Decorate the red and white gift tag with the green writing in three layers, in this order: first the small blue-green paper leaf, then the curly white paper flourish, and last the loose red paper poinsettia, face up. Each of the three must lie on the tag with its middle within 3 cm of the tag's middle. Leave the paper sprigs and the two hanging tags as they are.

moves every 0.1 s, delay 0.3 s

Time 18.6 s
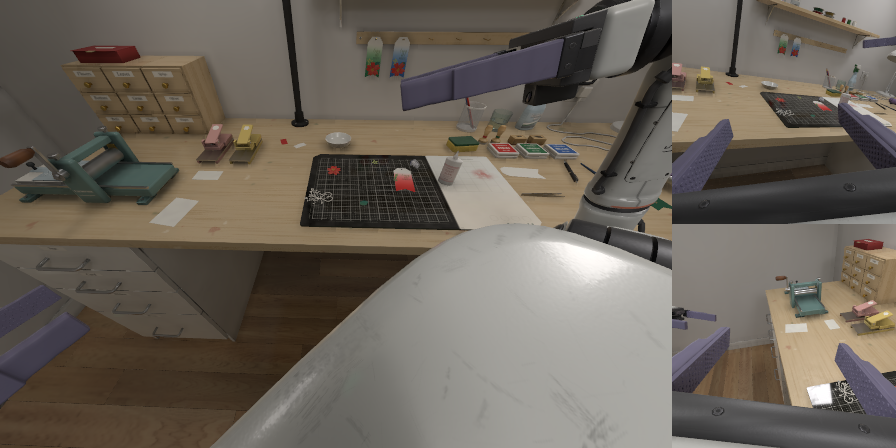C546 R521522327406529517524521595128e603574306 L428558275544507589585464461128e418596156

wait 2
R499501500499500500500
R498502501
R496503502497500499500e497500504
R494504502496499499500e495499508
R493505502495499499500e494499508
R491507503494500498500e495499508
R490508503494500497500e494498509
R488509503493499497500e493498510
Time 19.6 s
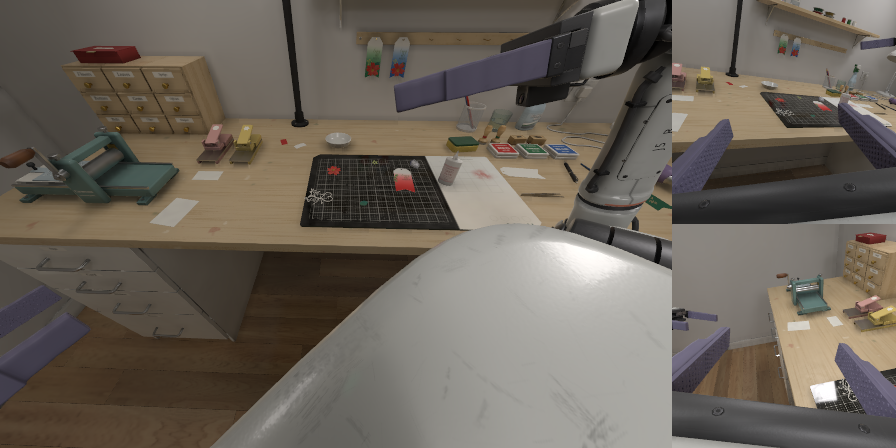C546 R519523327406531515523524594128e602574307 L428558275544507589585464461128e418596156

R487510503492500497500e492498510
R486511503491500496500e491497512
R485512503491500495500e490496514
R484514503491501494500e489495514
R484515503491501493500e489494514
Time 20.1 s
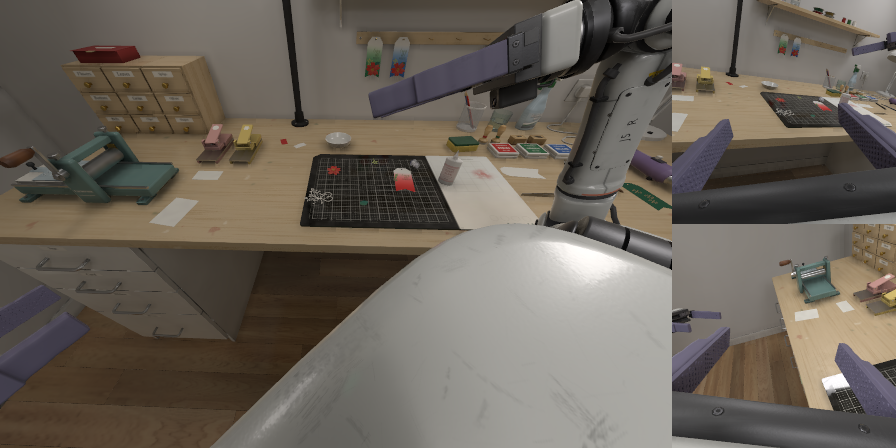C546 R513528329408537510524535590128e599573312 L428558275544507589585464461128e418596156

R483516502491502492500e489493514
R483517502491503491500e489492515
R484518503491504491500e490491513
R485519503491504490500e490491513
R487520503492505489500e490489513
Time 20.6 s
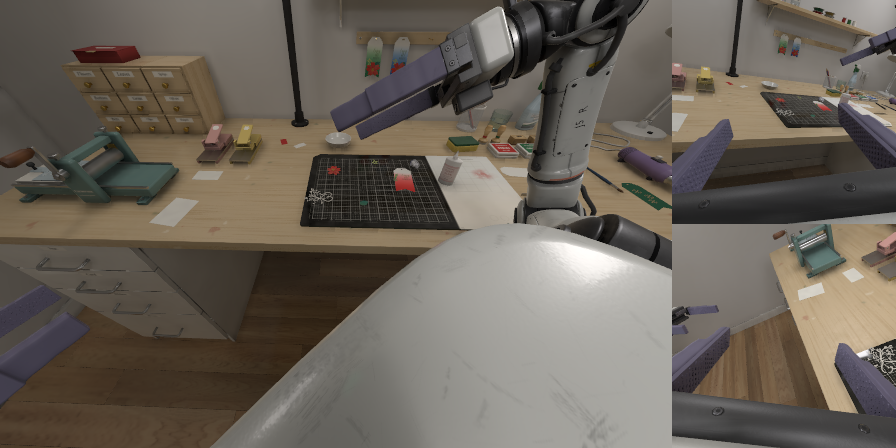C546 R504535330413549504530547583128e593570320 L428558275544507589585464461128e418596156

R488520504493507489500e489488513
R489521505493508488500e489488513
R492522506494509488500e493487510
R494522508495510488500e494486509
R497522508496511488500e492486509
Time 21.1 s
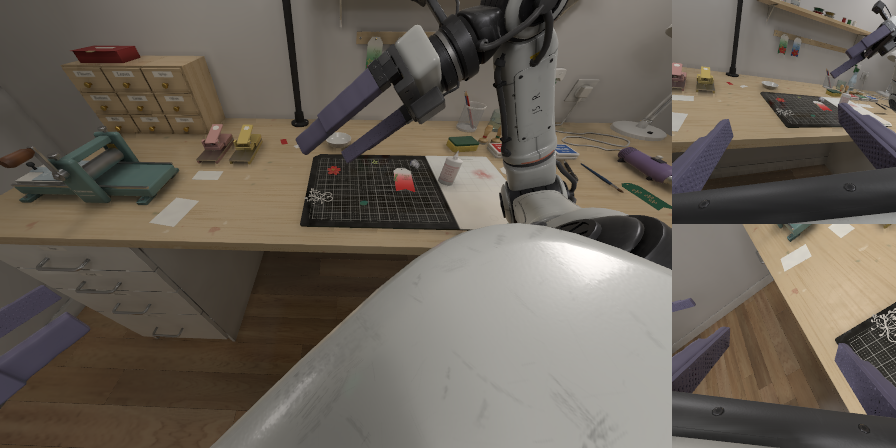C546 R496546332425566502548552571128e587564327 L428558275544507589585464461128e418596156

R499521510497511488500
R502521511498512488500
R505520512499513488500e496485506
R507519513499514488500e499483505
R509518514500515489500e499485504
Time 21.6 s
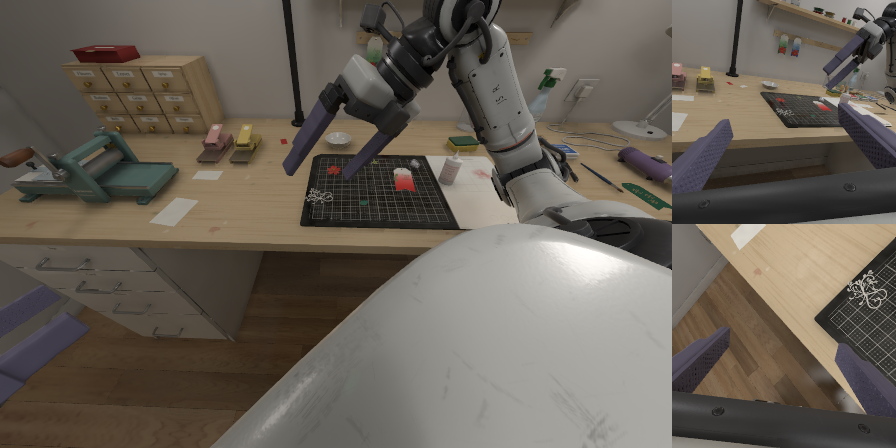C546 R493558336444582508572544554128e583556333 L428558275544507589585464461128e418596156

R511517514501515490500e500487503
R513516514502514491500e500488502
R515514515502514491500e502487501
R515512515502514492500e501488501
R516510514503514493500e502490500
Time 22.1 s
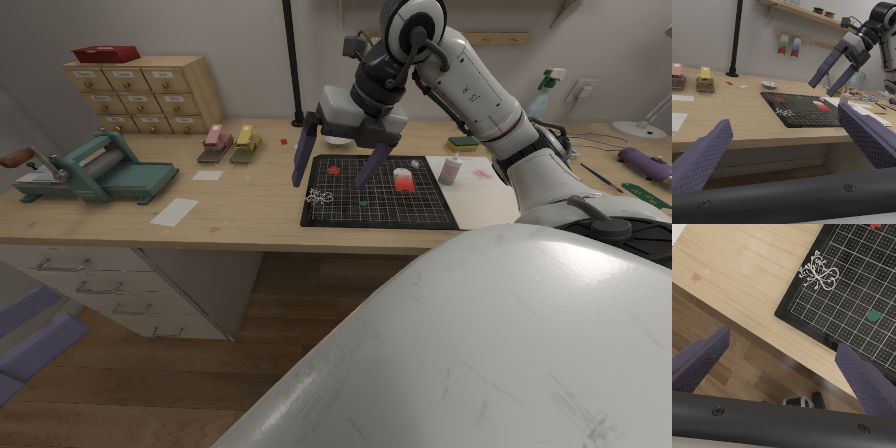C546 R497569344467592519591526531128e582549335 L428558275544507589585464461128e418596156

R517510513503513493500e502491500
R516508512503512494500e502491500
R515507511503511495500e500494500
R514506510503510495500e501493500
R514505509503509496500e502493499
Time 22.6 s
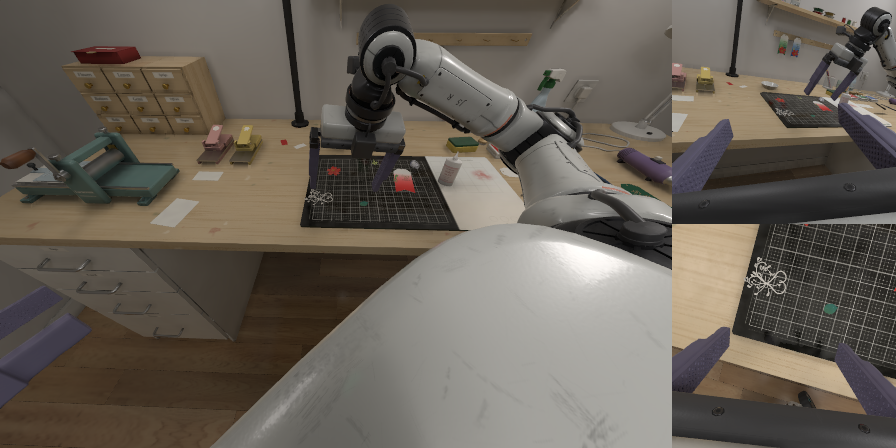C546 R507576352489595531599510504128e583542336 L428558275544507589585464461128e418596156

R513504508503508497500e501495499
R511503507502507497500e500495500
R508502505502506497500e500495501
R506502504502504498500
R505501503501502499500
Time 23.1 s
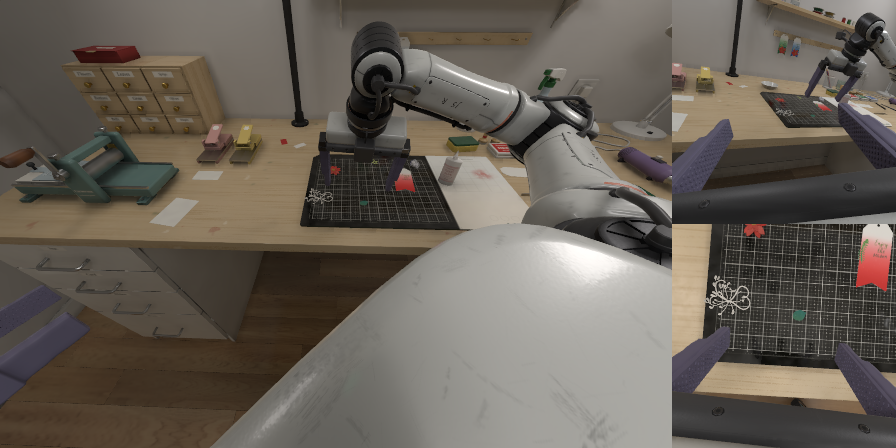C546 R514578357501593536599503488128e584539335 L428557275544507589585464461128e418596156

R503501501
R501501500500501500500
hold
hold
R500504503498498500460
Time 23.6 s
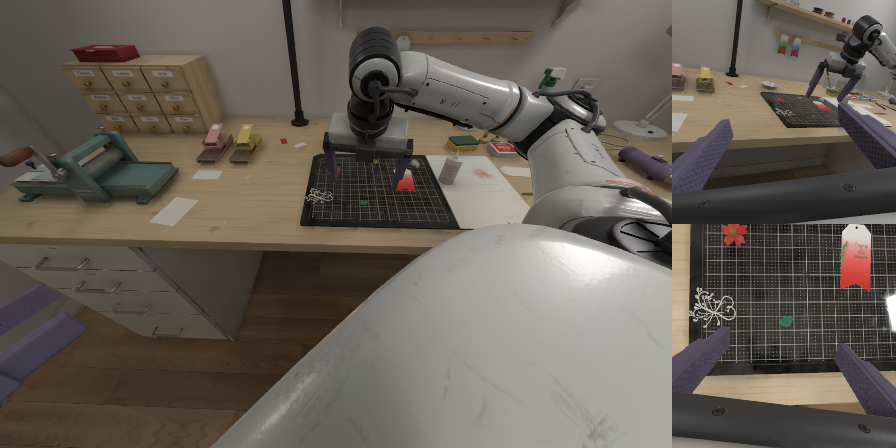C546 R517579359507592538598500482128e584537335 L428557275544507589585464461128e417595157

R500508507496496500460
R502513512494494501460
R502516516492492502500
R502518517491491502460
R501519517490491501460
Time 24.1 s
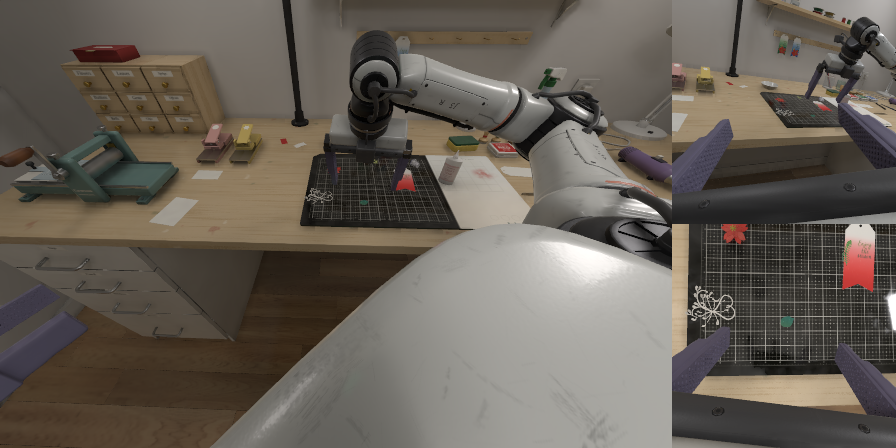C546 R517581361506593535599499484128e585538335 L428557275544507589585464461128e417595157

R501520517490491500460
R502520517491491500460
R502519517491491500463
R501519516492492500500
R501518513494494499500
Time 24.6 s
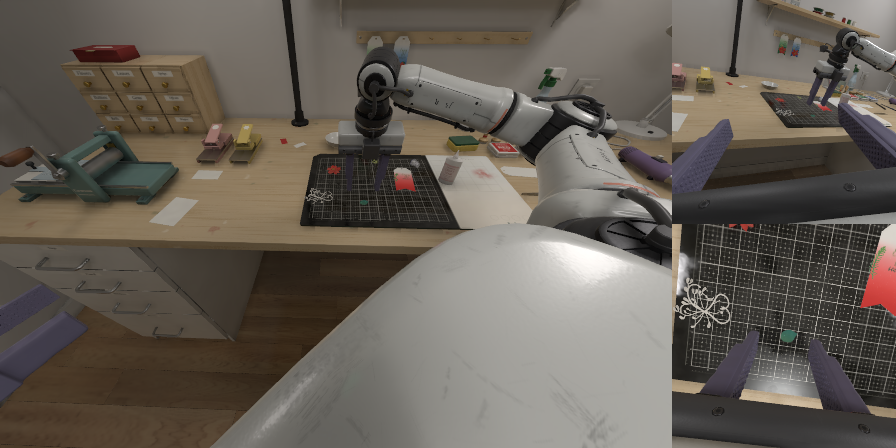C546 R518592371500599516600500502039e587540334 L428557275544507589585464461128e417595157

R501517509496495499500
R500513504498497500500
R500511501
R501508500
R501506501
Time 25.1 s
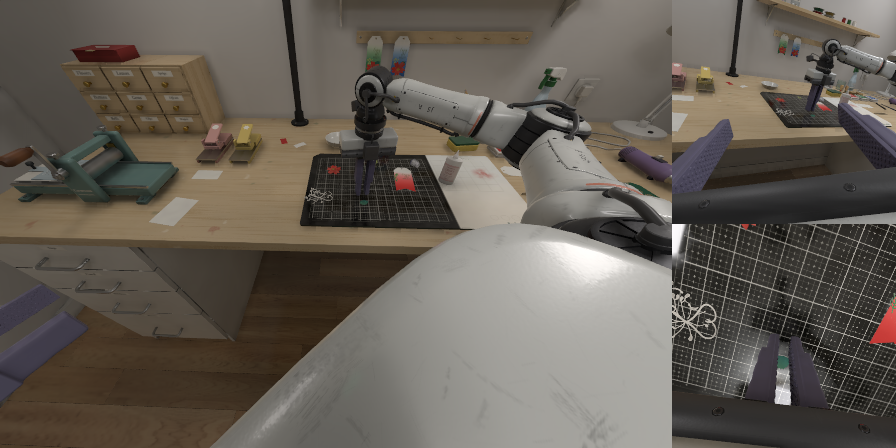C546 R519601377500600504599500514013e583542336 L428557275544507589585464461128e417595156

hold
hold
R501505499
R501504497
R502503494
R502503491
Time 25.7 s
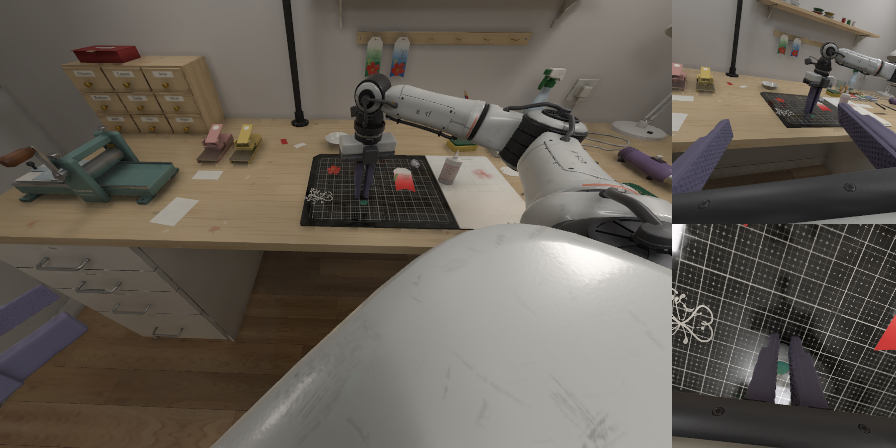C546 R519603378499600504599500514013e583543336 L428557275544507589585464461128e418596157

R502503489
R502503487
R503503484498499500500
R503503483
R503503480499502500500
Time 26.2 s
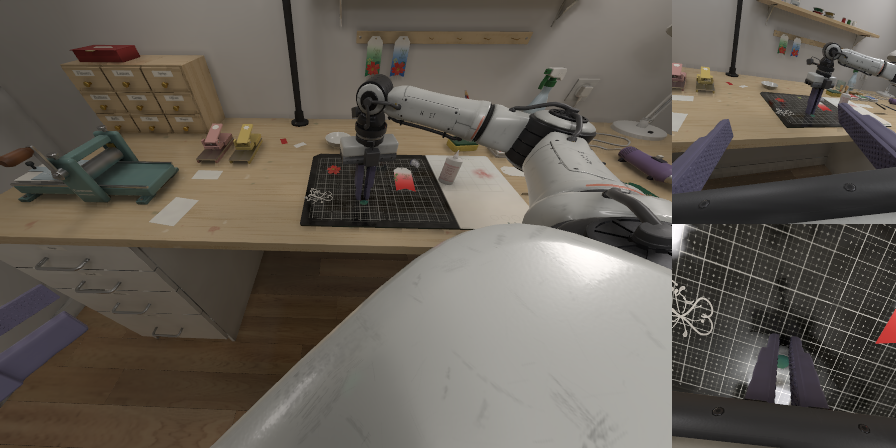C546 R519603375499600505599500514013e584542335 L428557275544507589585464461128e417595157

R504502477500505499500
R505503475499508499500
R504502476499510500500
R503502479499509500500
R502502482500507500500
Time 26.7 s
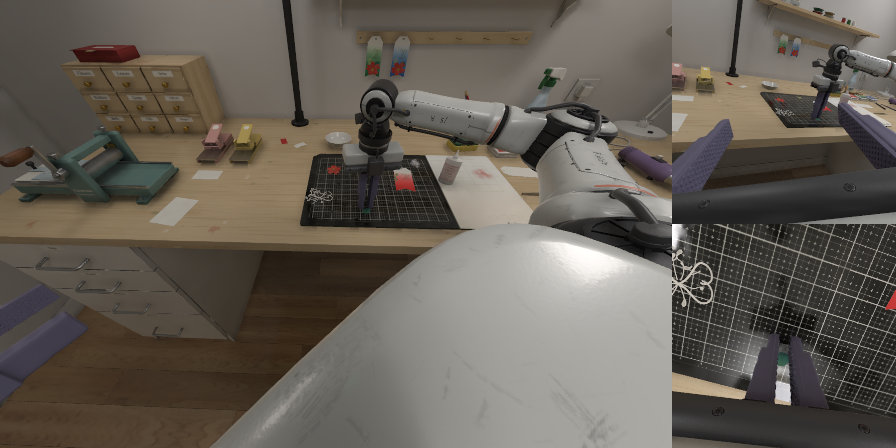C546 R521603365500600504599500511013e589541332 L428557275544507589585464461128e417595157

R501502485499505500500
R501502490499503500500
hold
hold
hold
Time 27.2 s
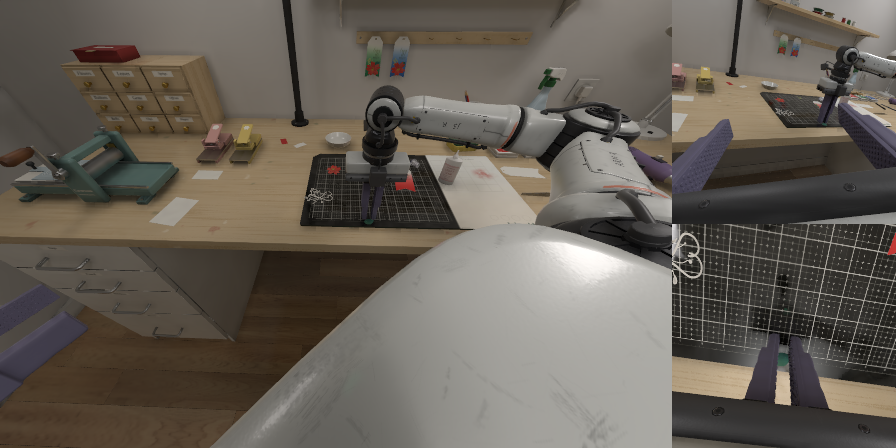C546 R522603355500600504600500497013e593540330 L428557275544507589585464461128e417596157

hold
R500499499
R500497497500500500521
R499495493499500500500
R499495490498500500500
R498497489498500500500
R499499490498500500500
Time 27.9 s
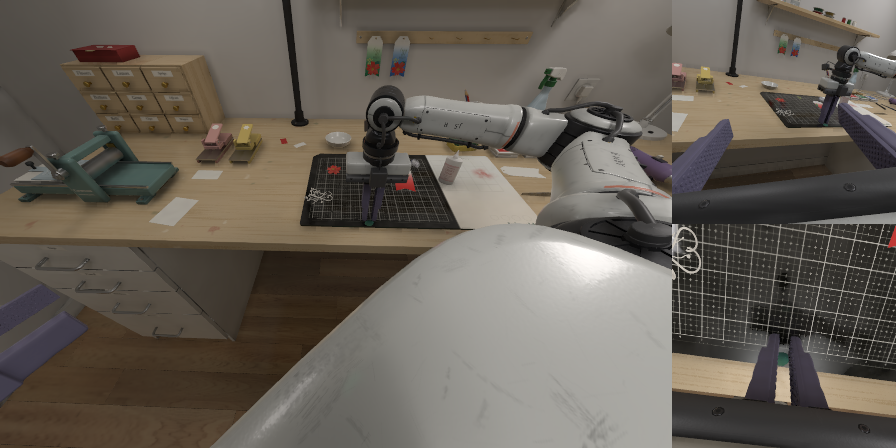C546 R522603354500600503600500497013e593540329 L428557275544507589585464461128e417595156

R499500494
hold
hold
hold
R500500500500518500479
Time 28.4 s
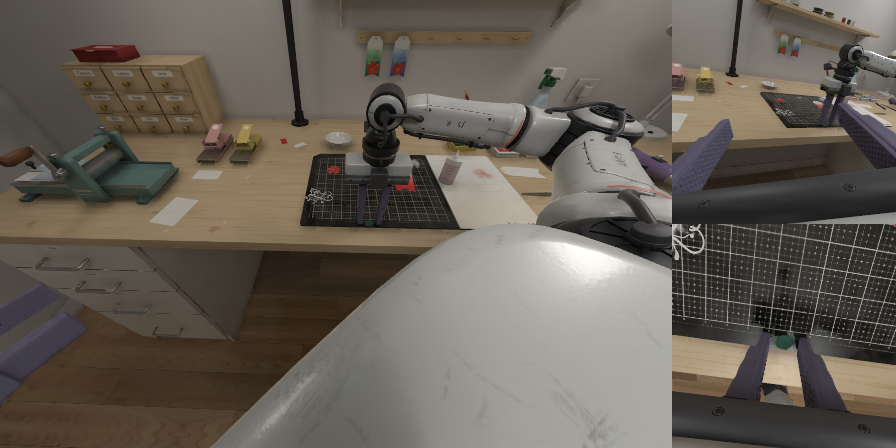C546 R521601349500600500600500497034e593539329 L428557275544507589585464461128e417595157

R500500500500536500500
R500500500500542500500
R500500500500543500500
R500500500500543500500
R500500500500543500500e500496501
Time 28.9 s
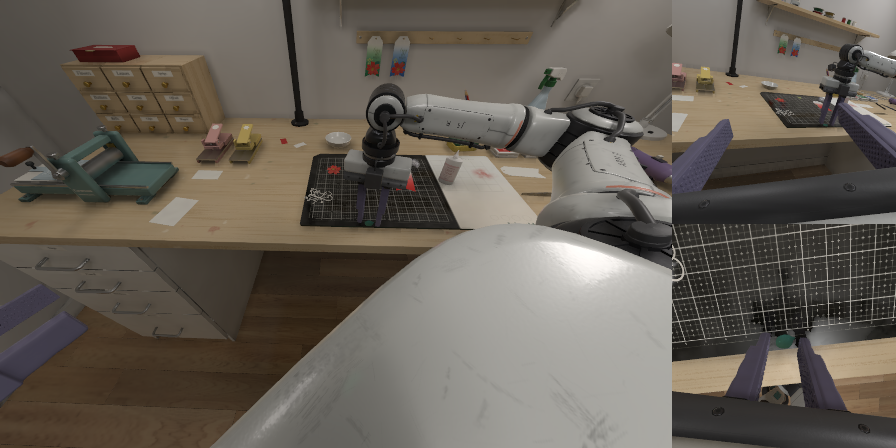C546 R521601349500600500593500463030e593540329 L428557275544507589585464461128e417595157

R500500500500542500500
R500500500500539500500
R500503501500525500500
R500504502
R500505502
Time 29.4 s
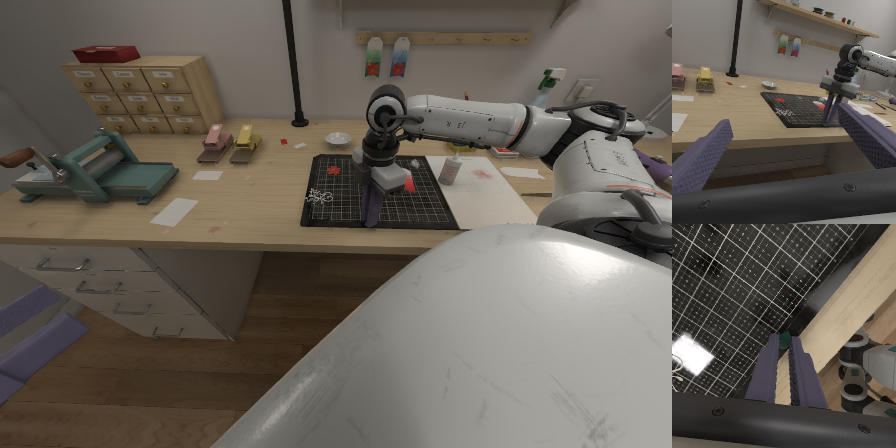C546 R521602349500600500538500408013e594539329 L428558275544507589585464461128e418596156

R500505501500497500500
R500503500500483500500
R500502500500468500500
R500502500500461500500
R500502500500459500500
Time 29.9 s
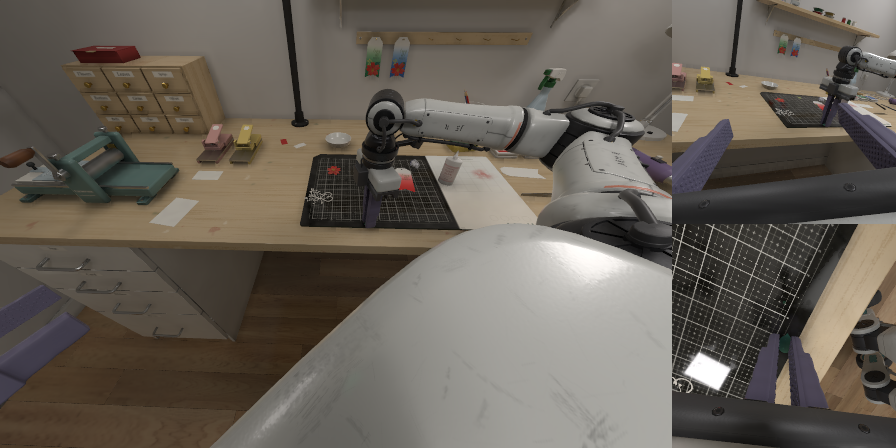C546 R521604350500600500529500404013e594540329 L428558275544507589585464461128e418596157

R500502500500459500500
R500502500500459500500
R500502500500459500500
R500502500500459500500
R500502500500459500500
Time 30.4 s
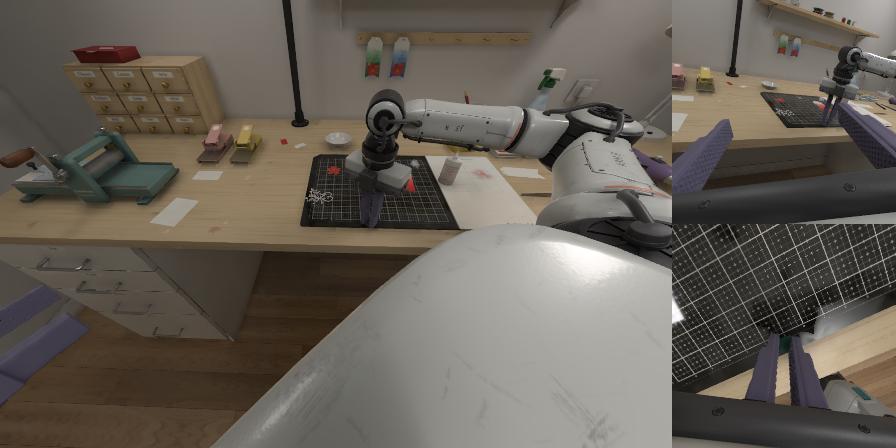C546 R521604350500600500585500447013e594540329 L428558275544507589585464461128e418596157

R500502500500460500500
R500502500500460500500
R500502500500462500500
R500502500500476500500
R500502500500491500500
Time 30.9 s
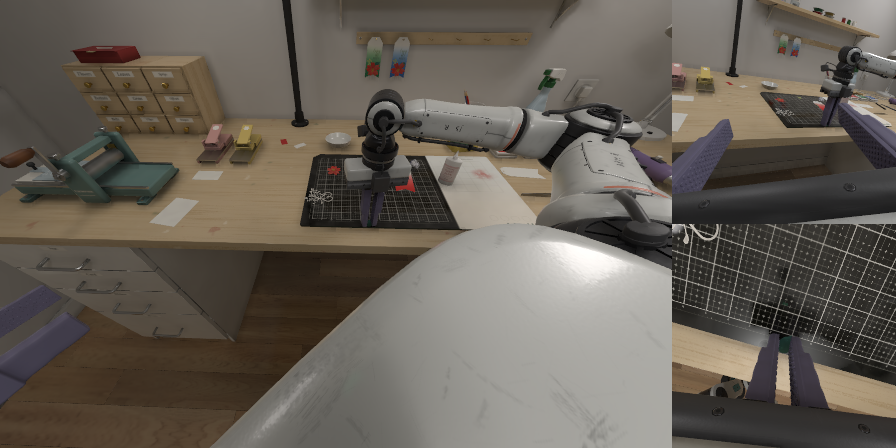C546 R521604350500600500598500520013e593540329 L428558275544507589585464461128e418596157

hold
hold
R500502497
R499502494
R500502492
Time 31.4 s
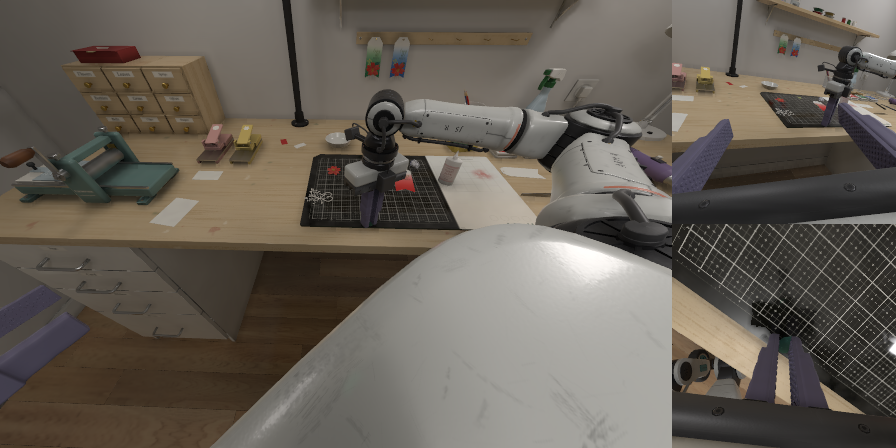C546 R521604350500600501588500547013e593540329 L428558275544507589585464461128e418596157

R500502492
R500502494
hold
hold
hold
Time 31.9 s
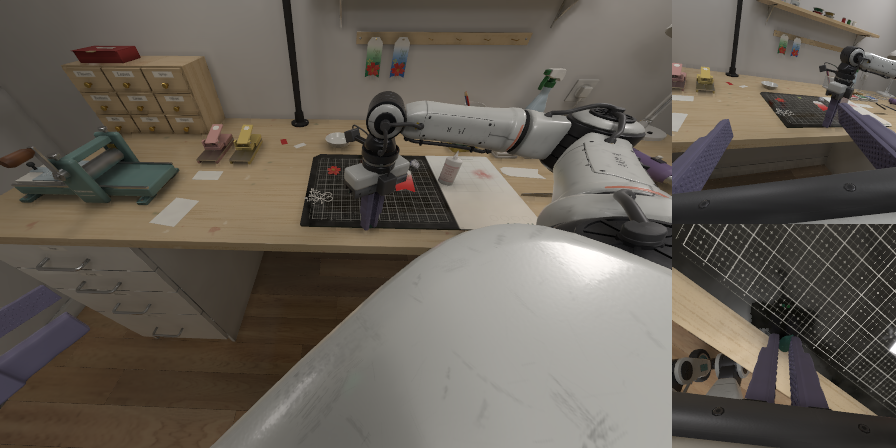C546 R521604347500600501588500547013e594540329 L428558275544507589585464461128e418596157

R500502496
R500502495
R500502496
hold
hold
R501499498
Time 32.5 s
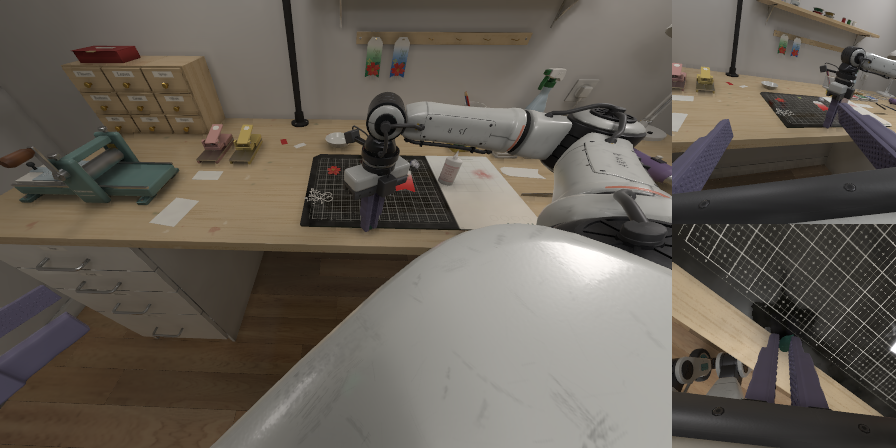C546 R521604346500600501588500547013e594540329 L428558275544507589585464461128e418596156

R501497498499500500517
R500496500
R500496500500502500500
R500498500500514500500
R500500500500527500500
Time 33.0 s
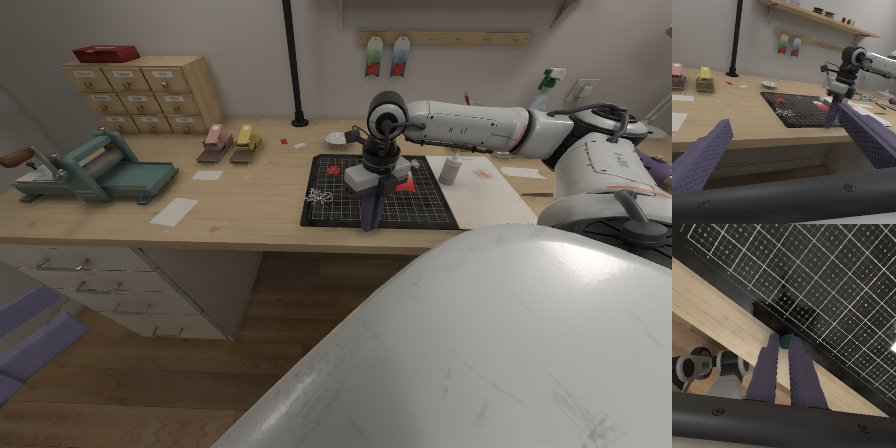C546 R521603345500600500588500547013e594540329 L428558275544507589585464461128e418596156

R500500500500533500500
R500500500500532500500
R500501497500520500500
R499501494500507500500
R500503494
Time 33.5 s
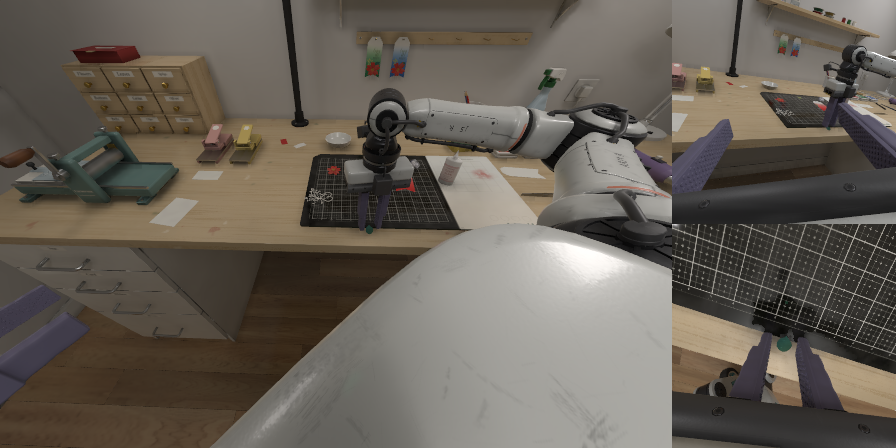C546 R521602345500600500600500509030e594540329 L428558275544507589585464461128e418596156

R500505496
R500505499
R500504500
hold
R500501500
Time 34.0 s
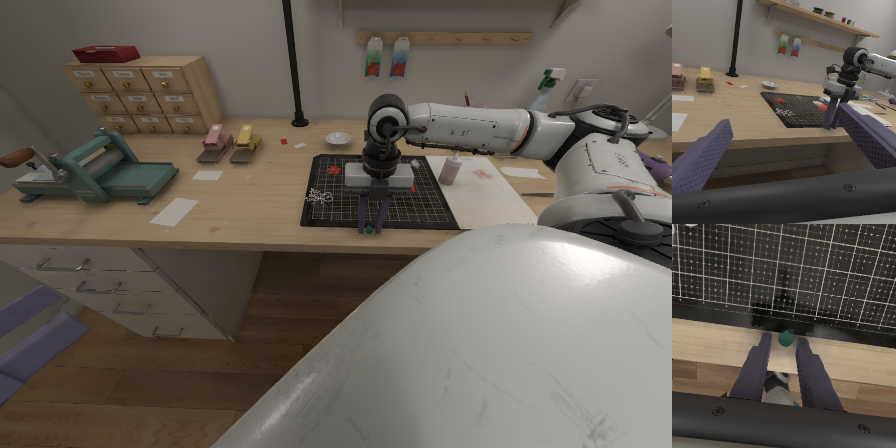C546 R521604343500600500600500497030e595540328 L428558275544507589585464461128e418596156

hold
hold
R500501500
R500501500500500500497
hold
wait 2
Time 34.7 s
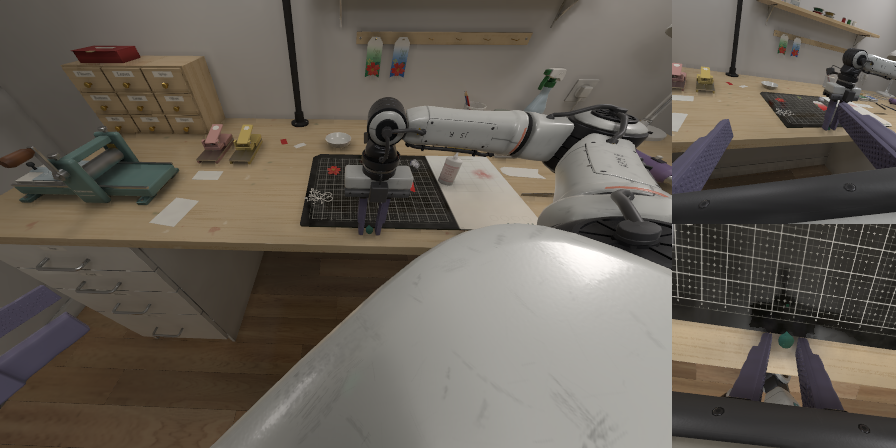C546 R521605343500600500600500497030e595540328 L428558275544507589585464461128e418596156

R500500500500500500497
hold
R500500500500500500497
hold
R500500500500500500497
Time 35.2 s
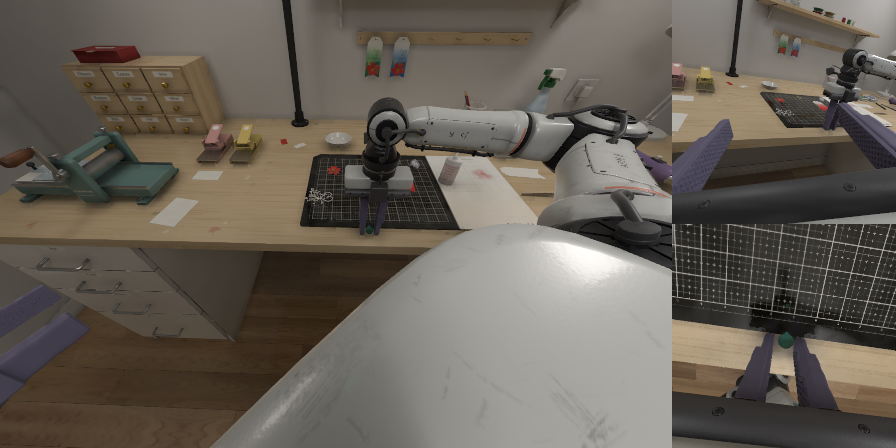C546 R521605343500600500600500497024e595540328 L428558275544507589585464461128e418596156

hold
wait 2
R500497500
R501494500
R502489503
R505485508502500500500
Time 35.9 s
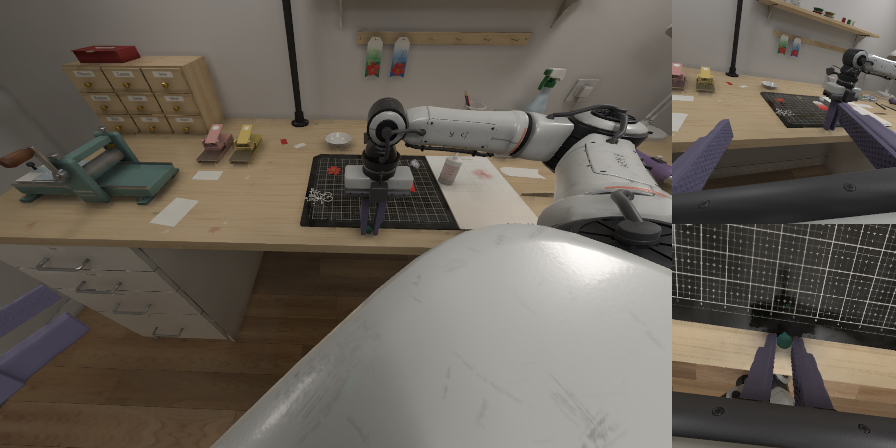C546 R521605343500600500600500497018e595540328 L428558275544507589585464461128e418596156

R509483515505500500500
R514483522507500500500
R518485529511501499500
R520488533515501499500
R522489535517501499500
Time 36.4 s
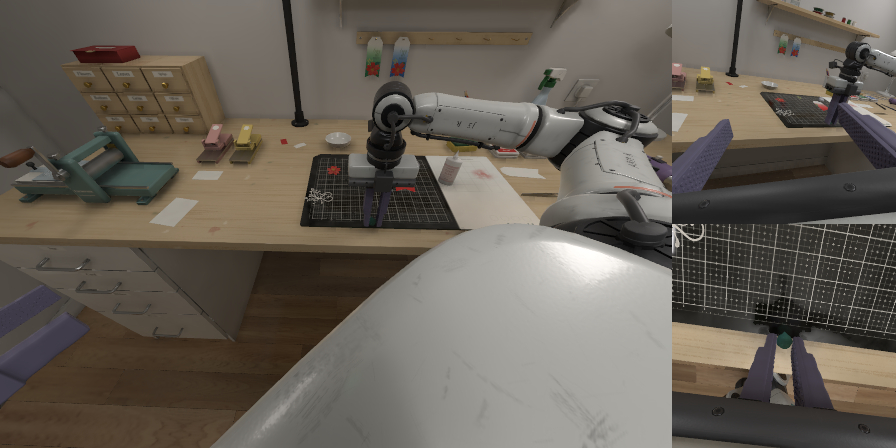C546 R523598347500600504600500497018e596538327 L428558275544507589585464461128e418596156

R523491536515501499500
R523495537509501499500
R523499538501501500500
R524504539493501501500
R525507540487501501500
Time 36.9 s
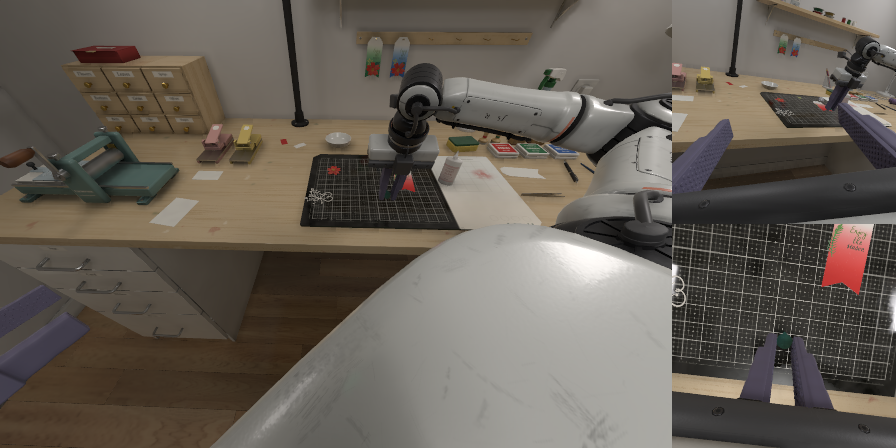C546 R534592365501596529600500495018e604534320 L428558275544507589585464461128e418596157

R524509539484501501500
R522509536484501501500
R517507529488501500500e475508522
R512505520492500500500
R506502510496500500500
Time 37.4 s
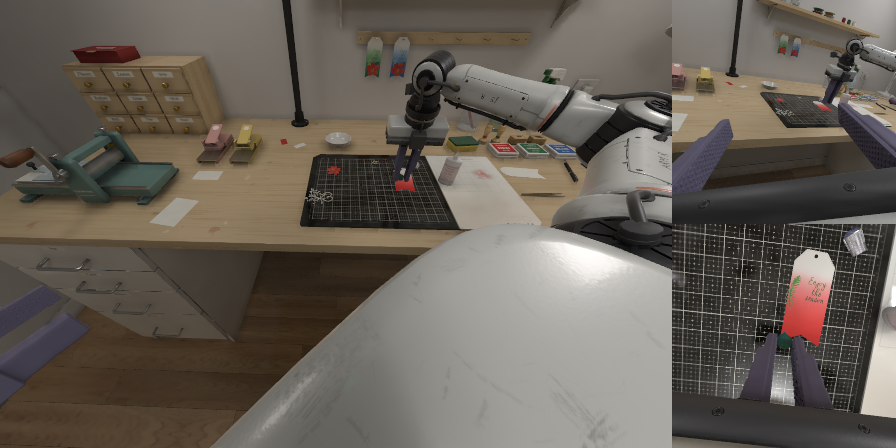C546 R548594386501599514600500493018e600536324 L428558275544507589585464461128e418596156

hold
hold
hold
R500504500501500500494
R500509500
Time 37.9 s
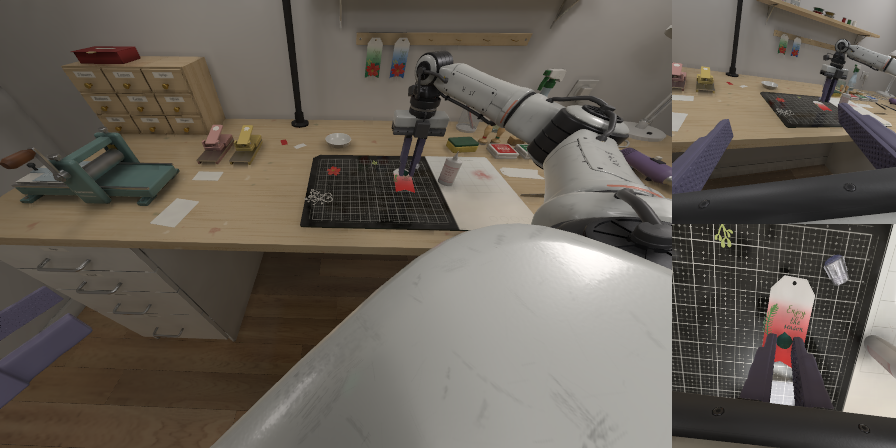C546 R553597395499600499600500493018e591540331 L428558275544507589585464461128e418596156

R500513500500500500500
R500514500
R500511500
R500506500500500500511
R500502500
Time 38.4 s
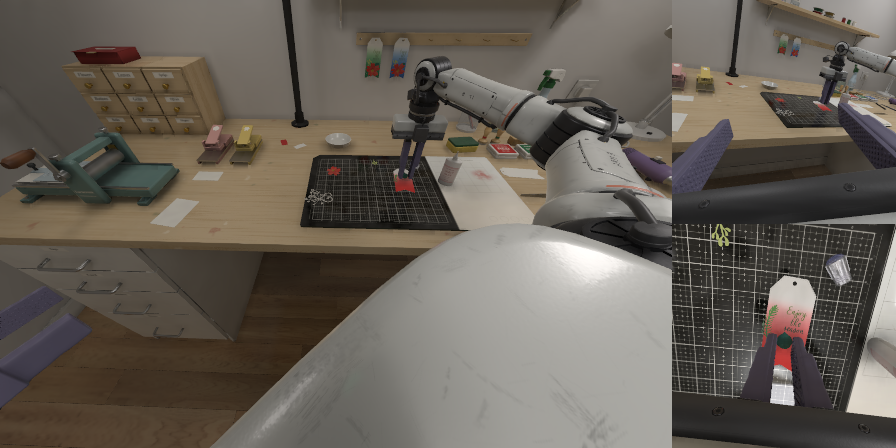C546 R553600395500600500600500492018e591540331 L428558275544507589585464461128e418596156

hold
hold
hold
hold
hold
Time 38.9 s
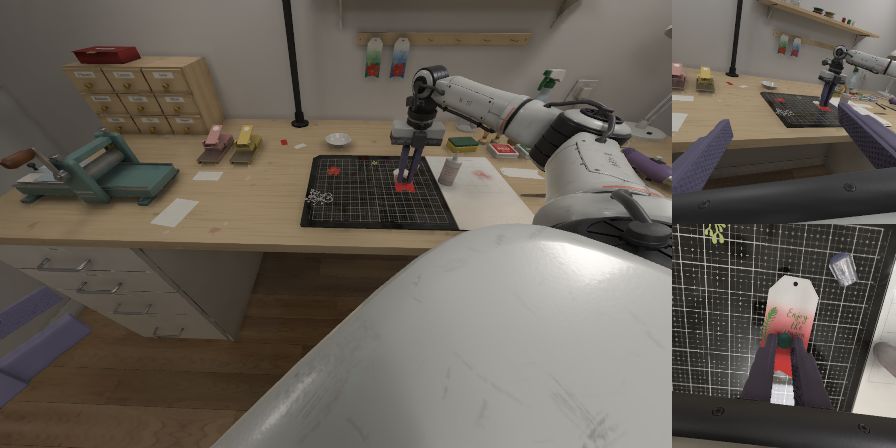C546 R553603395500600500600500492027e592541331 L428558275544507589585464461128e418596156

hold
R499496500
R497491499500498500500
R492484497501495500500
R487481495502492500472
R483483494503488500500
R481489494504485500500
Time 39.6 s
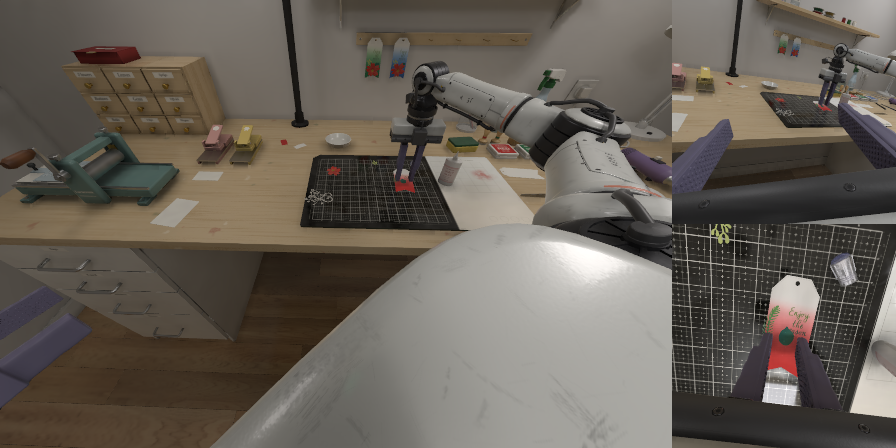C546 R552601395500600500600500495028e591540331 L428558275544507589585464461128e418596156

R481494495504483500500
R482497494504482501500
R482498494504482502500
R482498494504482502500
R482498494504482502500
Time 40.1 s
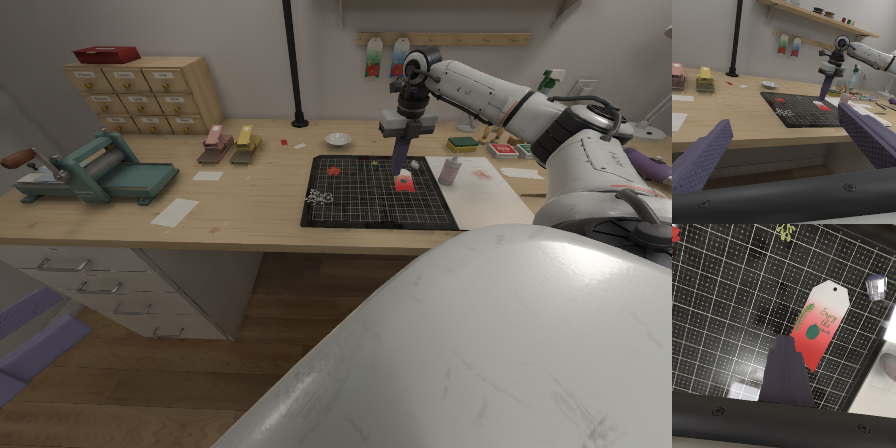C546 R543594392499600507598500521000e591539331 L428558275544507589585464461128e418596156

R482498494504482502500
R482498494504482503500
R482498494504482503500
R482498494503482503500
R482498494503482503500
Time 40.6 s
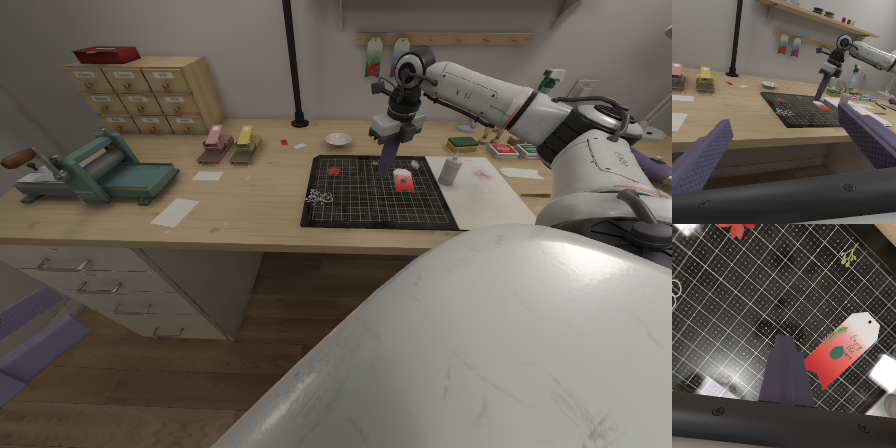C546 R533593389492599514585500553000e593539330 L428558275544507589585464461128e418596156

R482498495503482504500
R482498494503482504500
R482498494502482504500
R482498494502482504500
R482499495502482504500
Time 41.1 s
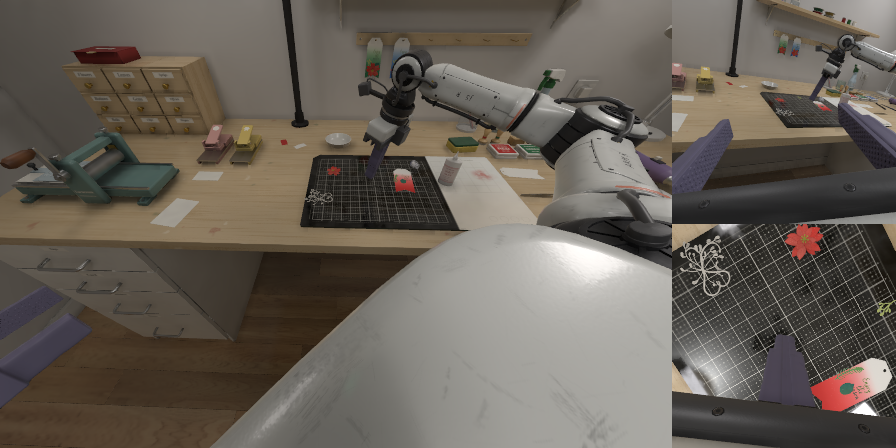C546 R522592385480597515559500581000e594539329 L428558275544507589585464461128e418596156

R482498494502482505500
R482498494501482505500
R482498494501482505500
R482498494501482504500
R483498495501482504500e492501506
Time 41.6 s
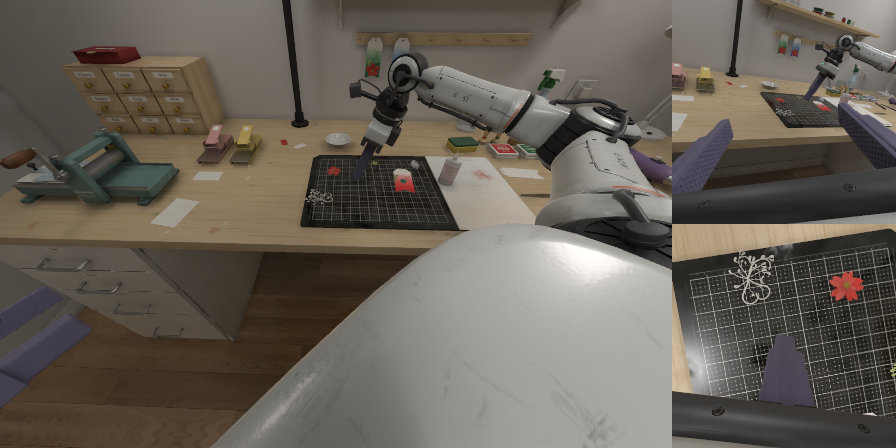C546 R513591382469594510531500595000e593540329 L428558275544507589585464461128e418596156

R483498495500482505500e492499506
R483498495500483505500e490502506
R486498496500487503500
R491499496500491502500
R496499498500495502500
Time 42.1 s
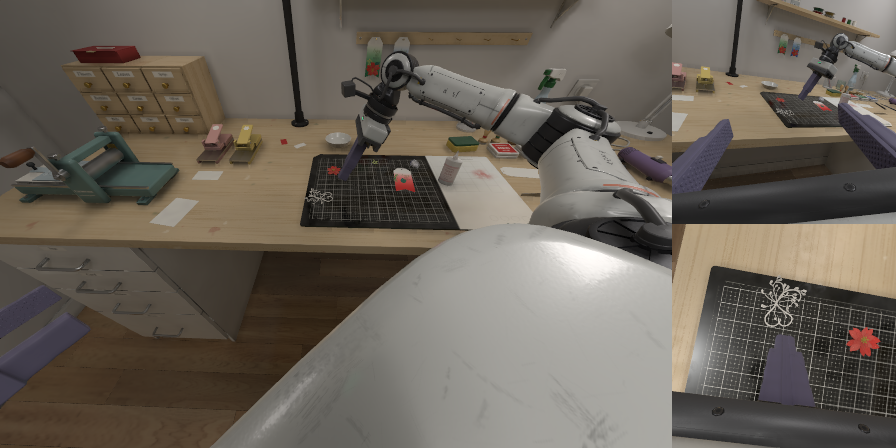C546 R503589379459591499497500600000e589540332 L428558275544507589585464461128e418596156

R499500500
hold
hold
R497504499500500496500
R493507498501500492500
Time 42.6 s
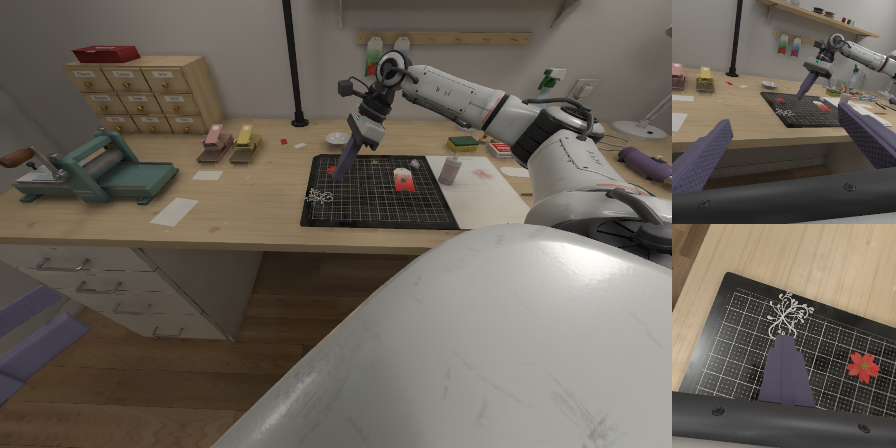C546 R500588378456590494485500599000e586541334 L428558275544507589585464461128e418596156

R488511498502500487500
R485514498502500484500
R483515498503500483500
R483515498503500482500
R485515497503500484500
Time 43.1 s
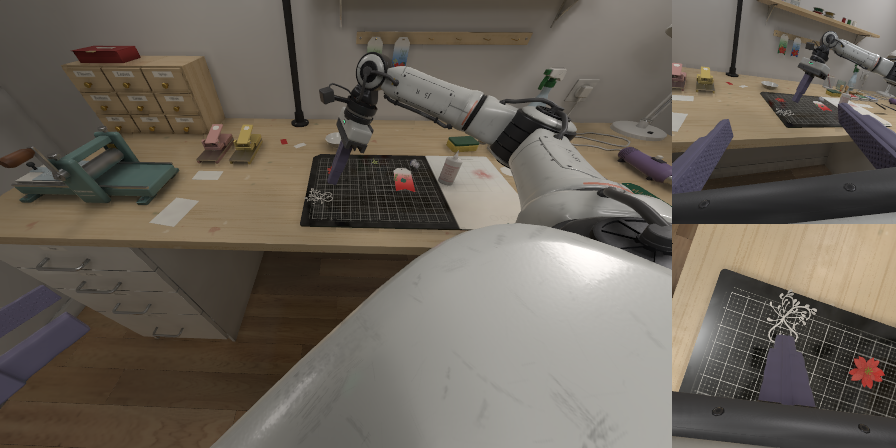C546 R496592377470595495485500599000e579542337 L428558275544507589585464461128e418596156

R488515498503500487500
R493515499502500492500
R496513500501500496500
R499510500
R500506500500500500500
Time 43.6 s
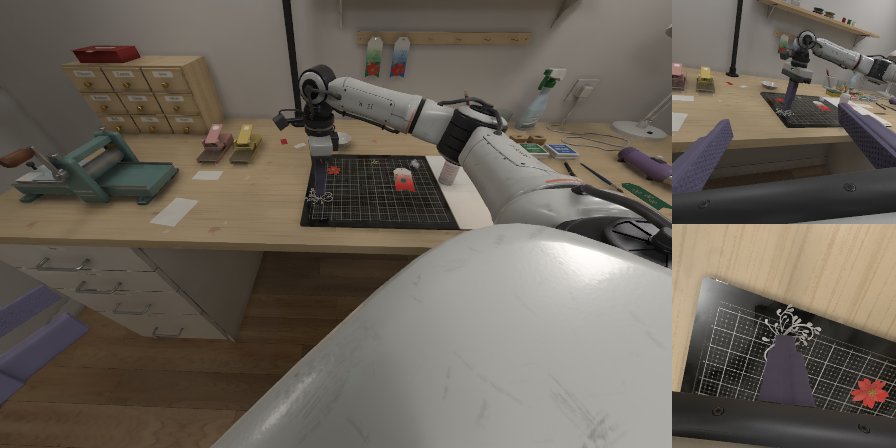C546 R488601376498600500485500599000e558543343 L428558275544507589585464461128e418596156

hold
hold
R504503498500503500500
R508503497500506500500
R513503495499510500500
R517503493499513500500
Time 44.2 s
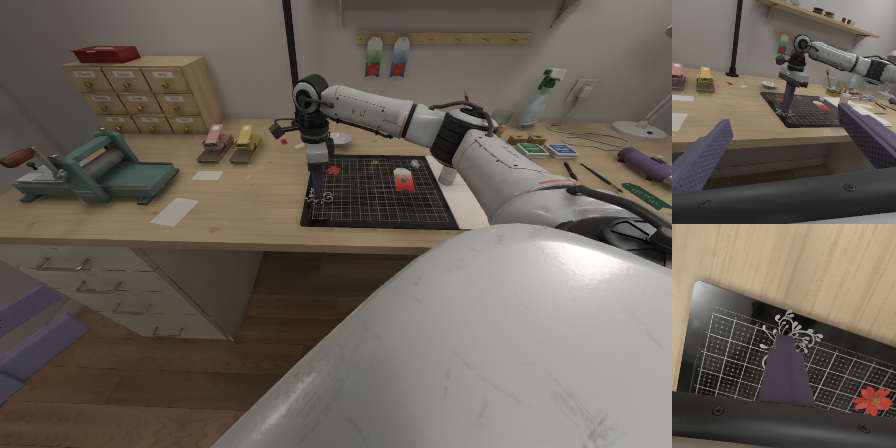C546 R488604376500600500485500599000e555545344 L428558275544507589585464461128e418596157

R521503492500516499500
R523503491500518499500
R523503491499519500500
R524503491499519500500
R524503491499519500500
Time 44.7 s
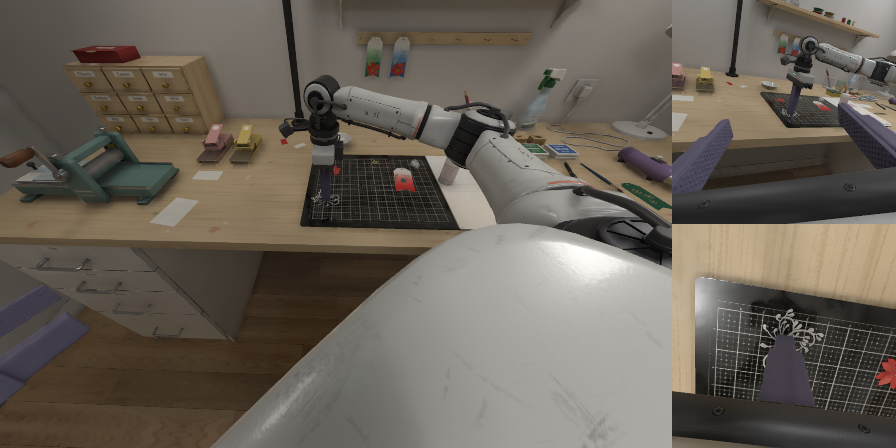C546 R494604373500600501505499600000e563545342 L428558275544507589585464461128e418596157

R524503490499519499500
R524503490499519499500
R524503491499519500500
R524503491500519500500
R524503491500519499500
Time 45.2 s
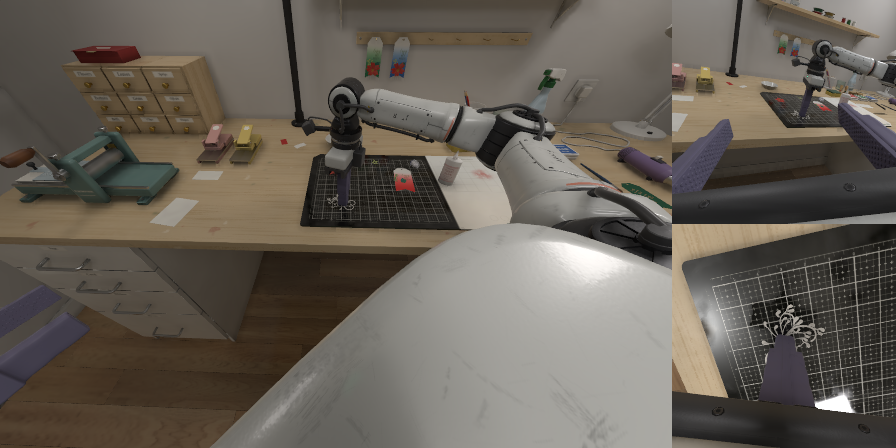C546 R506604369500600500540500592000e575544339 L428558275544507589585464461128e418596157

R524503490499519499500
R524503490499519500500
R524503490499519500500
R524503491499519499500
R524503491499519499500
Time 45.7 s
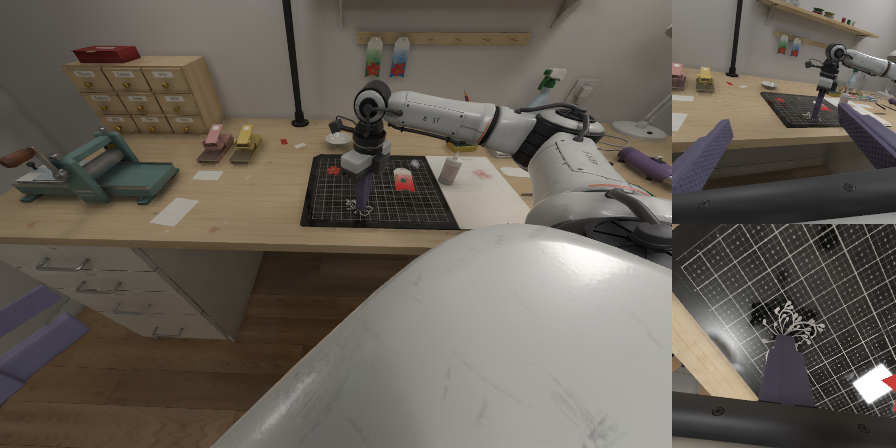C546 R519604364500600501570500572000e588542333 L428558275544507589585464461128e418596157

R524503490499519500500
R524503490499519500500
R524503491500519499500
R524503491499519499500
R523503490499519500500
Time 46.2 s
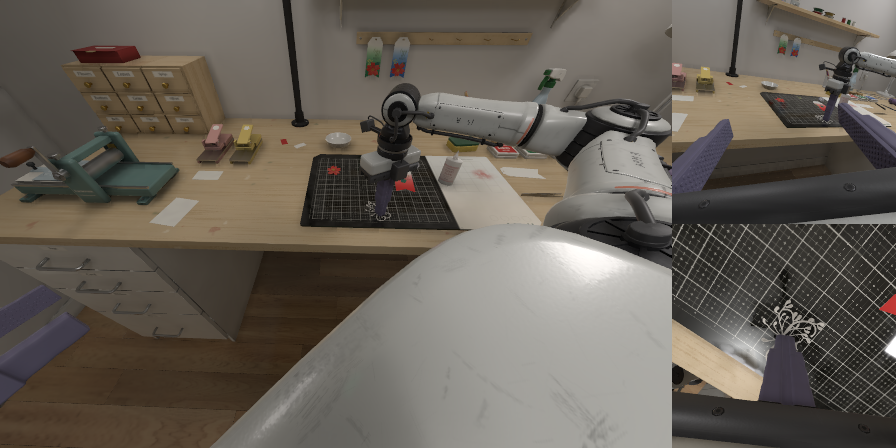C546 R531604359499600500591500542000e599537325 L428558275544507589585464461128e418596157

R523503490499519500500
R523503491499518499500e515494482
R521503492499516499500e513496483
R518503493500515500500
R515503494500512500500
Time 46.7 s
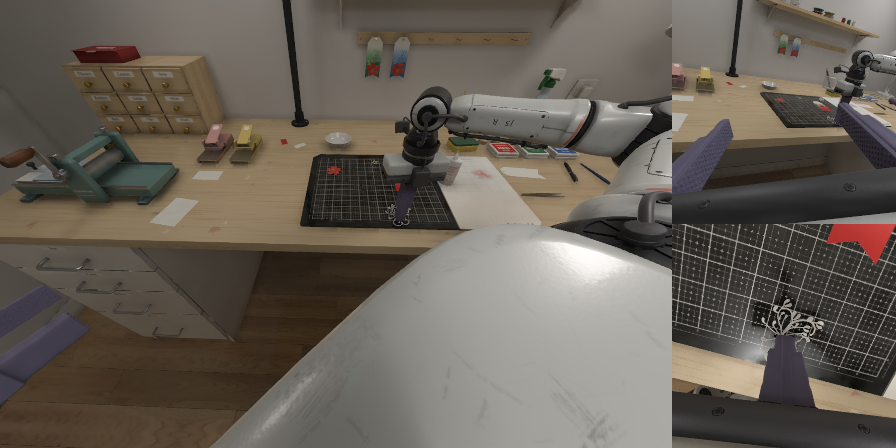C546 R544604354500600500600500504000e609532314 L428558275544507589585464461128e418596157

R511503496499508500500
R506503498
hold
R501503499500500499500
hold
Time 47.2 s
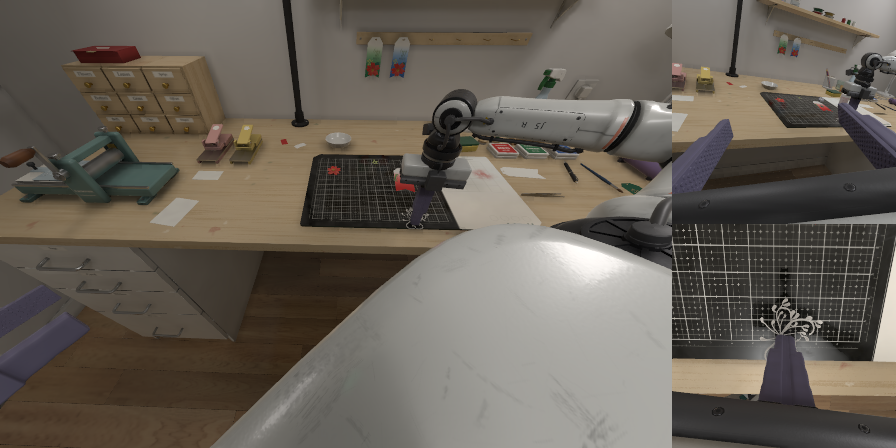C546 R551604351499600500598501483000e613530308 L428558275544507589585464461128e418596157

hold
R501503497
R501503495499498500500
R500503492
R499503490500497500500
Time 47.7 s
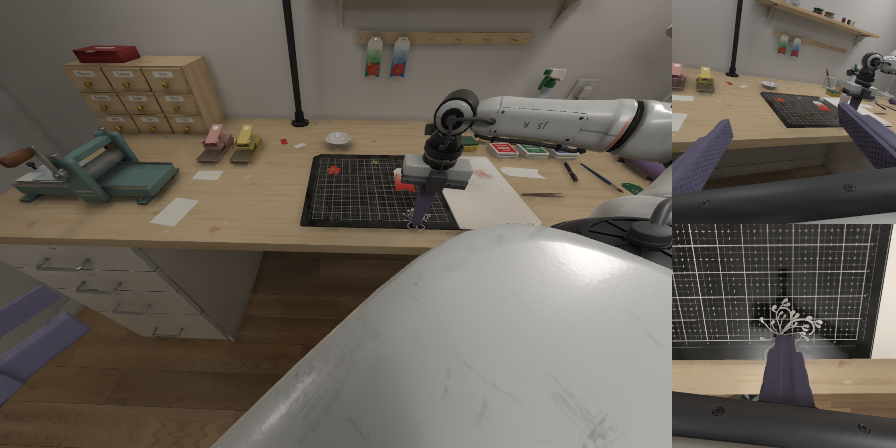C546 R552604351500600500598500481000e613529308 L428558275544507589585464461128e418596157

R499503490
R500503492499498500500
hold
hold
hold
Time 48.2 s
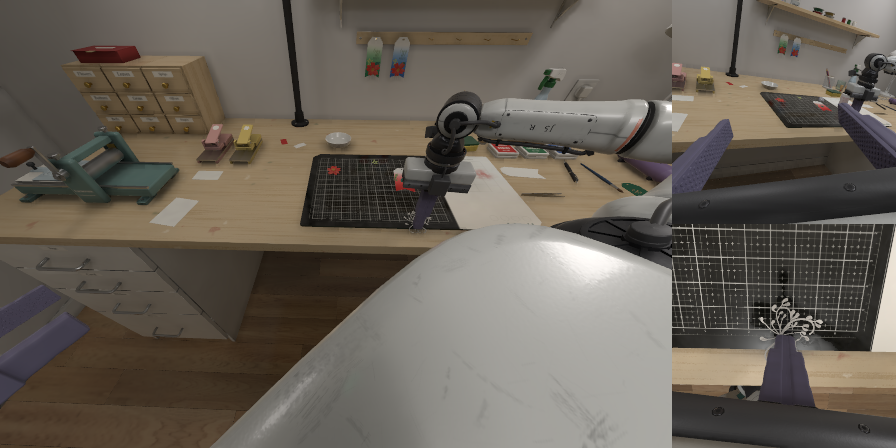C546 R552604347500600501599500484000e614529306 L428558275544507589585464461128e418596157

R499500498
R499498497499498500540
R498495496500496500540
R497493493500494500540
R497494492500493500540
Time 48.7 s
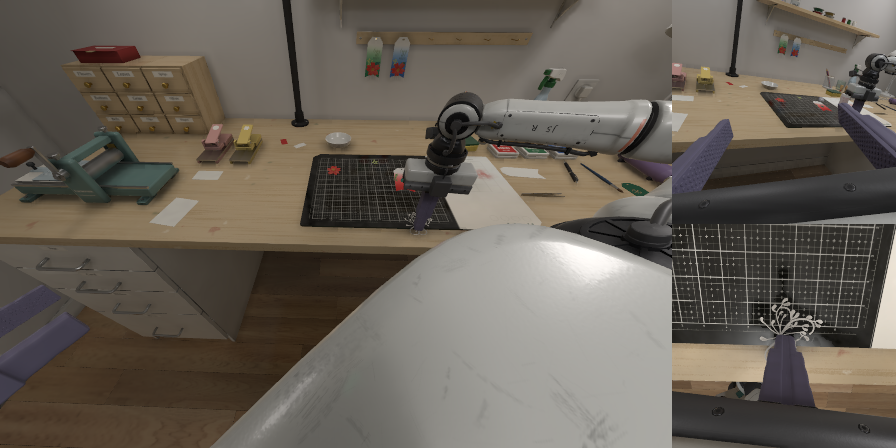C546 R552604346500600500599500485000e615528305 L428558275544507589585464461128e418596156

R498496493500494501540
R499498496500496501531
hold
hold
R500500500
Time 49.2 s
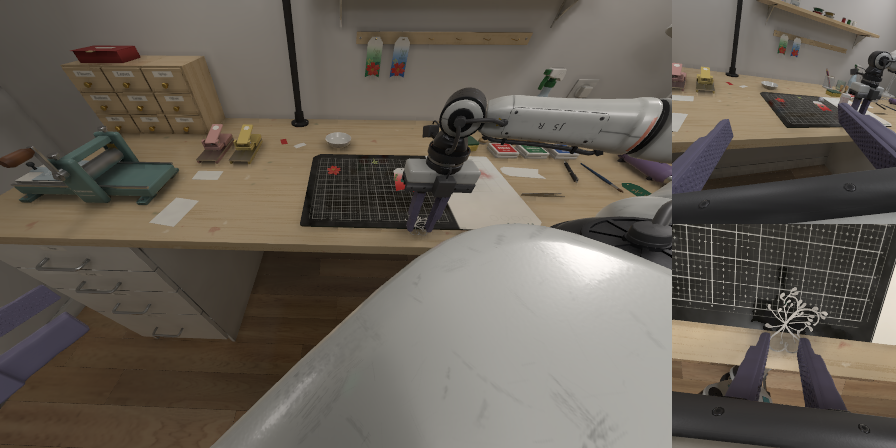C546 R551601342500600500600500495041e615528304 L428557275544507589585464461128e418596156

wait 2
R501503500
R501505500500499500500
R501507500
R501508500500499499500
R501507500
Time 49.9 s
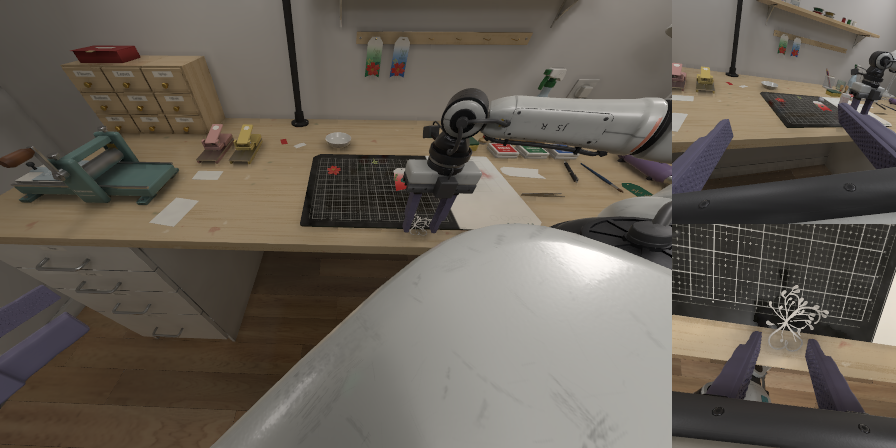C546 R551601342500600500600500497054e616528303 L428558275544507589585464461128e418596156

R500505500
hold
hold
hold
R500500500500500500486
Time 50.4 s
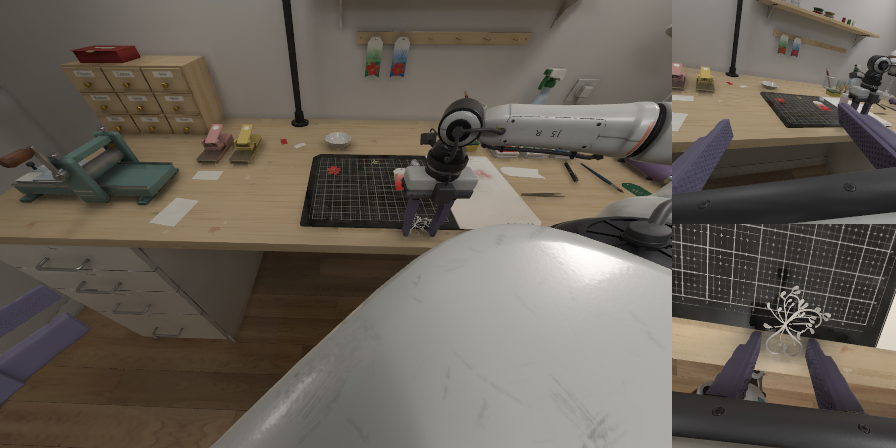C546 R551605342500600500600500498054e615528304 L428558275544507589585464461128e418596156

hold
hold
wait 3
R500500500500500500497
hold
hold
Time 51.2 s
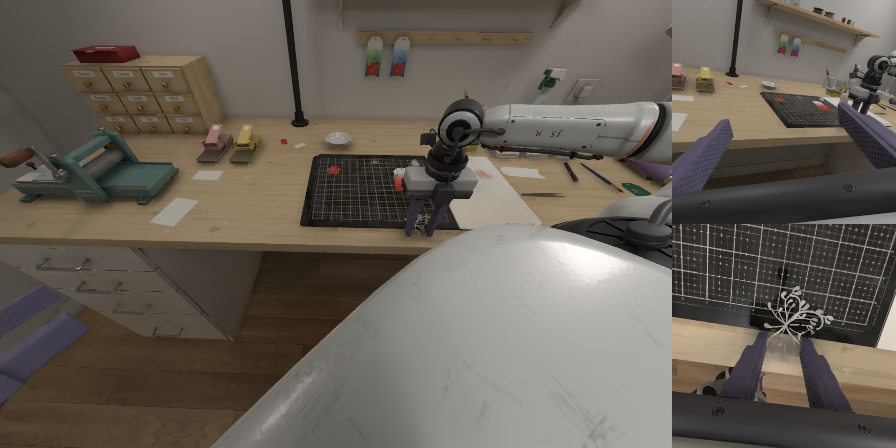C546 R551605342500600500600500498040e615528304 L428558275544507589585464461128e418596156

hold
hold
R500497500
R500493501500500500503
R500487505501500500500
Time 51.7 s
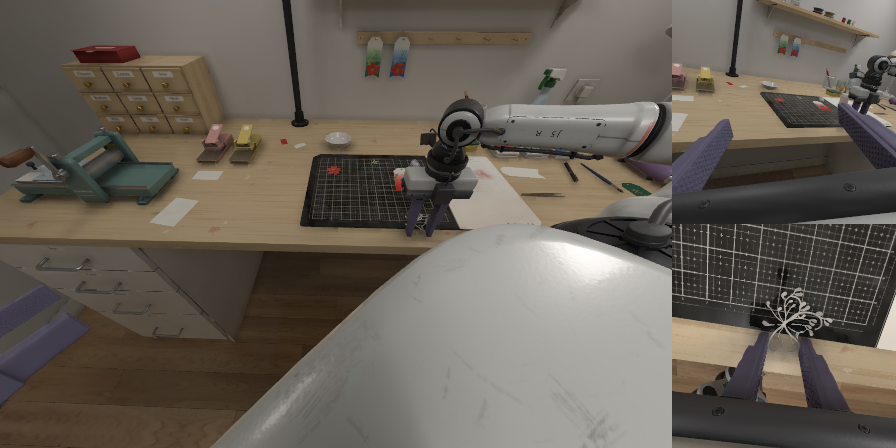C546 R551605342500600500600500498037e615528304 L428558275544507589585464461128e418596156

R500482511503500500500
R499480522507500500497
R499481533511501500500
R499484542514502500500e497507507
R499487547514502500496
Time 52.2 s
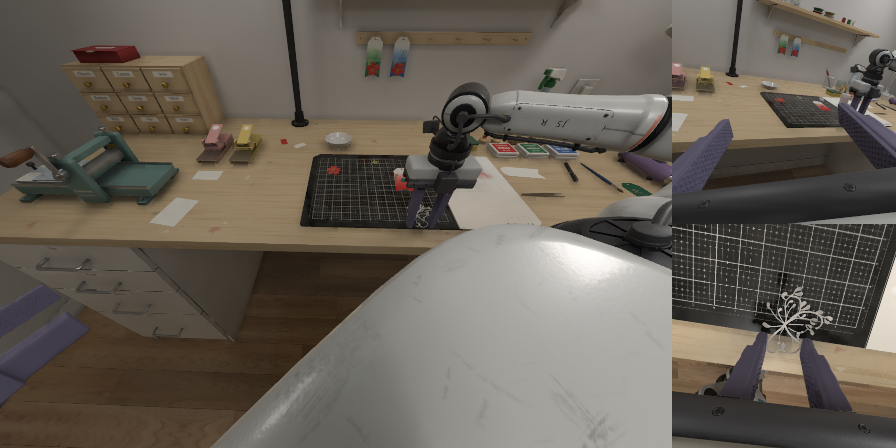C546 R551598346500600503600500498040e615528304 L428558275544507589585464461128e418596156

R500494549506502500509
R500502549498502500500
R499507550491502500500
R499510547487501500500
R499510537488501501500
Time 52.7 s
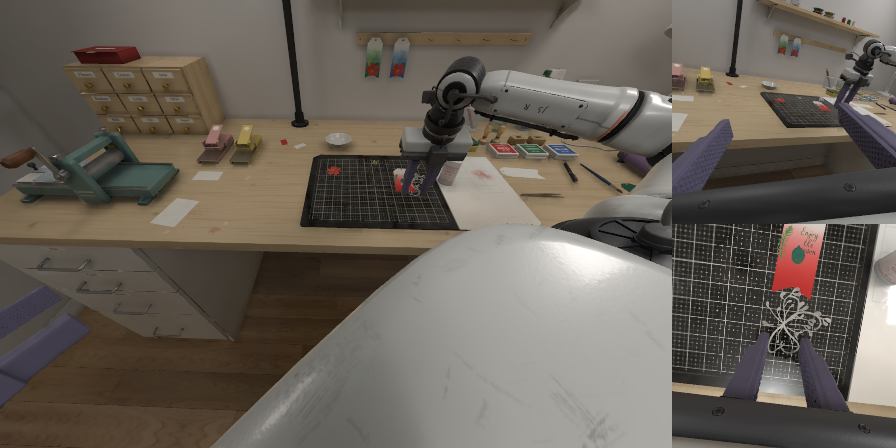C546 R551592370501598520600500495036e612531310 L428558275544507589585464461128e418596156

R500507525491501501500
R500503513
hold
hold
hold
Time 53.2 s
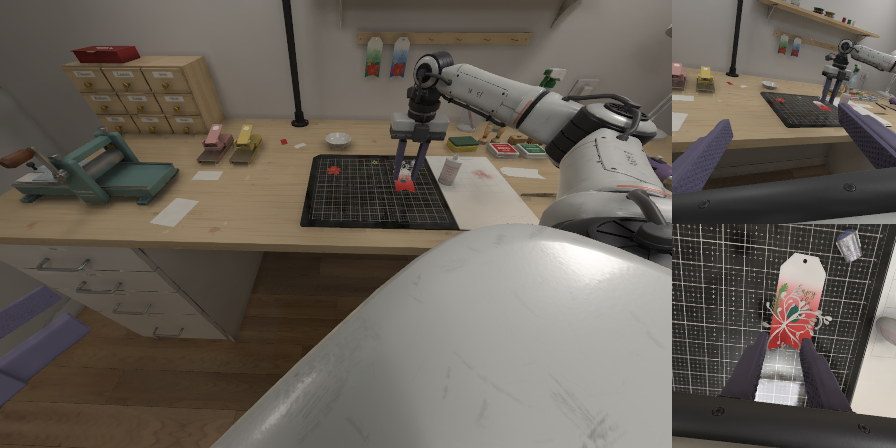C546 R551596389499600500600501492039e595538328 L428558275544507589585464461128e418596156

hold
R501505500
R501509500
R500512500499500500500
R500513501
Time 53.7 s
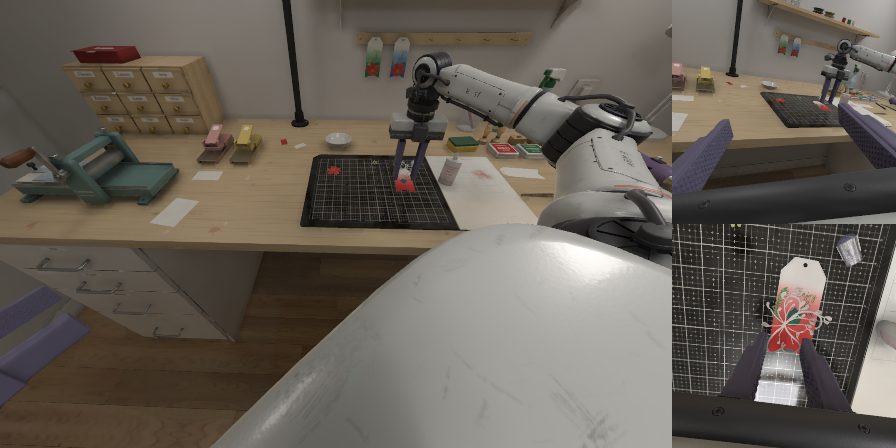C546 R551597390500600501600500492039e594538329 L428558275544507589585464461128e418596156

R500511501
R500507500501500500514
hold
R500501500500500500500
R500500500
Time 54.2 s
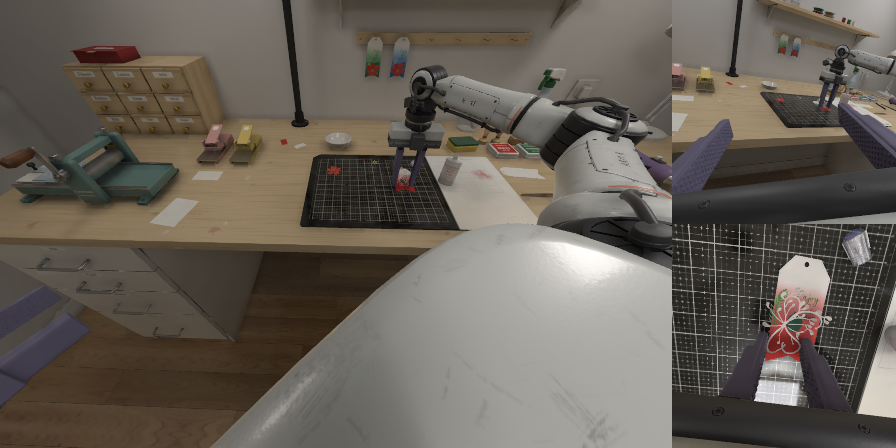C546 R551603390500600500600500492039e594539329 L428558275544507589585464461128e418596156

hold
hold
hold
hold
hold
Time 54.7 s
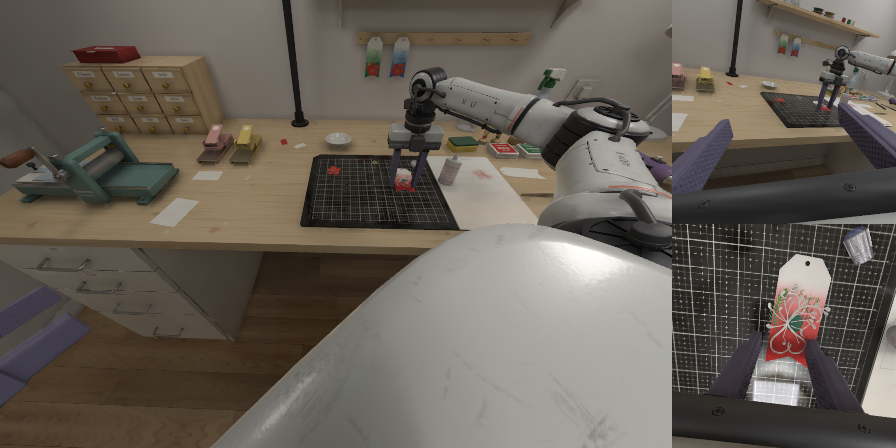C546 R551603390500600500600500492053e594539329 L428558275544507589585464461128e418596156

hold
hold
hold
R499495501
R497490501500499500500
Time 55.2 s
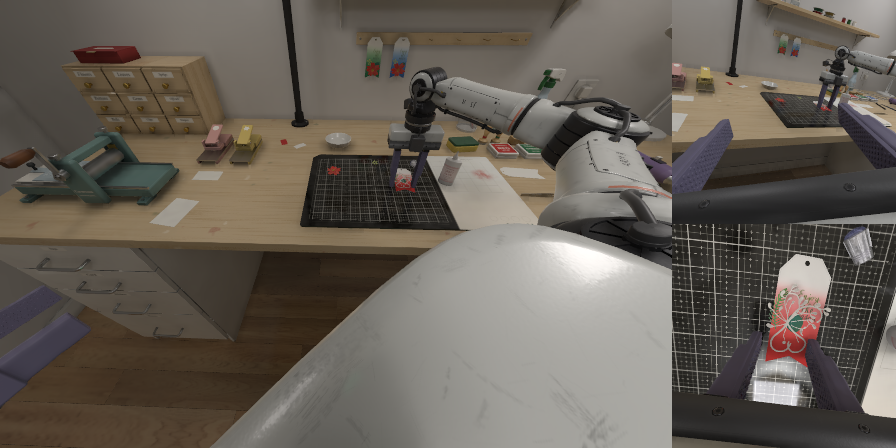C546 R551603390500600500600500492053e594539329 L428558275544507589585464461128e418596156

R491484503501497500500
R483481506503494500512
R476484508505490500500
R472490509507487500500
R470495510508484500500
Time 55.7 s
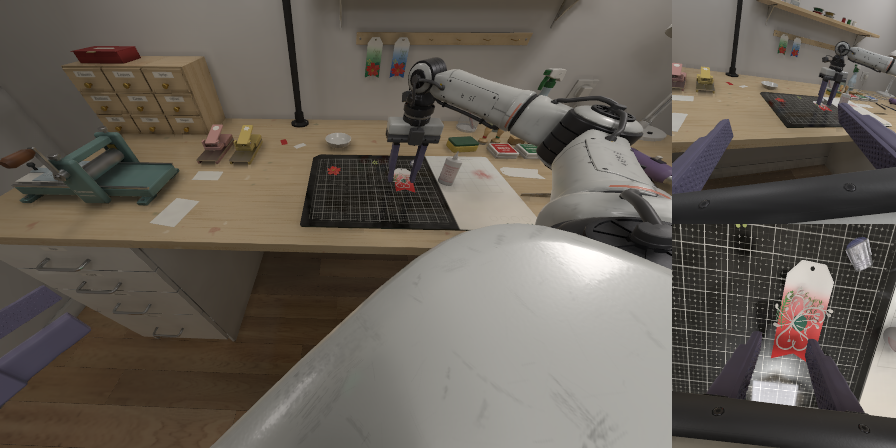C546 R548598391500600501600500496053e593539330 L428558275544507589585464461128e418596156

R469498511508483501500
R469499511508483502500
R469499511509483503500
R469499511509483503500
R469499511508483504500
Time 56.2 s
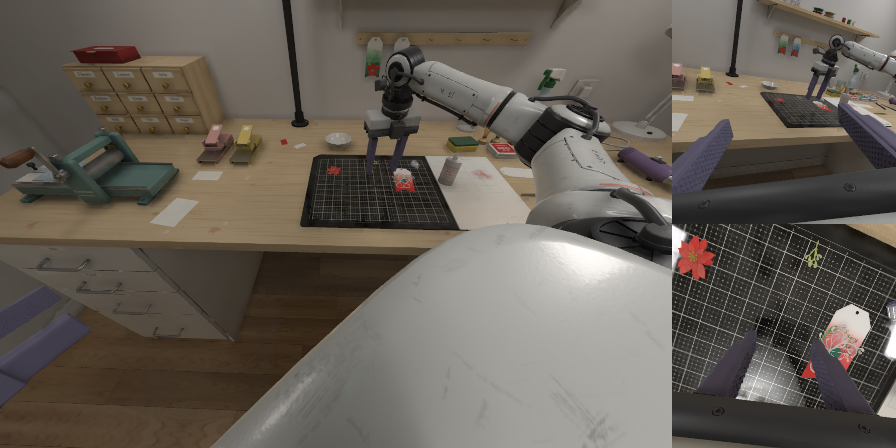C546 R532594396497599514597500523065e587540334 L428558275544507589585464461128e418596156

R469499511507483504500
R469499511507483505500
R470498510507483505500
R472498510507484505500
R477499508505488505500
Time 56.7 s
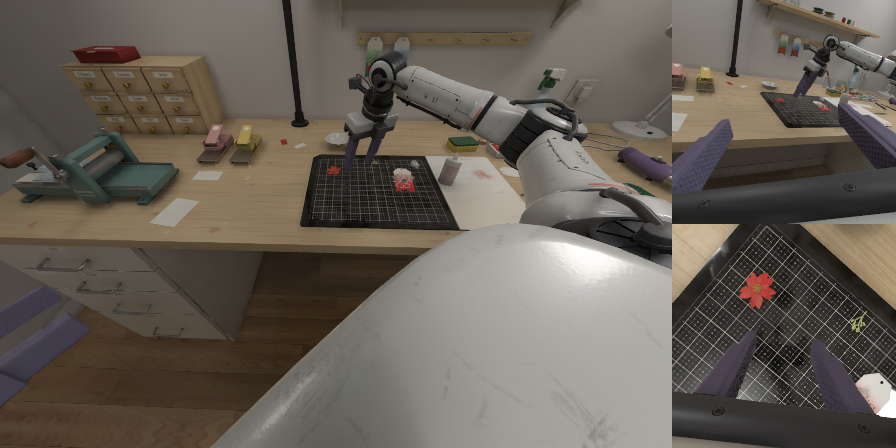C546 R515593402484595526585500553065e582542336 L428558275544507589585464461128e418596156

R484500506503492504500
R492500503502495502500
hold
hold
R500500500
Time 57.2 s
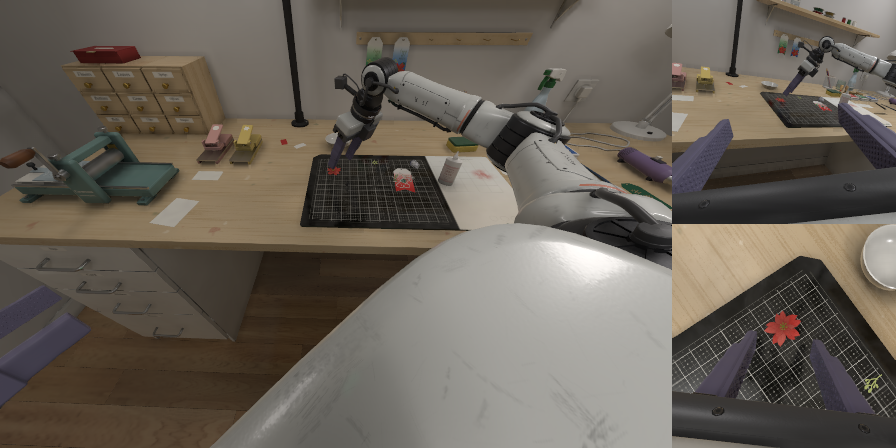C546 R503593407470591529570500572065e578544337 L428558275544507589585464461128e418596156

R500500500
R499501501499500498497
R498504503496500496500
R495508505493500493500
R493512508490500489500
R491513509489500488500
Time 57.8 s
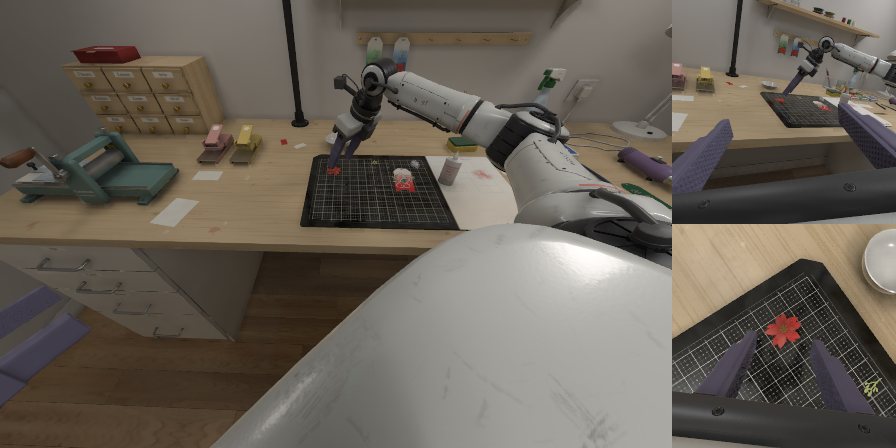C546 R502593407471592528569500572065e575544339 L428558275544507589585464461128e418596156

R491514508489501488500
R494513506492501490500
R497512503496500493500
R499510502499500497500
R500508501500500499500
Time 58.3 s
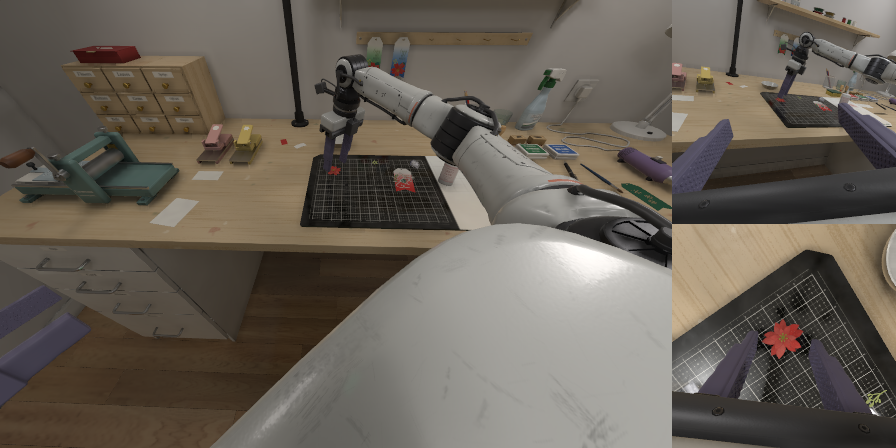C546 R499599411487599510569501572062e552543344 L428558275544507589585464461128e418596156

R500505501
R500502500500500500500
hold
hold
R500501501500500500497
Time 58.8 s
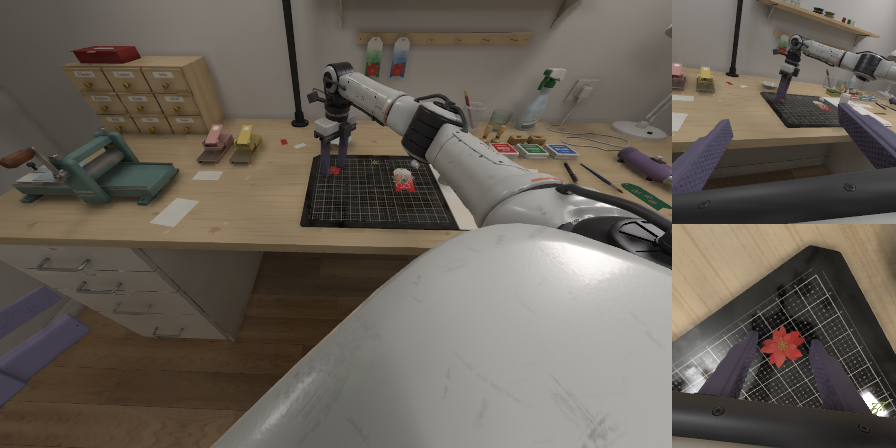C546 R498604412494600506569500572062e542542344 L428558275544507589585464461128e418596156

R500501501500500500496
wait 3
R500501500
hold
R500501500500500500497
hold
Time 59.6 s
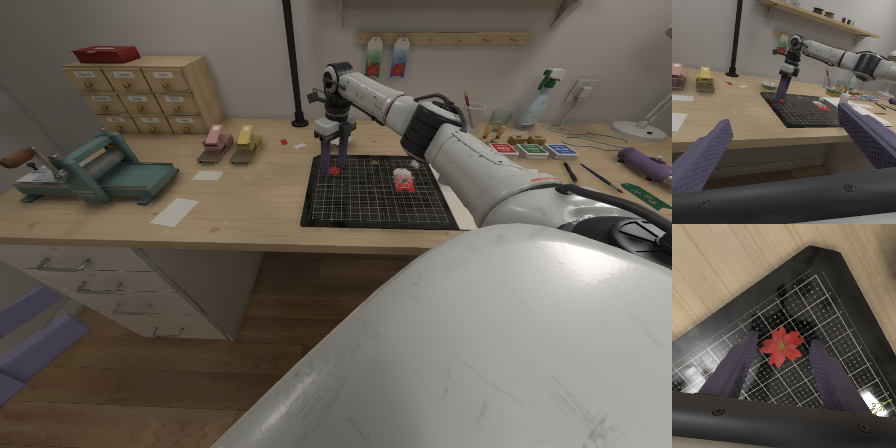C546 R498604412494600506569500572062e541542344 L428558275544507589585464461128e418596156

R500501500500500500497
hold
R500501500500500500497
hold
hold
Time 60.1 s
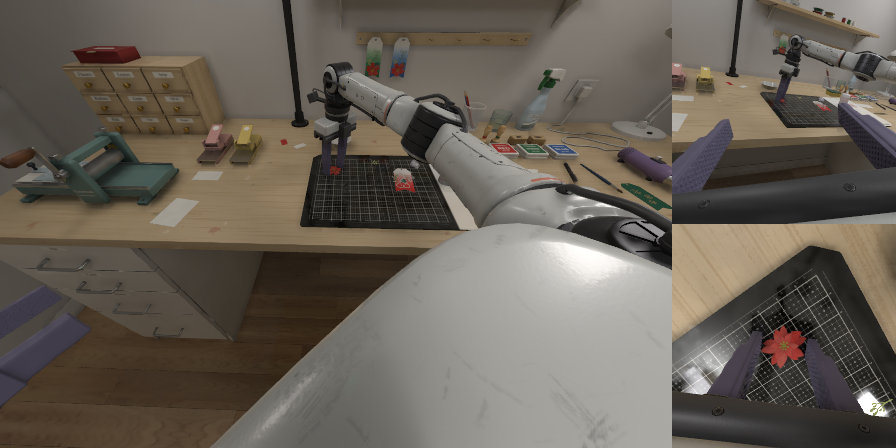C546 R498604412494600506569500572052e542542344 L428558275544507589585464461128e418596156

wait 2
R501498500500500500496
R502494500500500500509
R507487499501500501500
R514482496502501502500
R524482494503502504500
R532483492505503506500
R539485490508505508500
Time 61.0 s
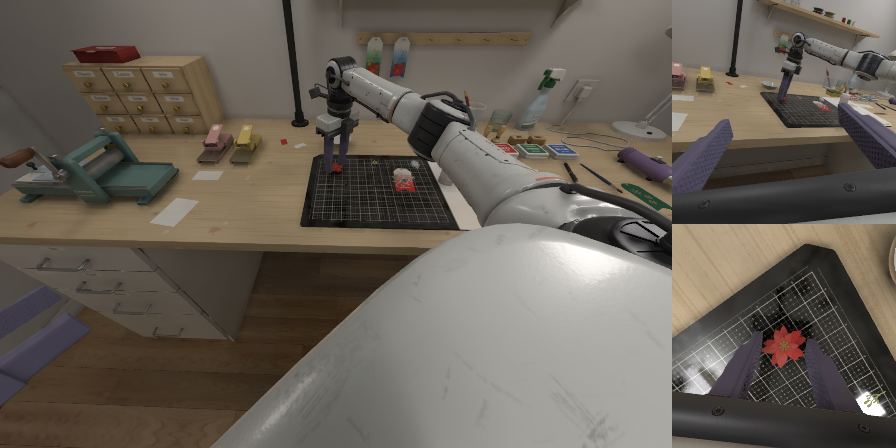C546 R500600411493599507569499572052e545542344 L428558275544507589585464461128e418596156

R544489488509507509500
R545493487506508507500
R545497487501507503500
R545503488495507497500
R546507488489507493500
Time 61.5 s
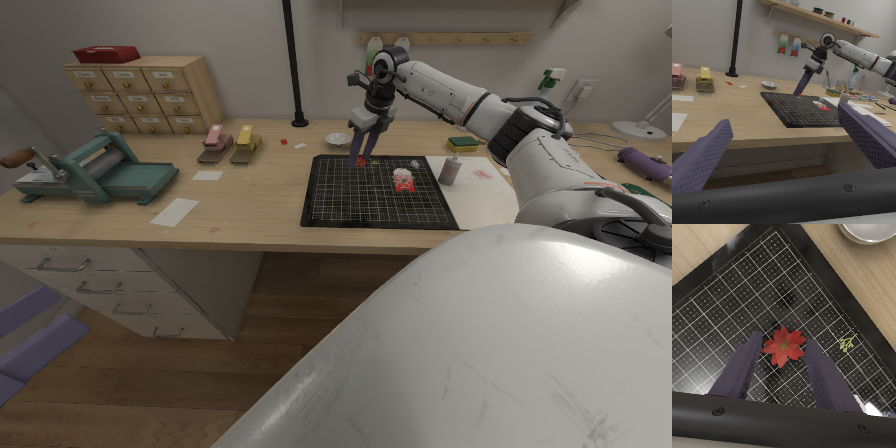C546 R520592406482596522576499565052e578542338 L428558275544507589585464461128e418596156

R545509488486506491500
R542509489487505490500
R533508491489504492500
R523506494492504494500
R512503497496502497500
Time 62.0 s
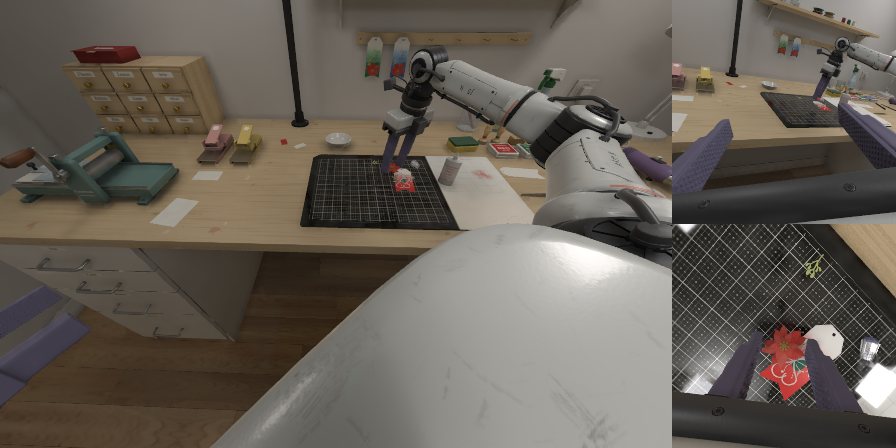C546 R545594399493599510584501555052e591540331 L428558275544507589585464461128e418596156

hold
hold
hold
R500504501500500500490
R500509501
R500512500
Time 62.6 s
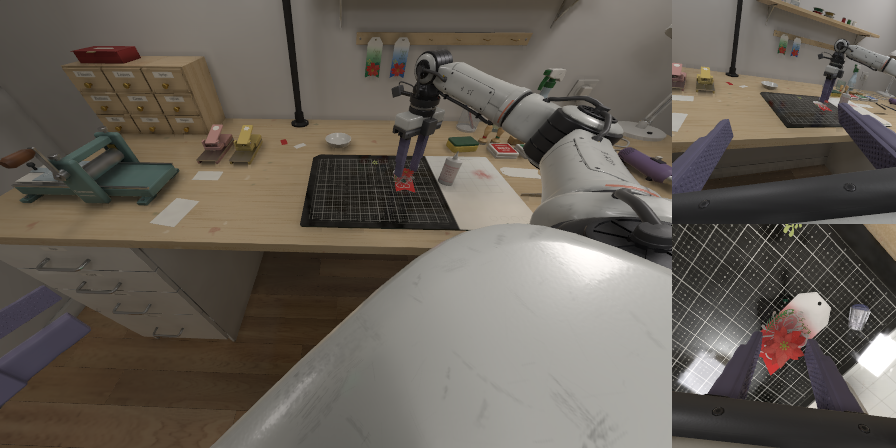C546 R554596397500600500586500551052e590540332 L428558275544507589585464461128e418596156

R500511501
R500508500
R500506500500500500515
hold
hold
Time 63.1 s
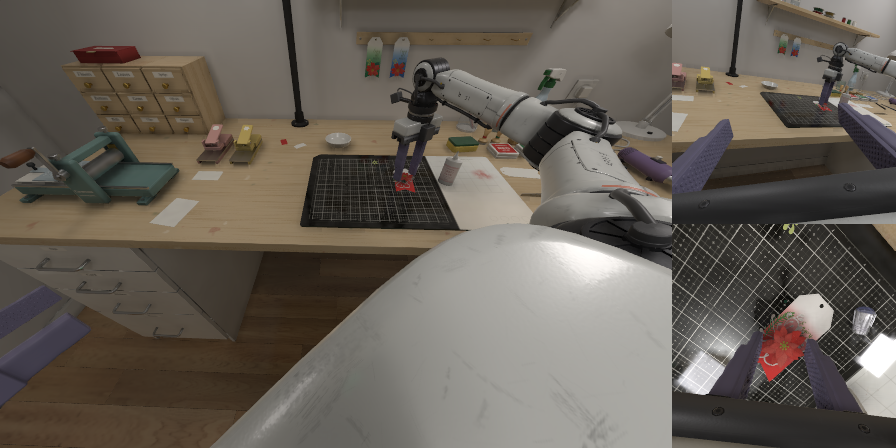C546 R554601397500600500586500551051e590541332 L428558275544507589585464461128e418596156

hold
hold
hold
hold
hold
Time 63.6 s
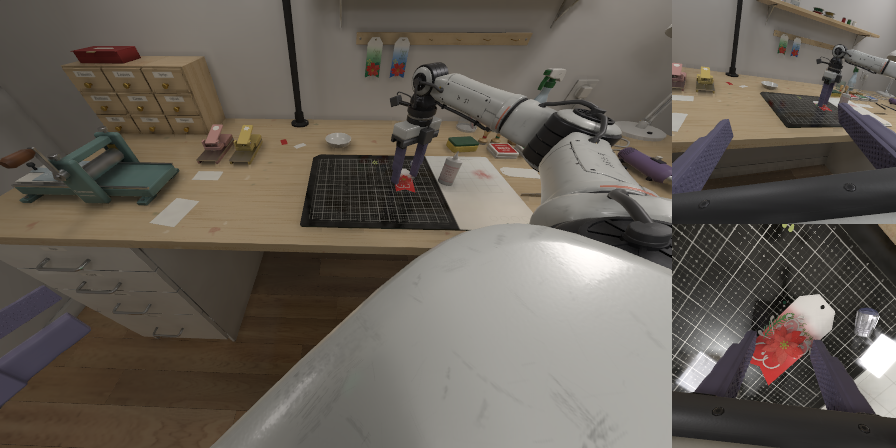C546 R554602397500600500586500551066e590541332 L428558275544507589585464461128e418596156

R500496499
R500491498501500500500
R501484497503500501500
R502477494504500503500
R503472491506502504500
R503470489509504505519
R503470488510506506500
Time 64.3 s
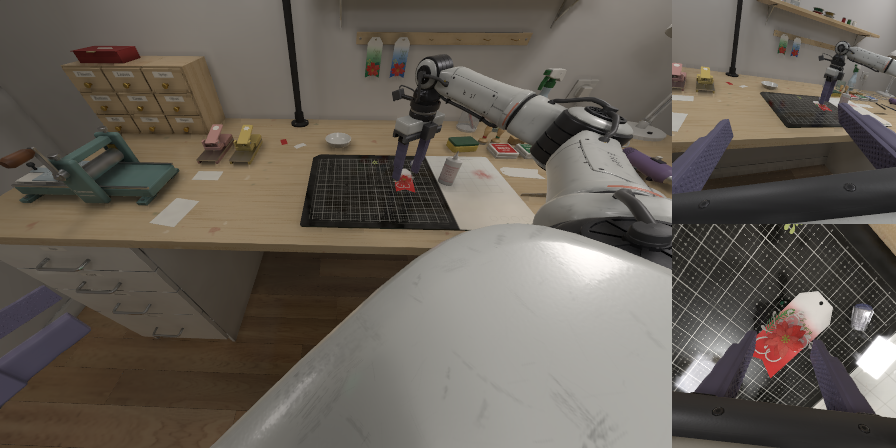C546 R554597396499600503586500551066e592540330 L428558275544507589585464461128e418596156

R503471486511508506500e527490473
R503472486511509506500e526494472
R503473486511510506500
R503475487511510505500
R504477488511509504500
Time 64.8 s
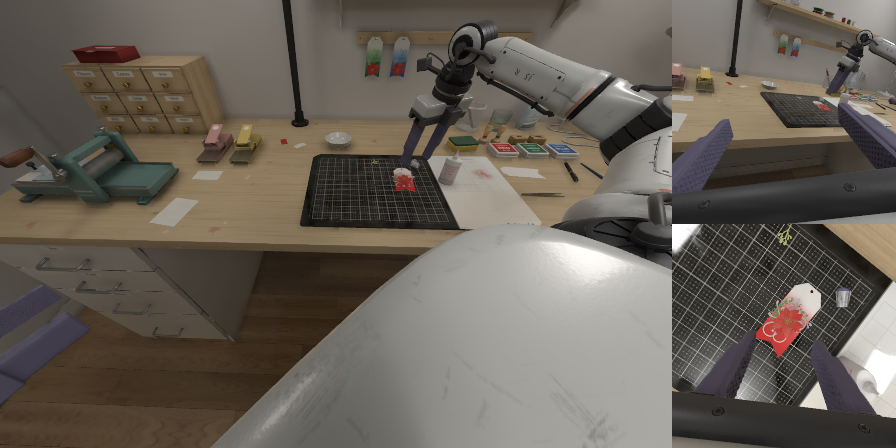C546 R556579389490596525592499540085e608533315 L428557275544507589585464461128e418596157

R503481491509507503500
R502487493506505502500
R500494497
hold
hold
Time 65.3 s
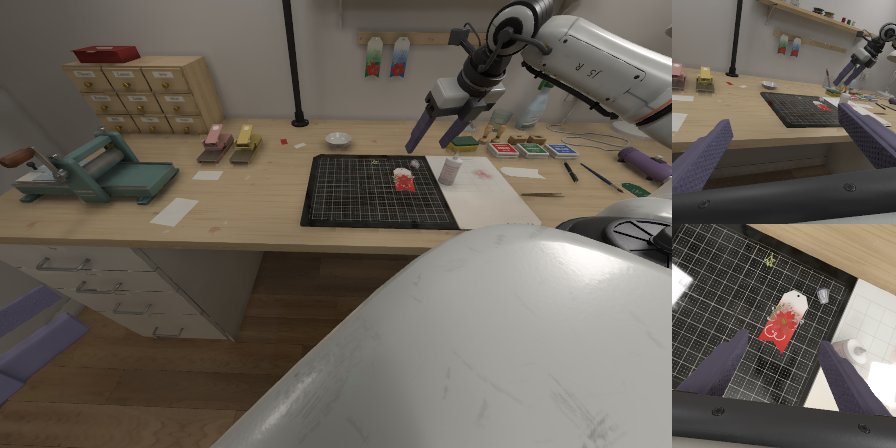C546 R557568383489589544597500525085e616531303 L428558275544507589585464461128e418596157

R500501500500500500500
hold
hold
hold
hold
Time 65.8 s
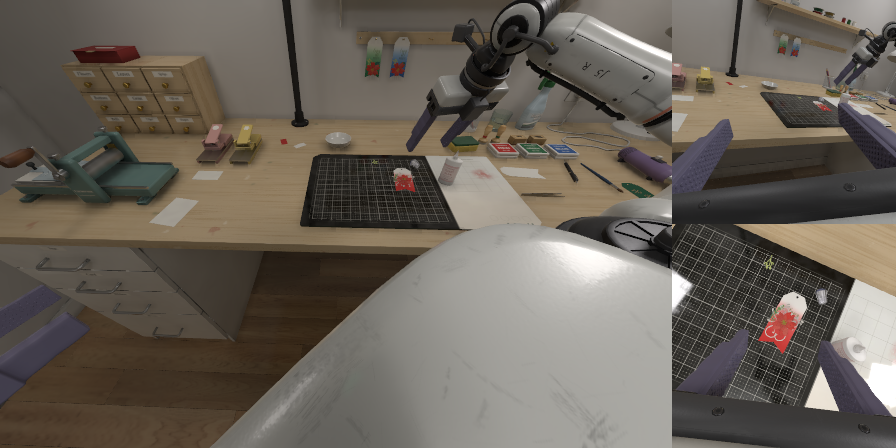C546 R557567383489589544597500525085e616531303 L428558275544507589585464461128e418596156

hold
hold
hold
hold
hold
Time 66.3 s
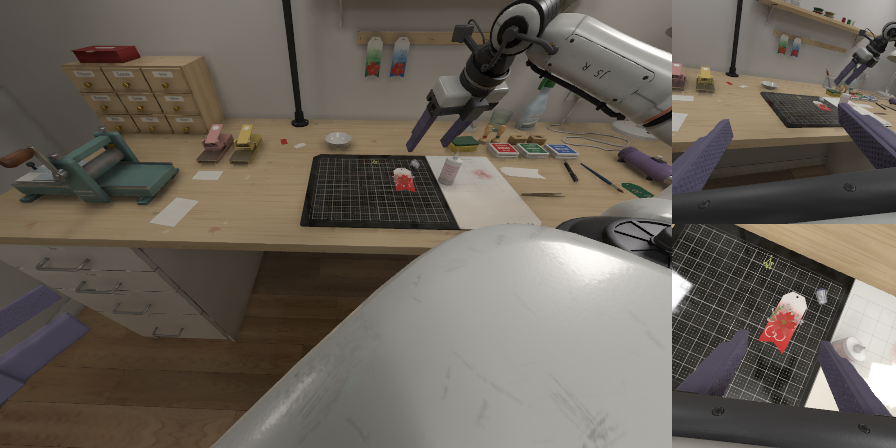C546 R557568383489589544597500525085e616531303 L428558275544507589585464461128e418596156

hold
hold
hold
hold
hold
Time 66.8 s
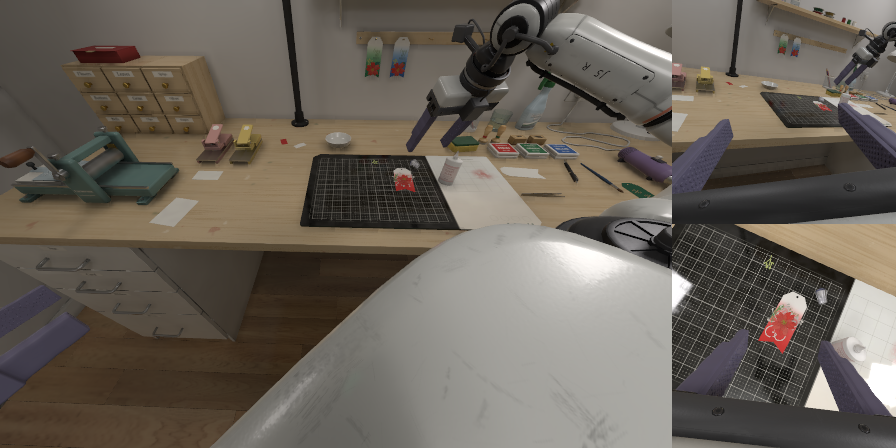C546 R557568383489589544597500525085e616531303 L428558275544507589585464461128e418596156

done
